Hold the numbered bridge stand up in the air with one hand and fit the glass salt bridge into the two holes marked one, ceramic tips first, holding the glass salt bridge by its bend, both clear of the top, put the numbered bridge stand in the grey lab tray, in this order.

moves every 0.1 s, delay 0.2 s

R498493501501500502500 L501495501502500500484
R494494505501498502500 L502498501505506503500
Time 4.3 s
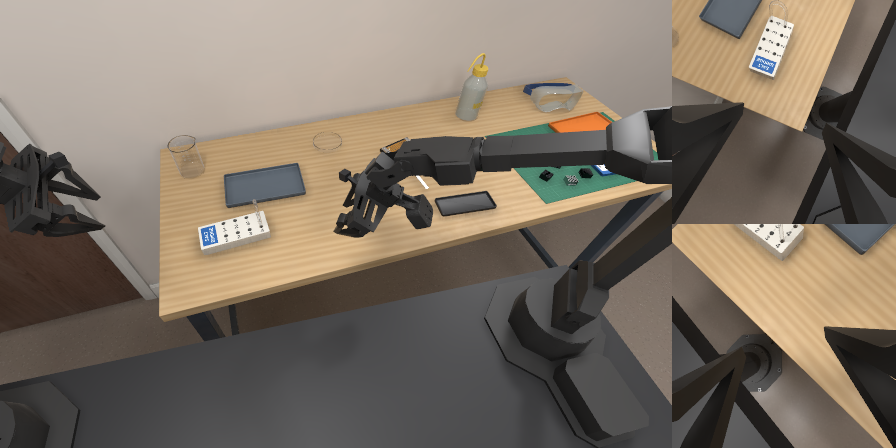C551 R504635364453587515530500595066 L402612347544587525548501412066

R488496511502494502500 L504502503510516509500
R480497518503489503500 L507505504516529517500
R475498524504485504500 L510508504520538523500
R472498527505484505500 L512509505522544527500
R470498528506483506500 L513509506523547528500
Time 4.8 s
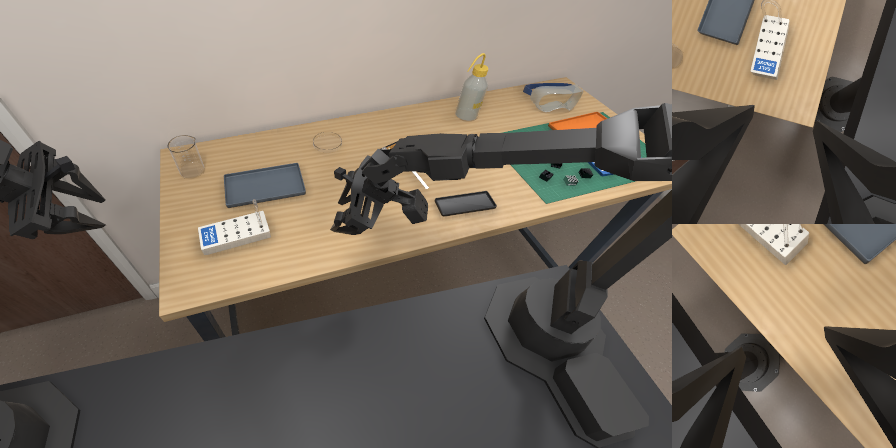C551 R501635366452587512522498598066 L403614348539589526530514406050

R469499528507484507500 L514508508523548529500
R469499528507484508500 L515508509522549530500
R469500529508484508500 L516508510521549531500
R469501530508485509500 L518507511521549532500
R469503530509486509500 L520506513520548533500
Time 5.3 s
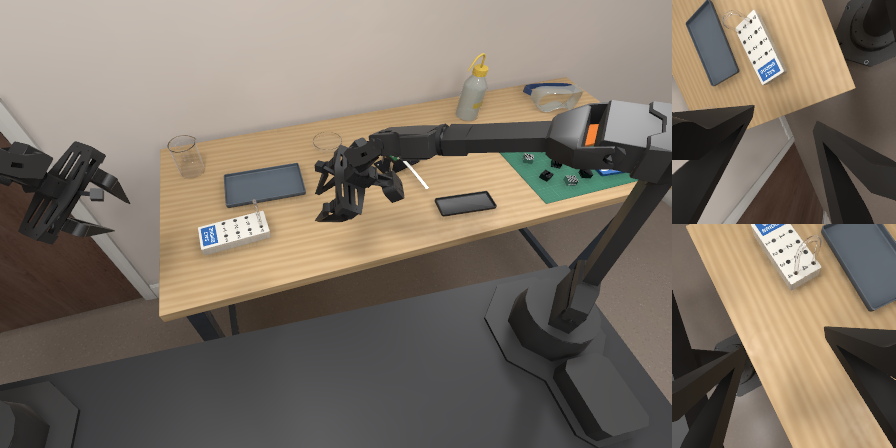C551 R490637375444583506498491600066 L408618350522592533459539418050

R469506530509487509500 L522506514520548534500
R469508530509488509500 L524508515519547535500
R470511529508489509500 L526508517519547536500
R470514528508491508500 L528510517519546537500
R471518526507492508500 L530512517518545538500
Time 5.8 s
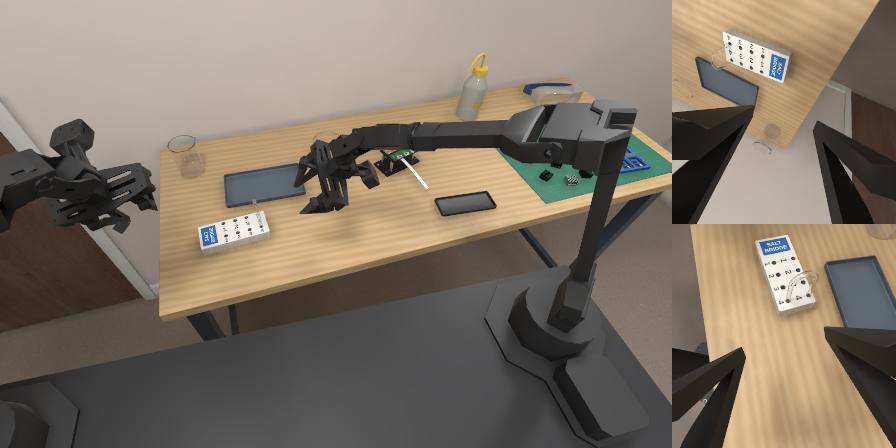C551 R480642385436577502478479595066 L415621355506588547407522472050

R472521524505495507500 L533515516518544539500
R474525522504497506500 L535518516517544541500
R474527516 L538522517517543541500
R473528508 L540526517517541542500
R475524502501500503500 L540532517517540542500
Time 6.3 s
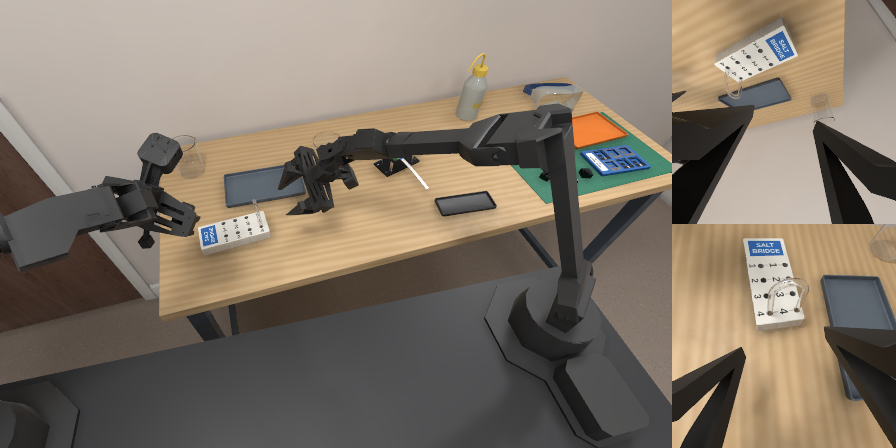C551 R470652393431572501471471591066 L426626362497575566409471529050

R477517496 L539537516516539543500
R483509496 L535545515515537542500
L530552514514534540500
L522554511510526531500
L513550506506516518500
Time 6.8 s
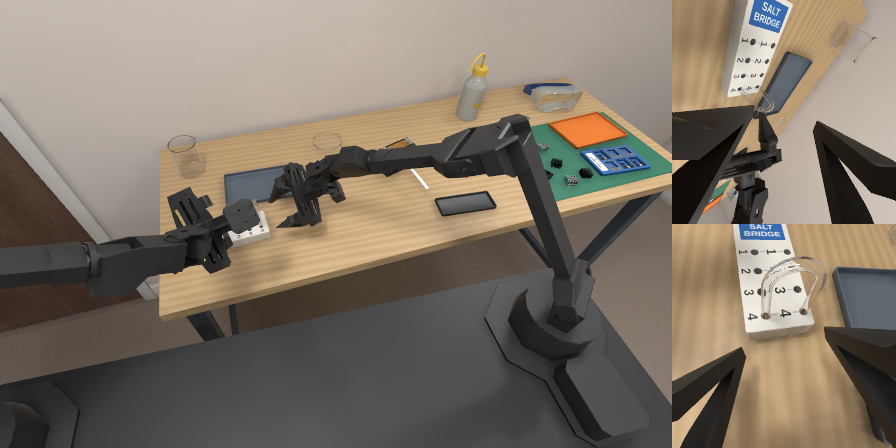C551 R463663393430572500471471591066 L440639368497558582462424552050

L506538502
L502522499501503502500
L501510499
hold
hold
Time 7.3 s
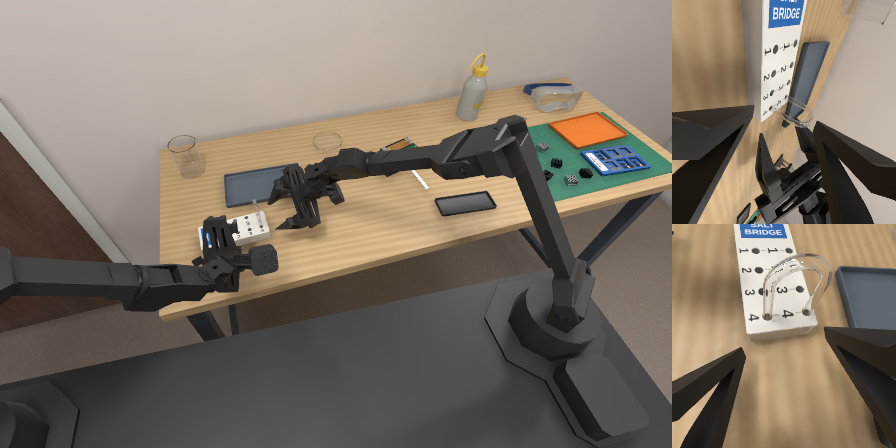C551 R463664392430571500471471591066 L443656371500552586488415551050

R492491501501501500500
R489490498501503496500
R486494495501504493500
R484500492502505491500
R485503494503504493500
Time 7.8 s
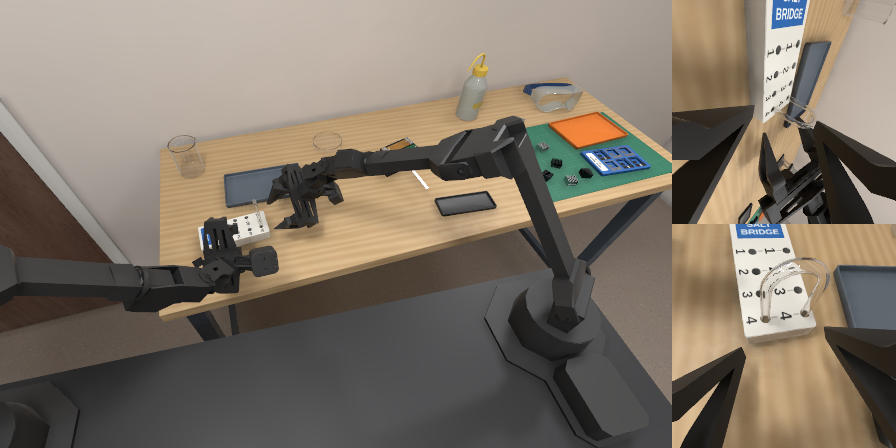C551 R462664392432573502472472592066 L443656371500552586488415551050

hold
hold
hold
R495492502501500501500
R492494505498500501500
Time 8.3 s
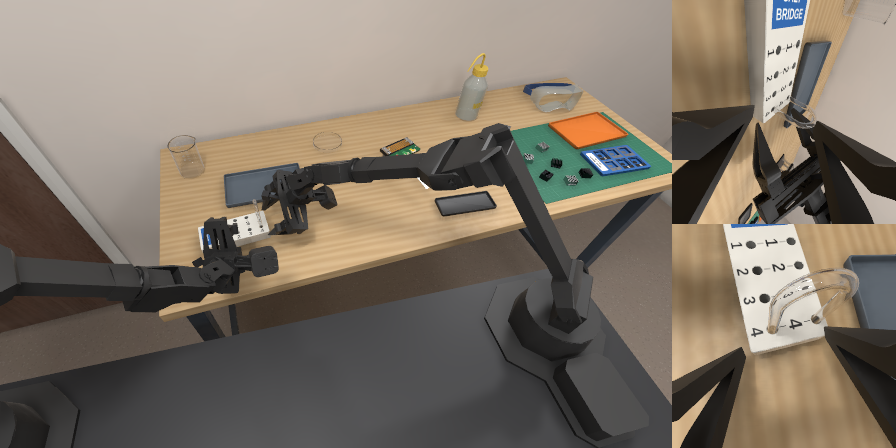C551 R459667390439579505474474593066 L443656371500552586488415551050

R490497508495500500500
R490498509490500499500
R493500509486500498500
R497506507488500498500
R503513504492501499500
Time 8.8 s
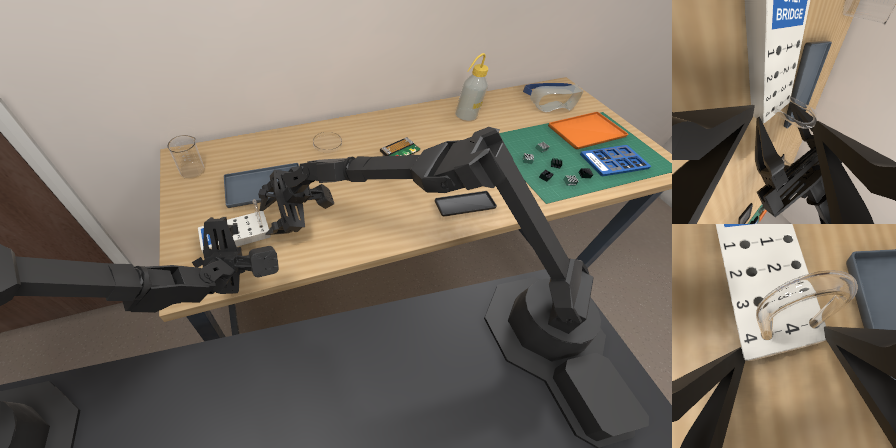C551 R457668391441581500473480594066 L443656371500552586488415551050

R510508498496504501500
R518502492499507502500
R527500486499512501500
R530498483499515501500
R525489485500513502500
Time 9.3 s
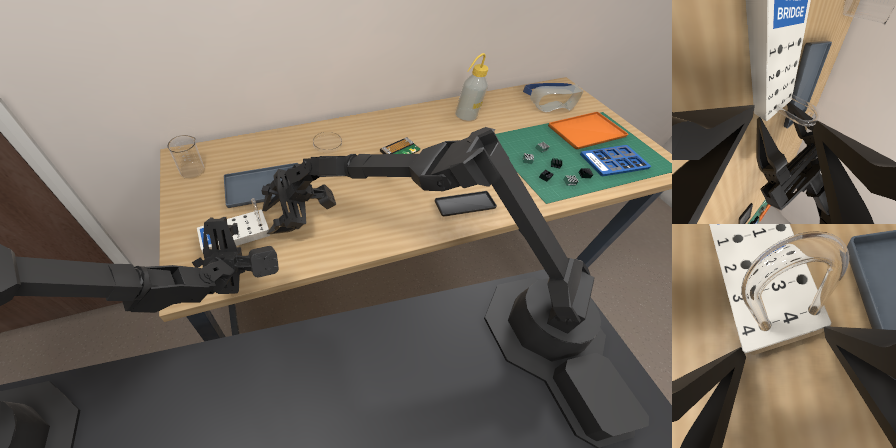C551 R460670392440580496477488597066 L443656370500552586488415551050

R520490486501510501500
R512498490501505500500
R506507493501501499500
R502508495
R502509495500498498500
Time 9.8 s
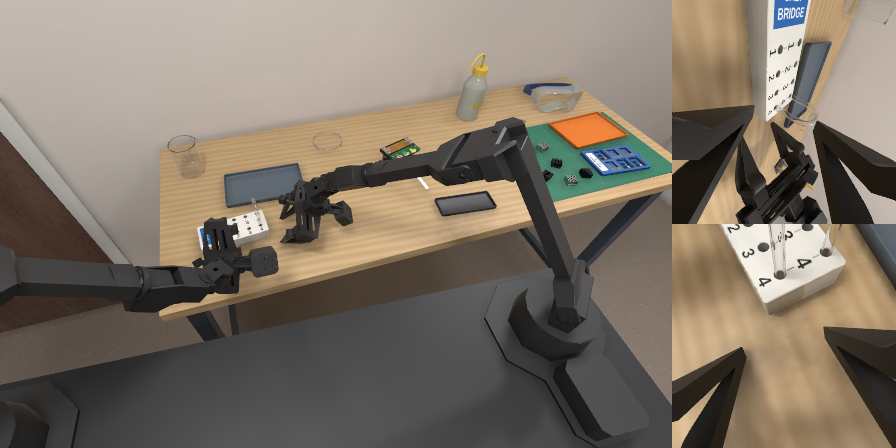C551 R468672388440580504494490599065 L443656370500552586488415551050

R502509495500498498500
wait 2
R498495498502497500500
R495481502504496502500
R490467505506495503500
R486457508508494505500
R482462508508492504500
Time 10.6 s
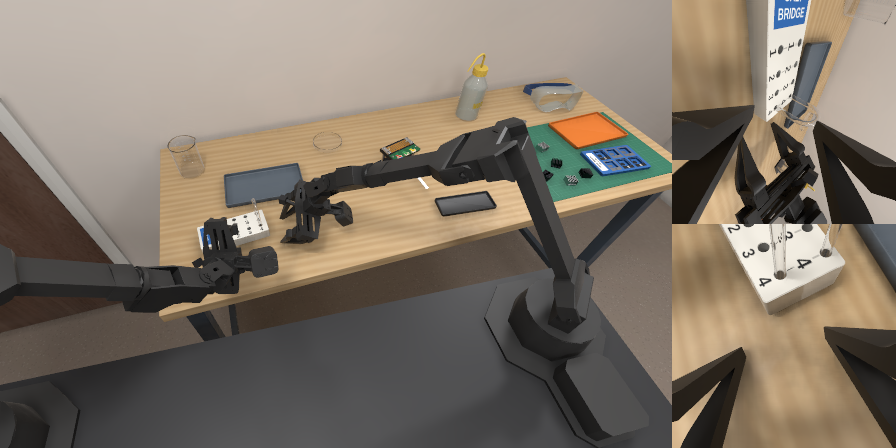C551 R468672388440580504493489599066 L443656370500552586489415552050

R480473507509490503500
R476480507510487502500
R474488506511486502500
R476494505509487501500
R479494504508490501500
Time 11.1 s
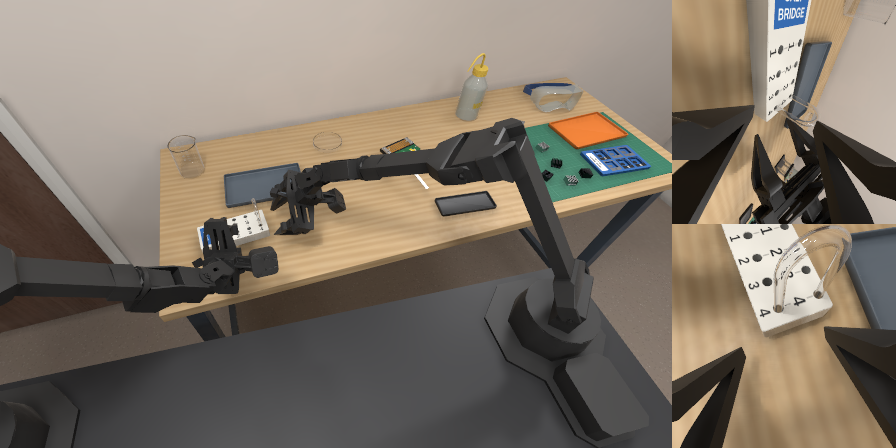C551 R463666390439579504481480596066 L443656370500552585489415552050

R485492503
R490491502504496502500
R493491501
hold
R494491502500500502500
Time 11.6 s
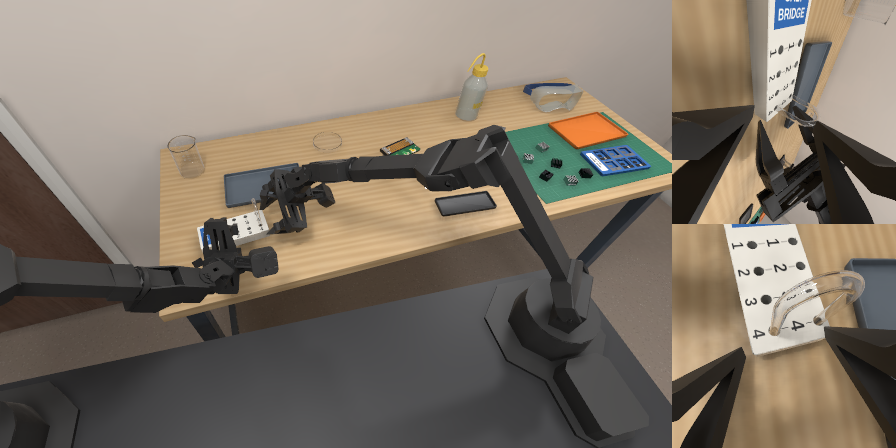C551 R458667391439579504471473592066 L443656370500552585489415552050

R491492506497500502500
R488493510494501501500
R489495510489501500500
R492498509487501498500
R495505506489500499500
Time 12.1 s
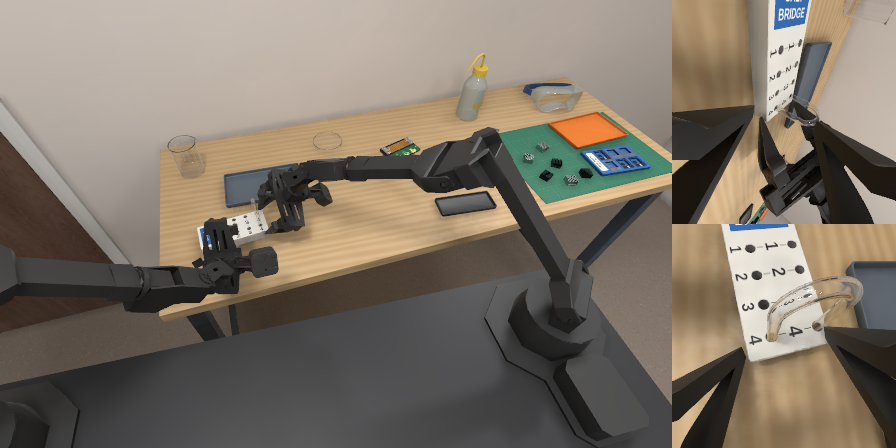C551 R456667392440580501470477593066 L443656370500552585489415552050

R497511504493500499500
R501520501
R506527498497500498500
R508529497497501497500
hold
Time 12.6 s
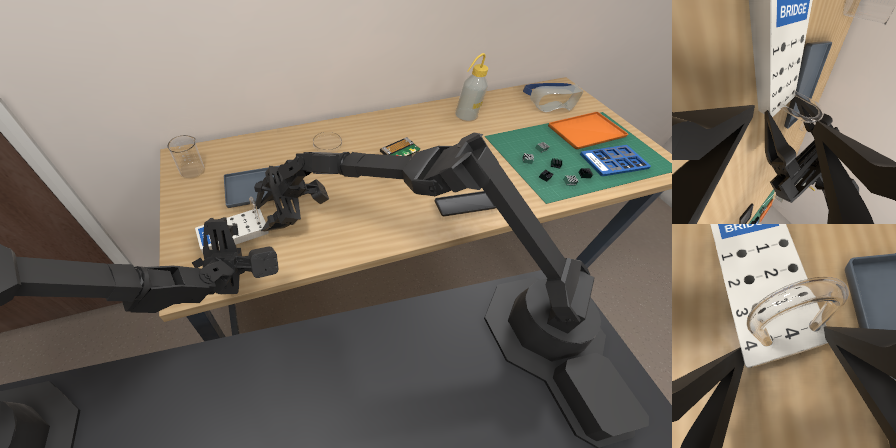C551 R454668393439579492470486594066 L443656370500552585489415552050

hold
hold
hold
hold
hold
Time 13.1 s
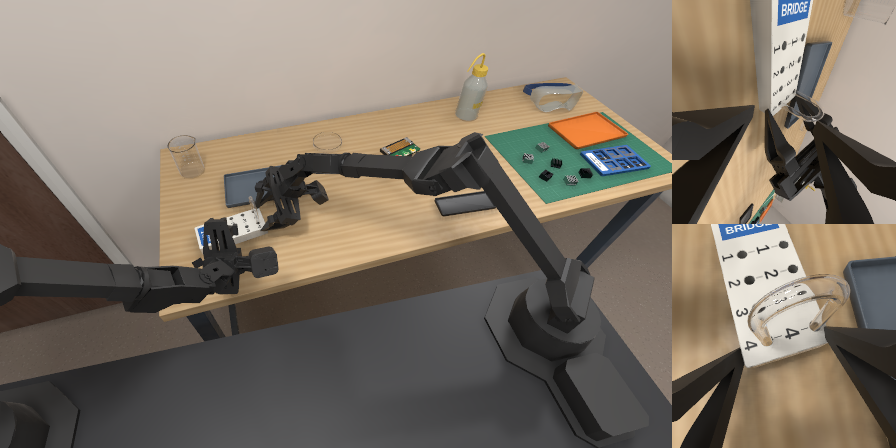C550 R454668394438578493470486594066 L443656370500552585489415552050

hold
hold
hold
R510522492497502495500
R511514489497505496500
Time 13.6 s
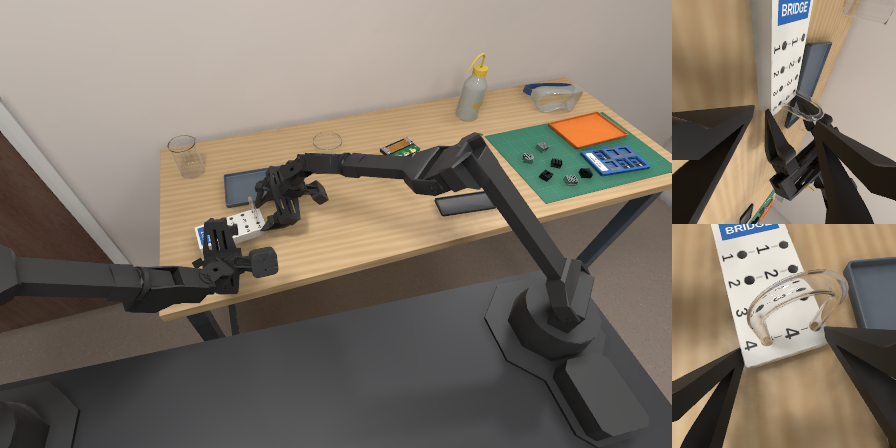C550 R454668394438578493470486594066 L443656370500552585489415552050

R514508484497508497500
R517503479497511498500
R520503476497513499500
R521503474497514499500
R519504477497512499500
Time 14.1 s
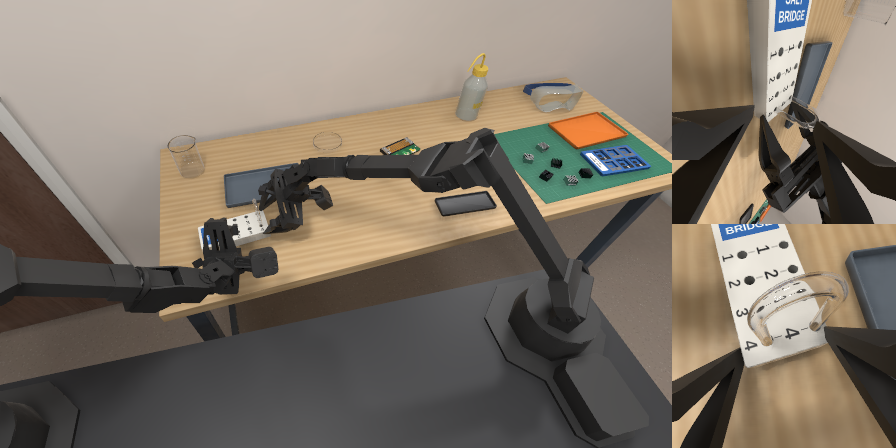C551 R457668391438578497478486596066 L443656370500552585489415552050

R516504480497510499500
hold
R507504490
R505504493498502498500
hold
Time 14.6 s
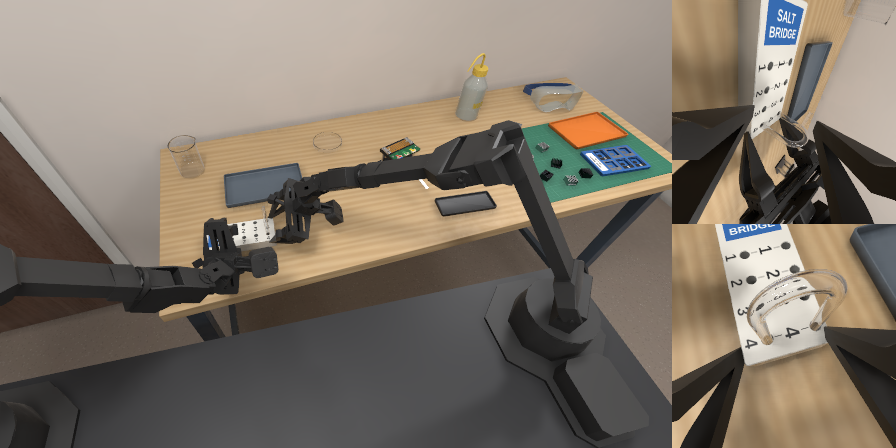C551 R462668385438578504491487599066 L443656370500552585489415552050

R503504494
hold
R503505495498501498497
R503513502497500497500 L502497503500500498500
R503521509495500496500 L503498506500499498500
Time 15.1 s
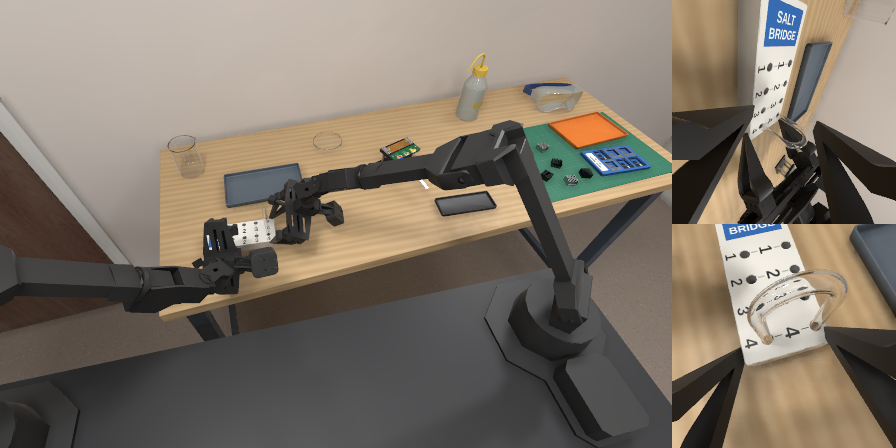C551 R462668385438578505491487599066 L443657370500552585489415552050

R503522511 L502498508500499497500
R505522509494502496497 L502498509501498497500
R507522506492502495500 L502498509501498497500
R508521504489502495500 L502498509
R509520506485502494500 L502497509501499498500
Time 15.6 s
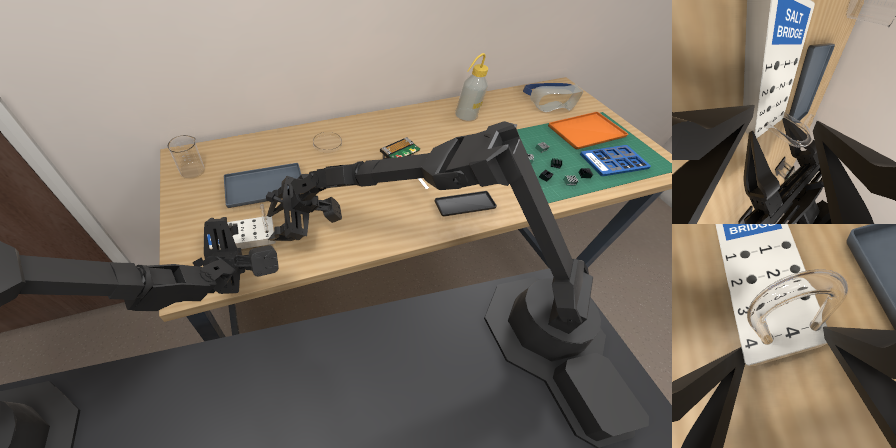C550 R461668387438579503489488599065 L443658371500553585487416552050

R509519507480502493500 L501497509501499498500
R509518507476502492500 L502497509501499498500
R510518506474501491500 L502497509500498498500
R511518506473501491500 L502497509
R511519505472501491500 L501498509
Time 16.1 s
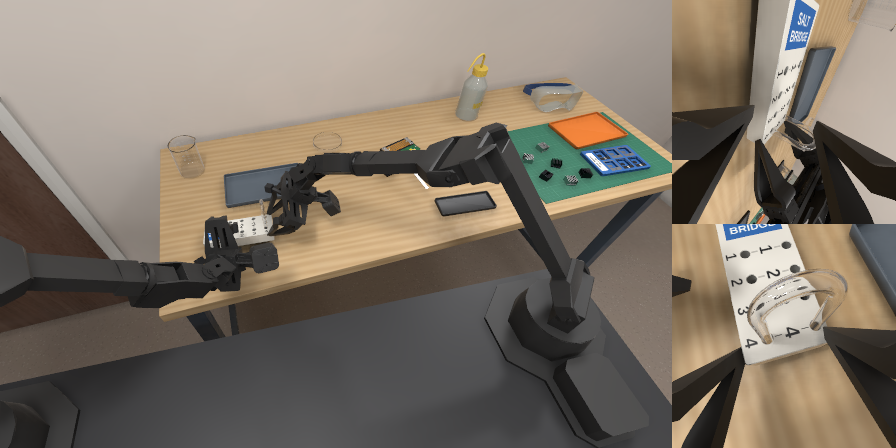C550 R460666388440579488488506599065 L442659373499553585486416553050

R512519505473501491500 L501498509501499498500
R512520504475500490500 L501498509501499498500
R512522503479500490500 L502497508
R511523502483500491500 L503496507501499498500
hold
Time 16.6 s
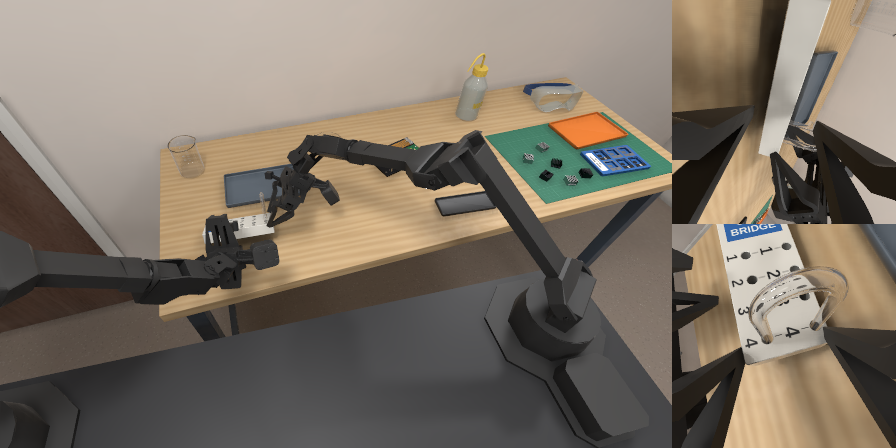C551 R460663390444574462487537592065 L442661375497554584484417553050

hold
hold
hold
L503497510
L503499517501500499500
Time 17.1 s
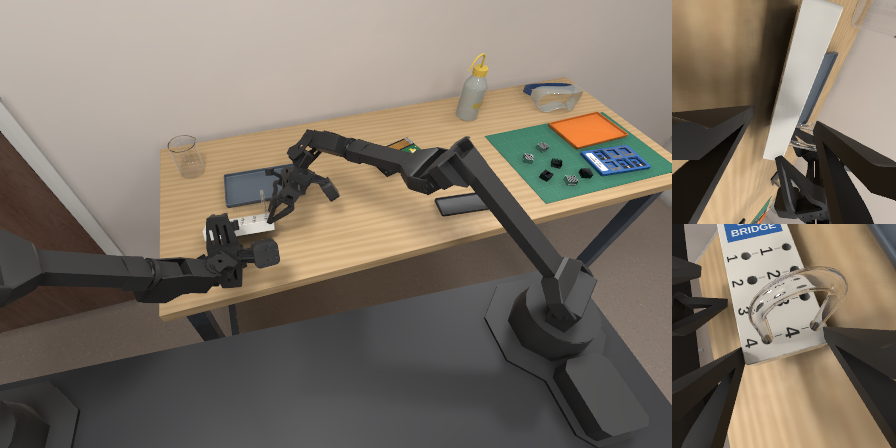C551 R460663391445572457487544589065 L442661376497554584484417553050

L503503523
L503505528501499500500
L503507530
L502508530501498499500
L502506526500498498500
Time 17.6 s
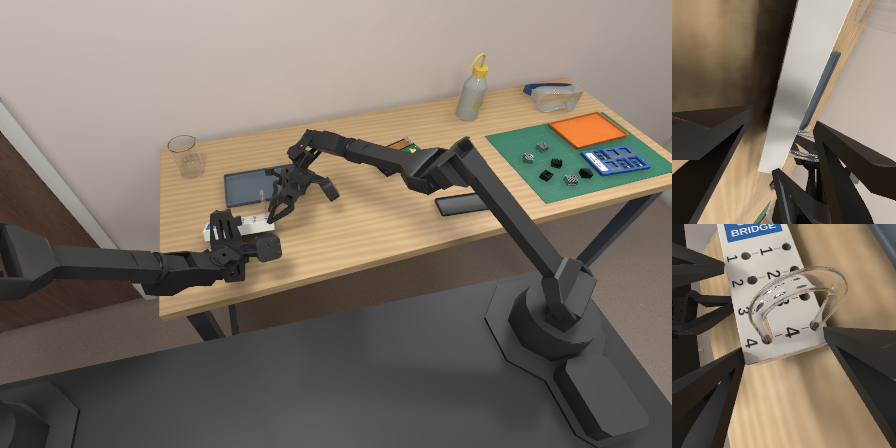C551 R461663391445572457487544589065 L442664382496555584484417553050

L502503522
L503499516
R510526498496501493500
hold
hold
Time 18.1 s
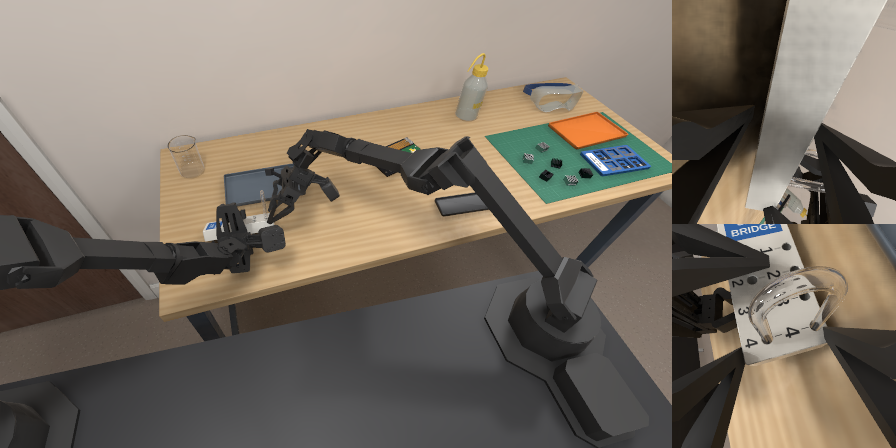C551 R461663391445572457487544589065 L442668389495556583483418554050

L503493504502500499460
L504493503502499499460
L503494502502500500460
L502495501502500500475
L502495501
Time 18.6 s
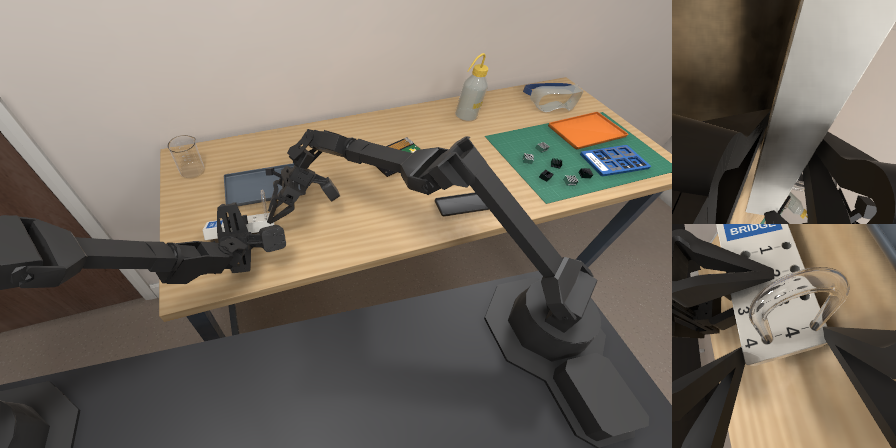C551 R461663391445571456487544589065 L442668389494556583482418554025

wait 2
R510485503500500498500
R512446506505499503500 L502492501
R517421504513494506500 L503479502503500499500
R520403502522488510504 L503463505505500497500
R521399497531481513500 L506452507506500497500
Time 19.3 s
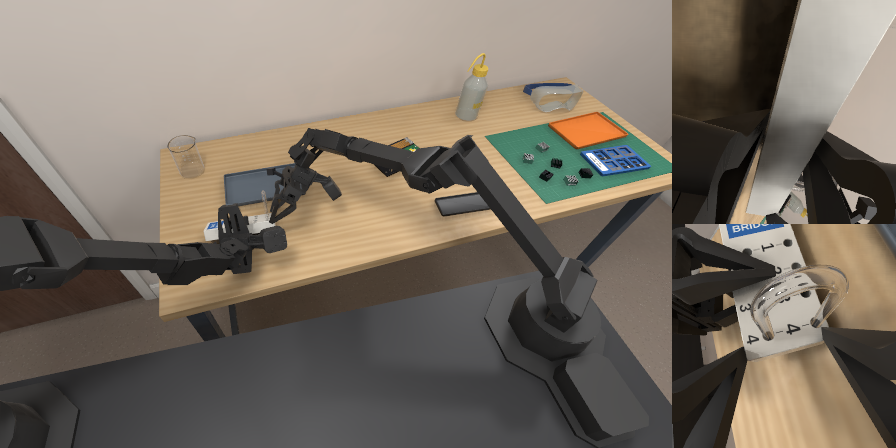C551 R463662391447572455487545588062 L442668388495556583483418554025

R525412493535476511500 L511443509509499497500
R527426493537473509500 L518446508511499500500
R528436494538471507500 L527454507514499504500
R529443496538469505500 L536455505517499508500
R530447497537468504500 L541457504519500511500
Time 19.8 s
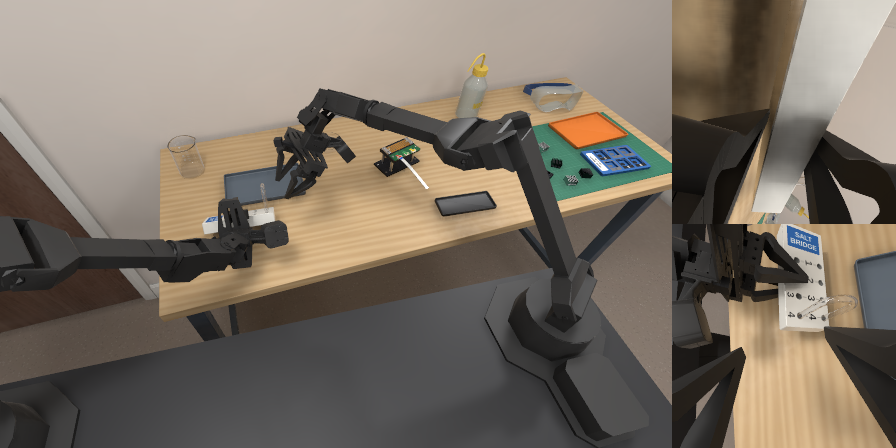C551 R472638390450581469458509590066 L443662389492553585485415551027

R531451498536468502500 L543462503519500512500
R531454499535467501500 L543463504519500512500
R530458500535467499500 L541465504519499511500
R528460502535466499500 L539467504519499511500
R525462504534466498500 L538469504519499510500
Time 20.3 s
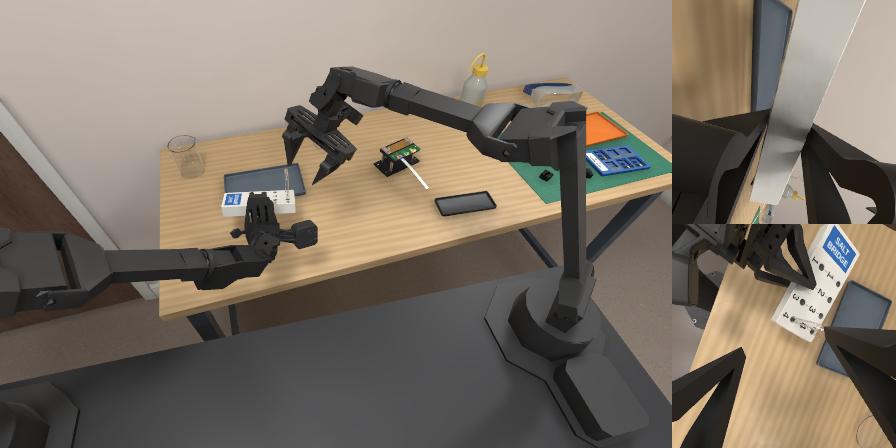C551 R484627390460591487423474559066 L457651390485532593499405533025

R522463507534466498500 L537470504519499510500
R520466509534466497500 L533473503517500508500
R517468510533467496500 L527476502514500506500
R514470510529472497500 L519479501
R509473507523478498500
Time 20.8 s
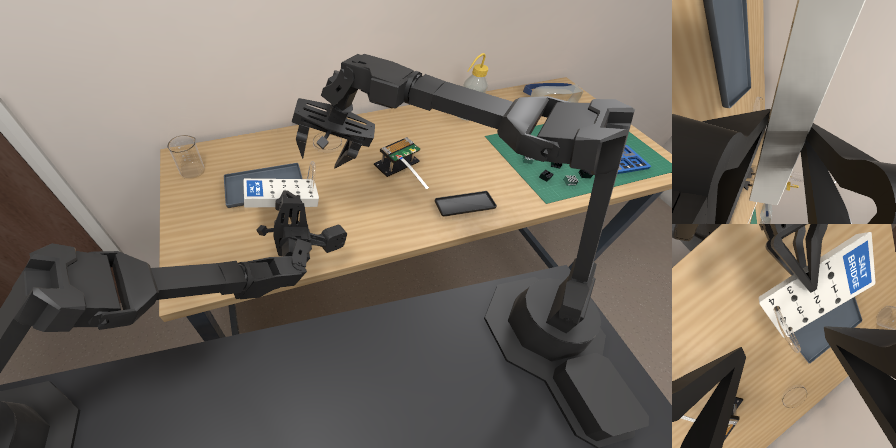C551 R492621393468594509406467504066 L469645391480510598514402513025

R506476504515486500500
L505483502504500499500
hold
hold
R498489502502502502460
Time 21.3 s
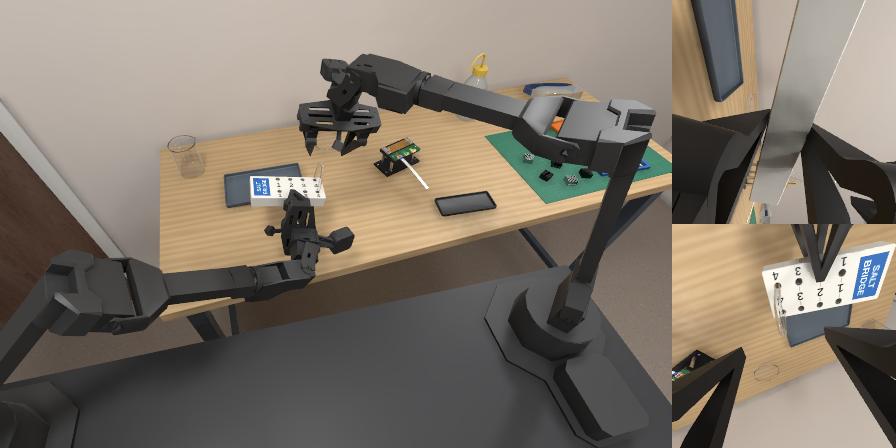C551 R495619395470593521407475475066 L472644391480506598517402509025

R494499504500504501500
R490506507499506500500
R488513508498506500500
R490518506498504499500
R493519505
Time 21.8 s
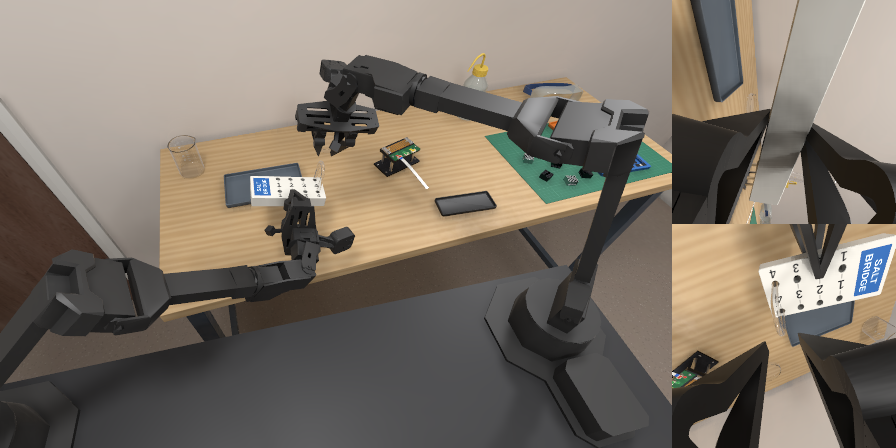C551 R494621397471593522405475479026 L472644391480506598517402509025

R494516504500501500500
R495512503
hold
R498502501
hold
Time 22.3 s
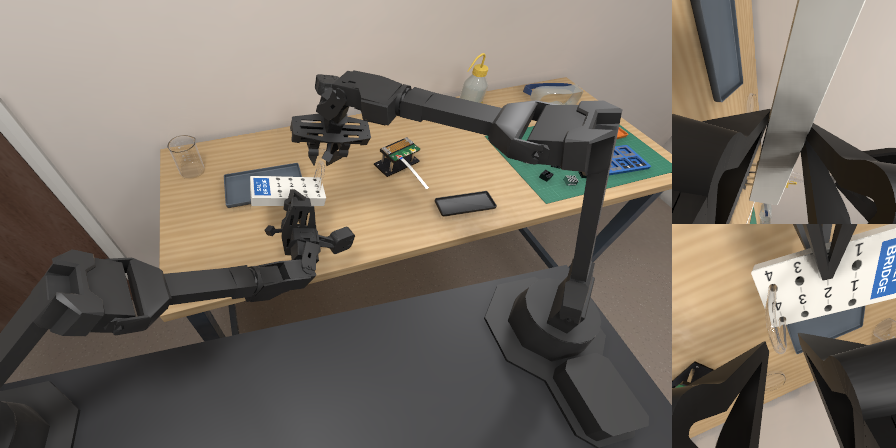C551 R492629398473594520404477482026 L472644391480506598517402509025

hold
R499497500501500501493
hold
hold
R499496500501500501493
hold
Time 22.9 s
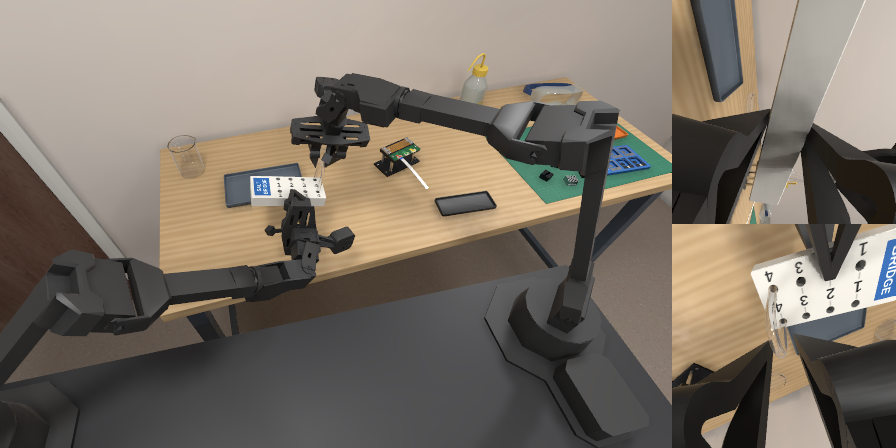C551 R492630398473594520404477482019 L472644391480506598517402509025

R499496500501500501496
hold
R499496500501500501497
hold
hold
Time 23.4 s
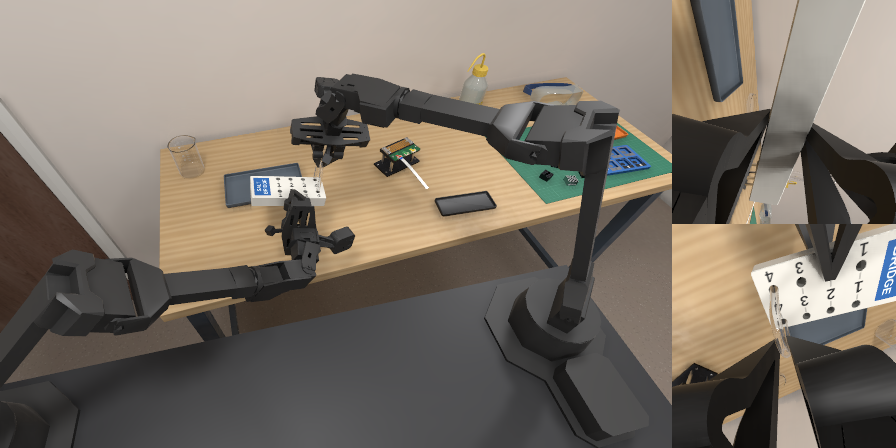C551 R492630398473594520404477482007 L472644391480506598517402509025

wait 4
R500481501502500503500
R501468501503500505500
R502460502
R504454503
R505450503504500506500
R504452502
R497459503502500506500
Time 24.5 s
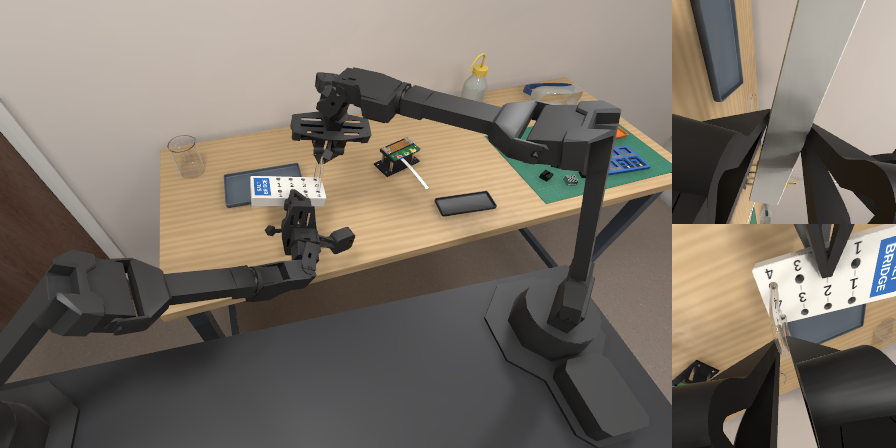C551 R492627398474594520404477482007 L472644391480506598517402509025

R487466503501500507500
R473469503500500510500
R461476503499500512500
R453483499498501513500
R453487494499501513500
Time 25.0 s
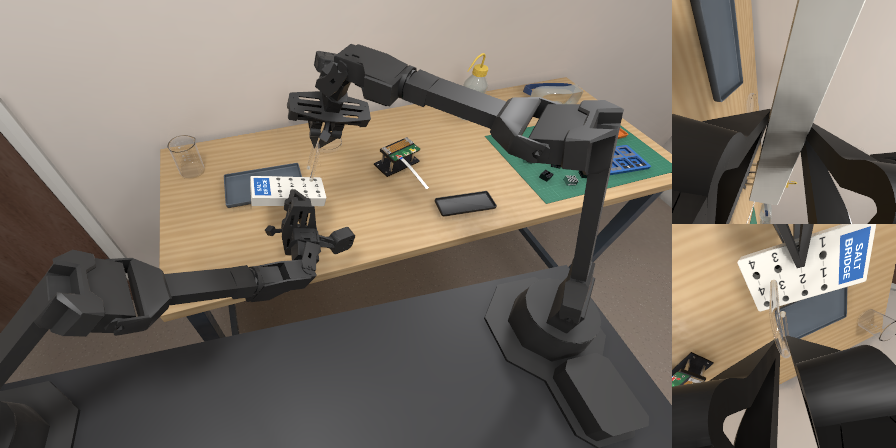C551 R489617400468593520406471482007 L472644391480506598517402509025

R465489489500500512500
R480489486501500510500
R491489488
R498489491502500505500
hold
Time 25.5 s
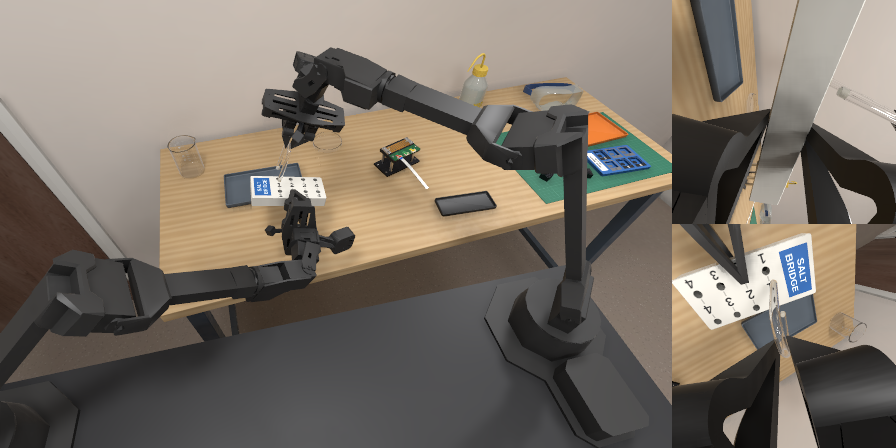C551 R476617397457589518410459484007 L472644391480506598517402509025

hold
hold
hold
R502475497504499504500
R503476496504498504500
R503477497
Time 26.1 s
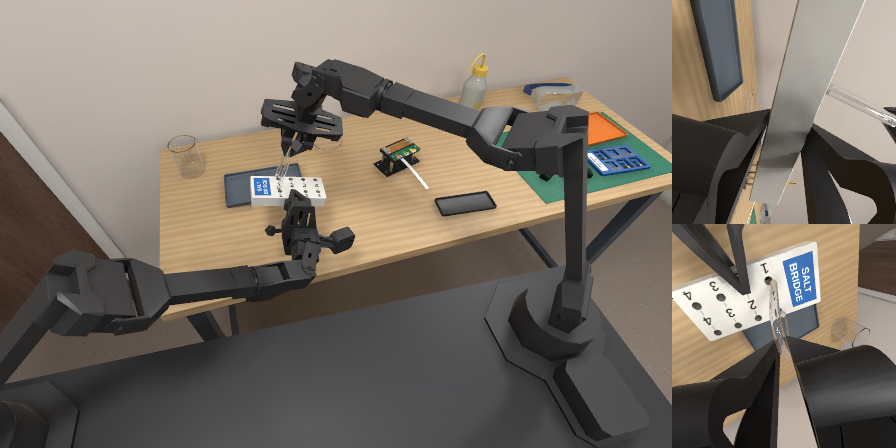C551 R475620396457589517410460484007 L473644391480506598517402509025

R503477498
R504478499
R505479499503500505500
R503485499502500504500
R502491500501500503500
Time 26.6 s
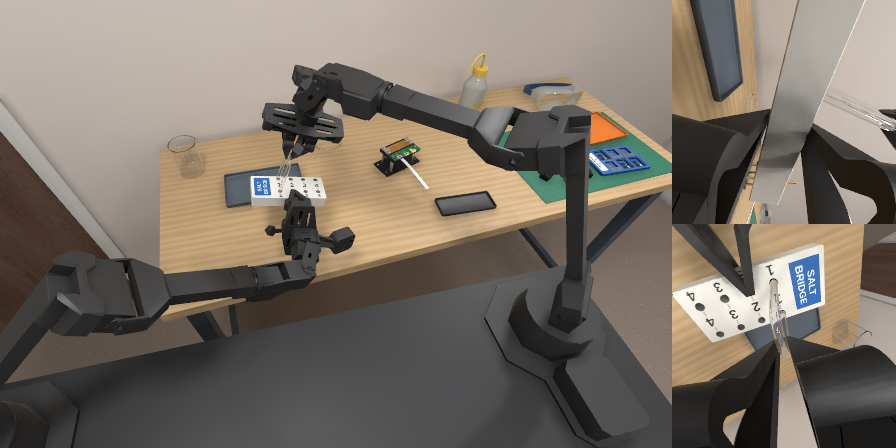C551 R476621395458589517410460483007 L473644391480506598517402509025

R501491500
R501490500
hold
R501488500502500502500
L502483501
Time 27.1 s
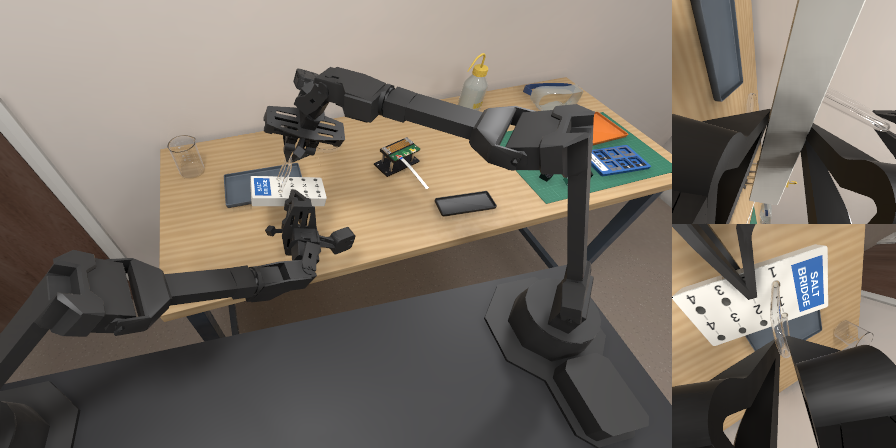C551 R476623395457589517410460483007 L473645391480506598517402509025

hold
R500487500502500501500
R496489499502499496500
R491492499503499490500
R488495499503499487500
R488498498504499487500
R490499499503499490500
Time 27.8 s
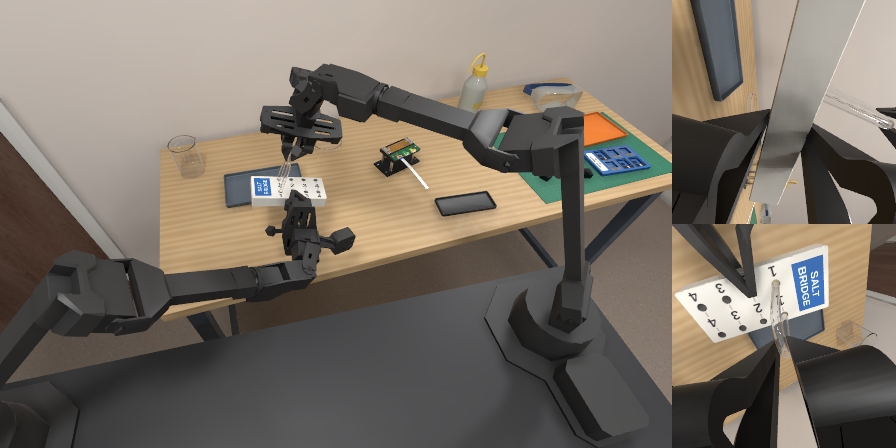C551 R475622395463591518408466482007 L473645391480506598517402509025

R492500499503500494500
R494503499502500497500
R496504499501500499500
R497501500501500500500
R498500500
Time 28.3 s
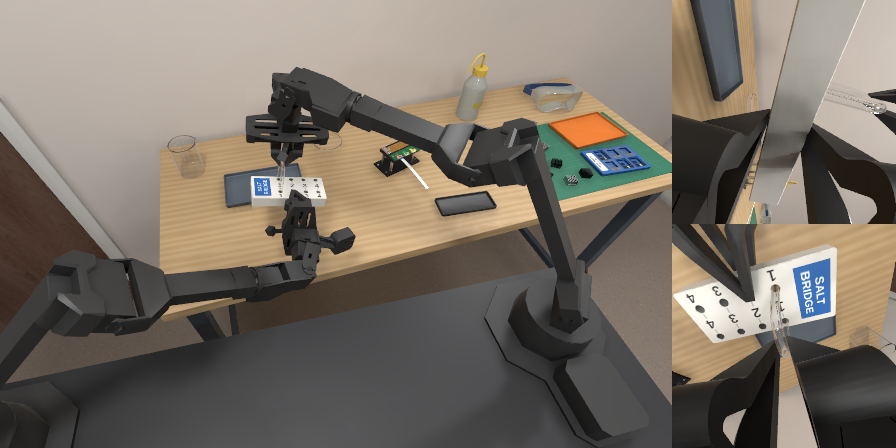C551 R472626394475595520404478481007 L473645391480506598517402509025

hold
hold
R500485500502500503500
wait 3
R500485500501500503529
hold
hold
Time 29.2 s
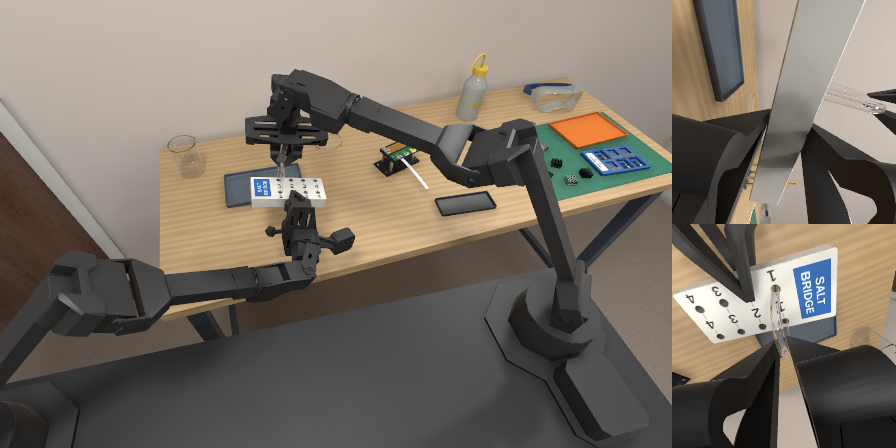C551 R472626394475595520404478481007 L473645391480506598517402509025

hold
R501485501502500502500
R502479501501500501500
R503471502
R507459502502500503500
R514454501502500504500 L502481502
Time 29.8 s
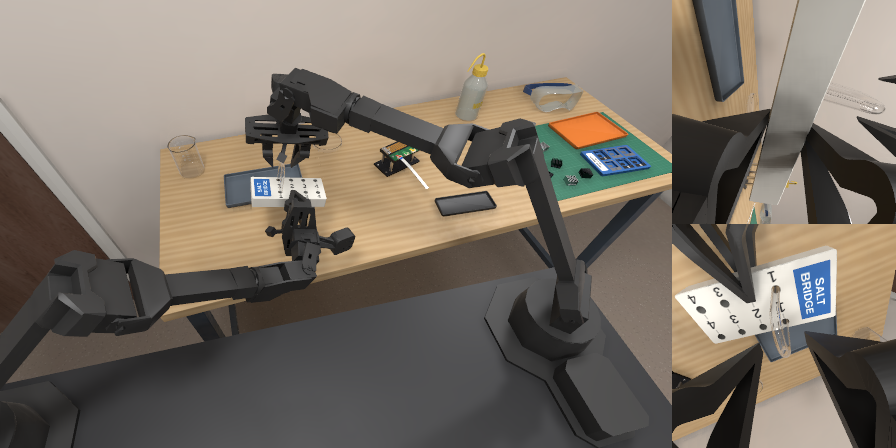C551 R472625394475595519404479481036 L473645391480506598517402509025

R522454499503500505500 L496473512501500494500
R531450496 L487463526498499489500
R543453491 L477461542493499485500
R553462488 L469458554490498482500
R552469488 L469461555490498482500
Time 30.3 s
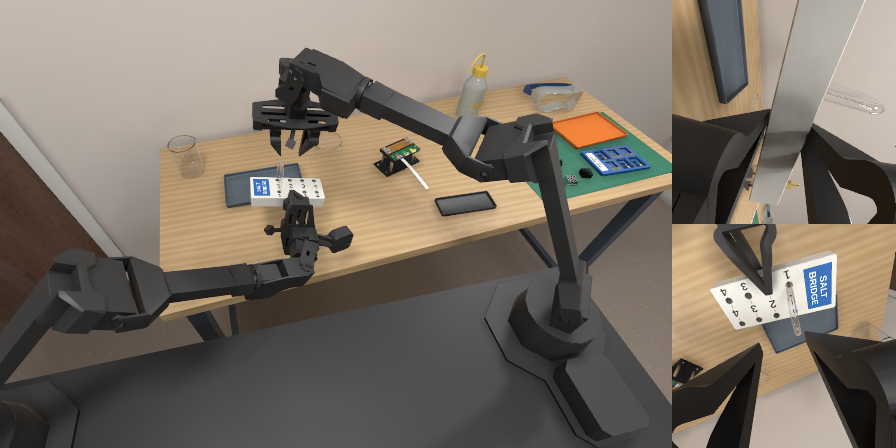C551 R478617394476595519404479481036 L471647394480511597515402514025

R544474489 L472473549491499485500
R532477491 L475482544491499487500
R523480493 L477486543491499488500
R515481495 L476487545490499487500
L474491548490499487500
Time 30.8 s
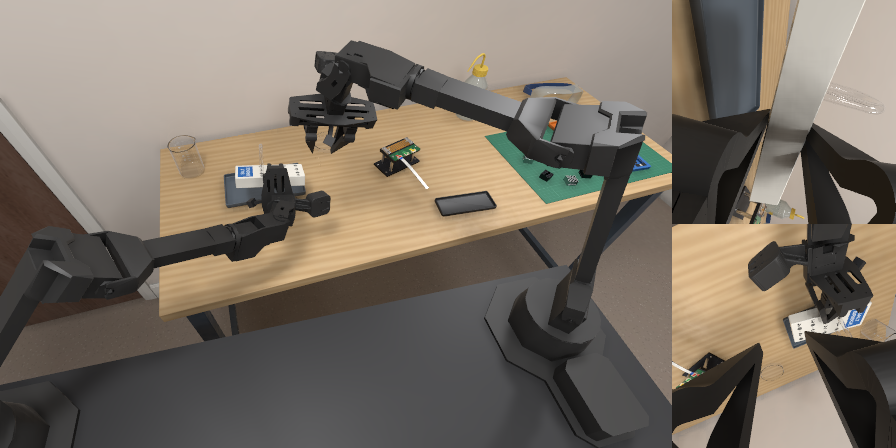C551 R495613390475595520404478481036 L458650412481534592499406535025

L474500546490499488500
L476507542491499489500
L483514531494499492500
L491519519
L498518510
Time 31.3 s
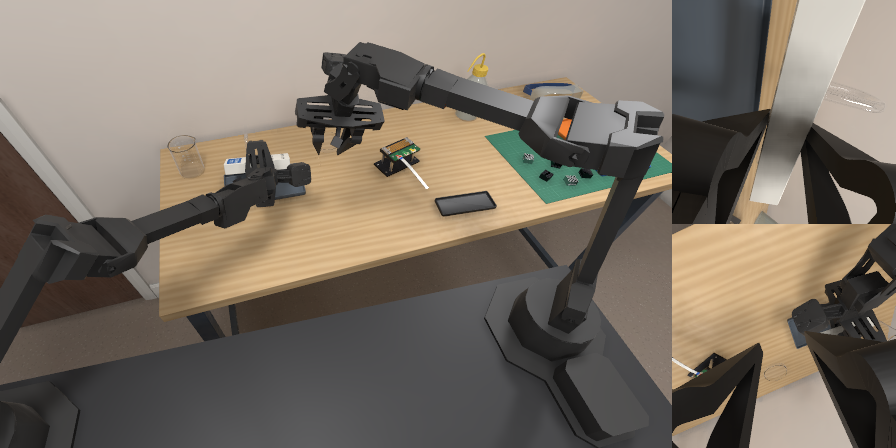C551 R496614389475595520404478481036 L448656427484551584487414550025

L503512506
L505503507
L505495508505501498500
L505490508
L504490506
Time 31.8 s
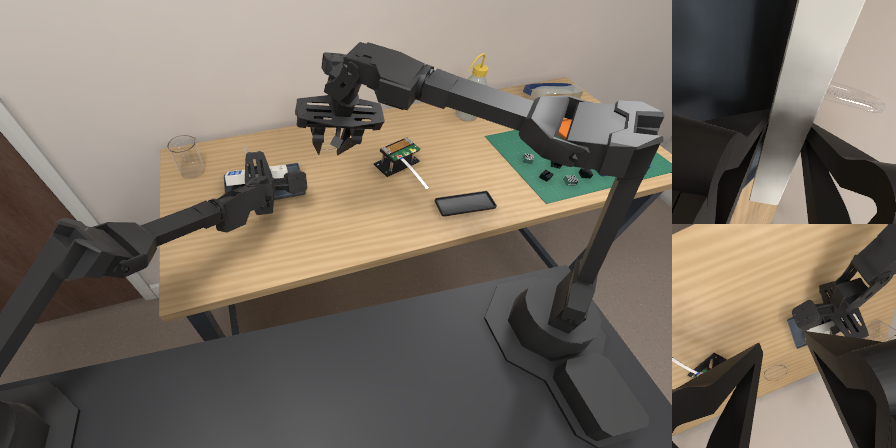C551 R497614389475595520404478481036 L447666429484553583485416552025

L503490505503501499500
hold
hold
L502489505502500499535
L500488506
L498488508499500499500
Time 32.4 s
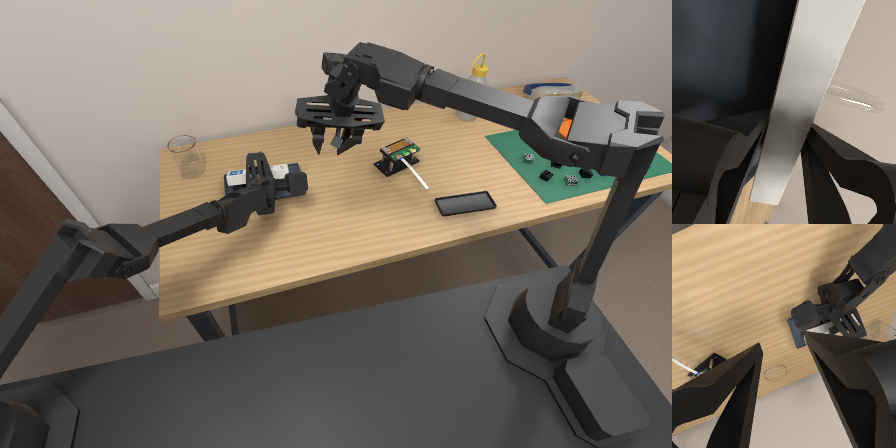C551 R497614389475595520404478481036 L447667429485552584485415550025

L497489509496499497500
L497490508491499496500
L498490505486499494500
L501490500484499493500
L503488497484500492500
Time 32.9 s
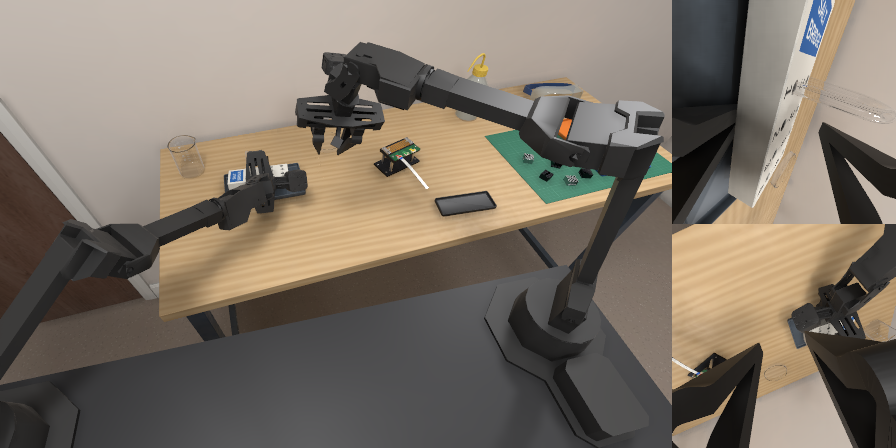C551 R497614389475595520404478481036 L447668430486558580485419556060

L505474496488500491500
L507459496494500491500
L509457493
L510455491502500494500
L511448486
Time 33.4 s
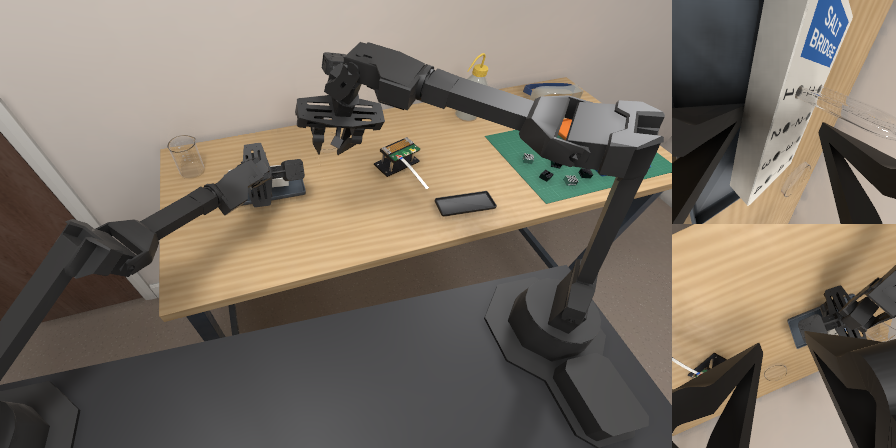C551 R497614389475595520404478481036 L447669427490575565480434573060

L512440482506501496500
L512429475508501497500
L512421468511501498500
L512418464513501498500
L511421463514501498500
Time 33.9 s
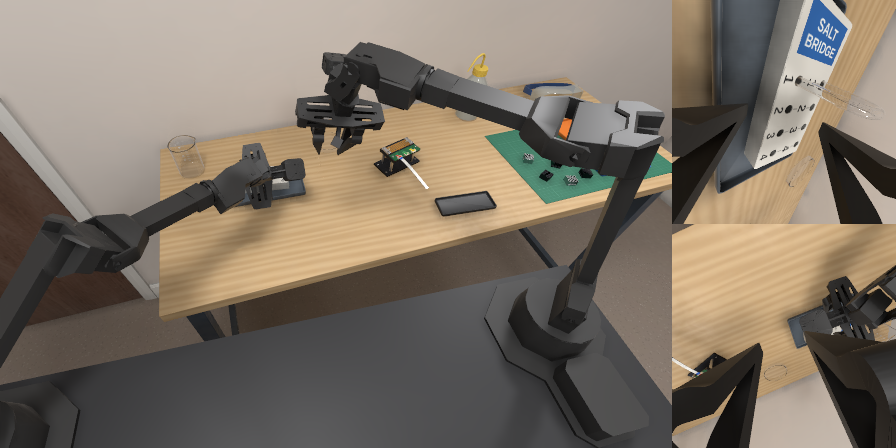C551 R497614389475595520404478481036 L449664421491576564479435573060

L509431468512501498500
L506443475510500499500
L503454484
L501462492506500498500
hold
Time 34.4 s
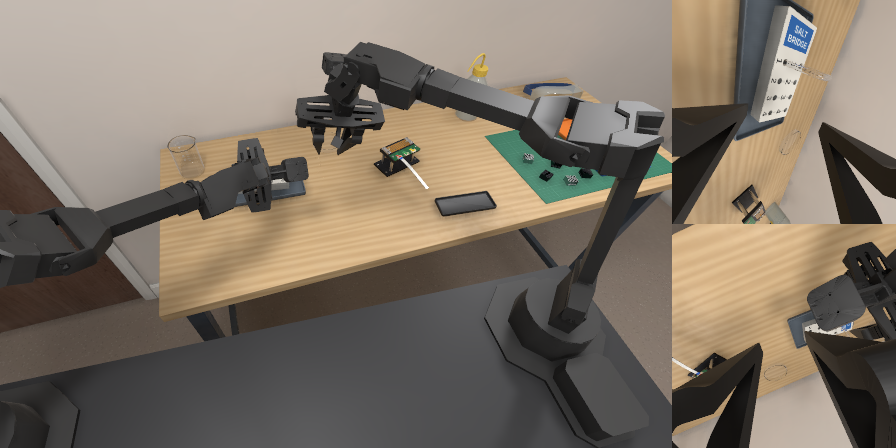C551 R497614389475595520404478481036 L452648408490569571480428567060

hold
hold
hold
hold
hold
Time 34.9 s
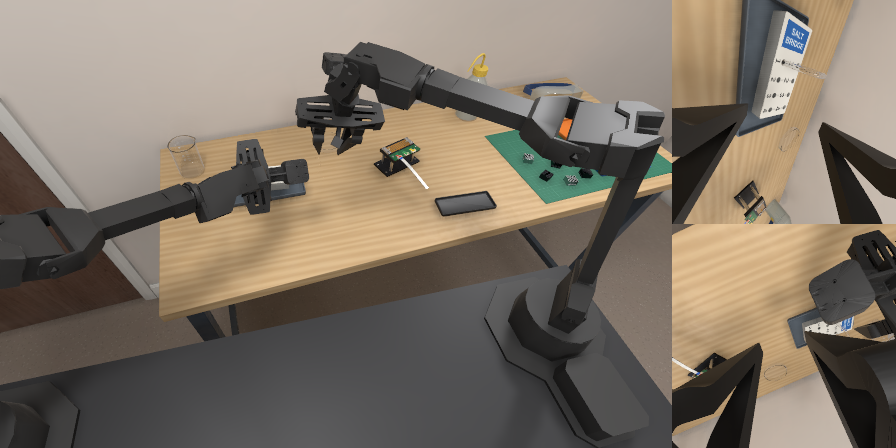C551 R497614389475595520404478481036 L452646405489568572481427566060

hold
hold
hold
hold
hold
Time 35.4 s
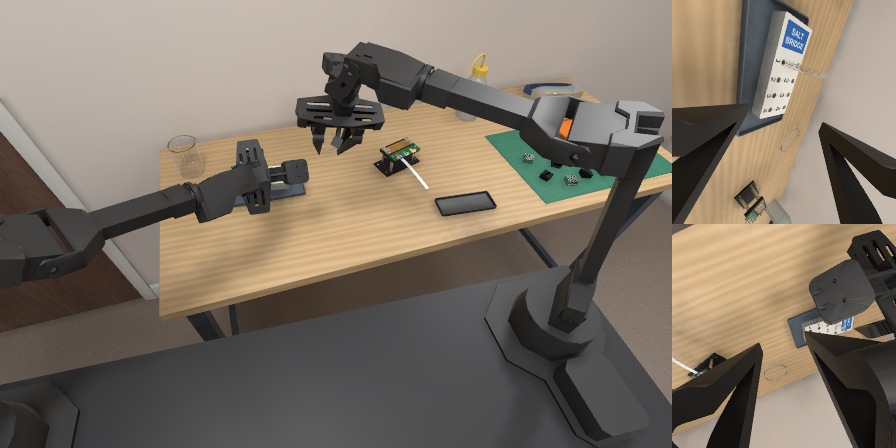C551 R497614389474595520404478481036 L452646405489568572481427566060

done
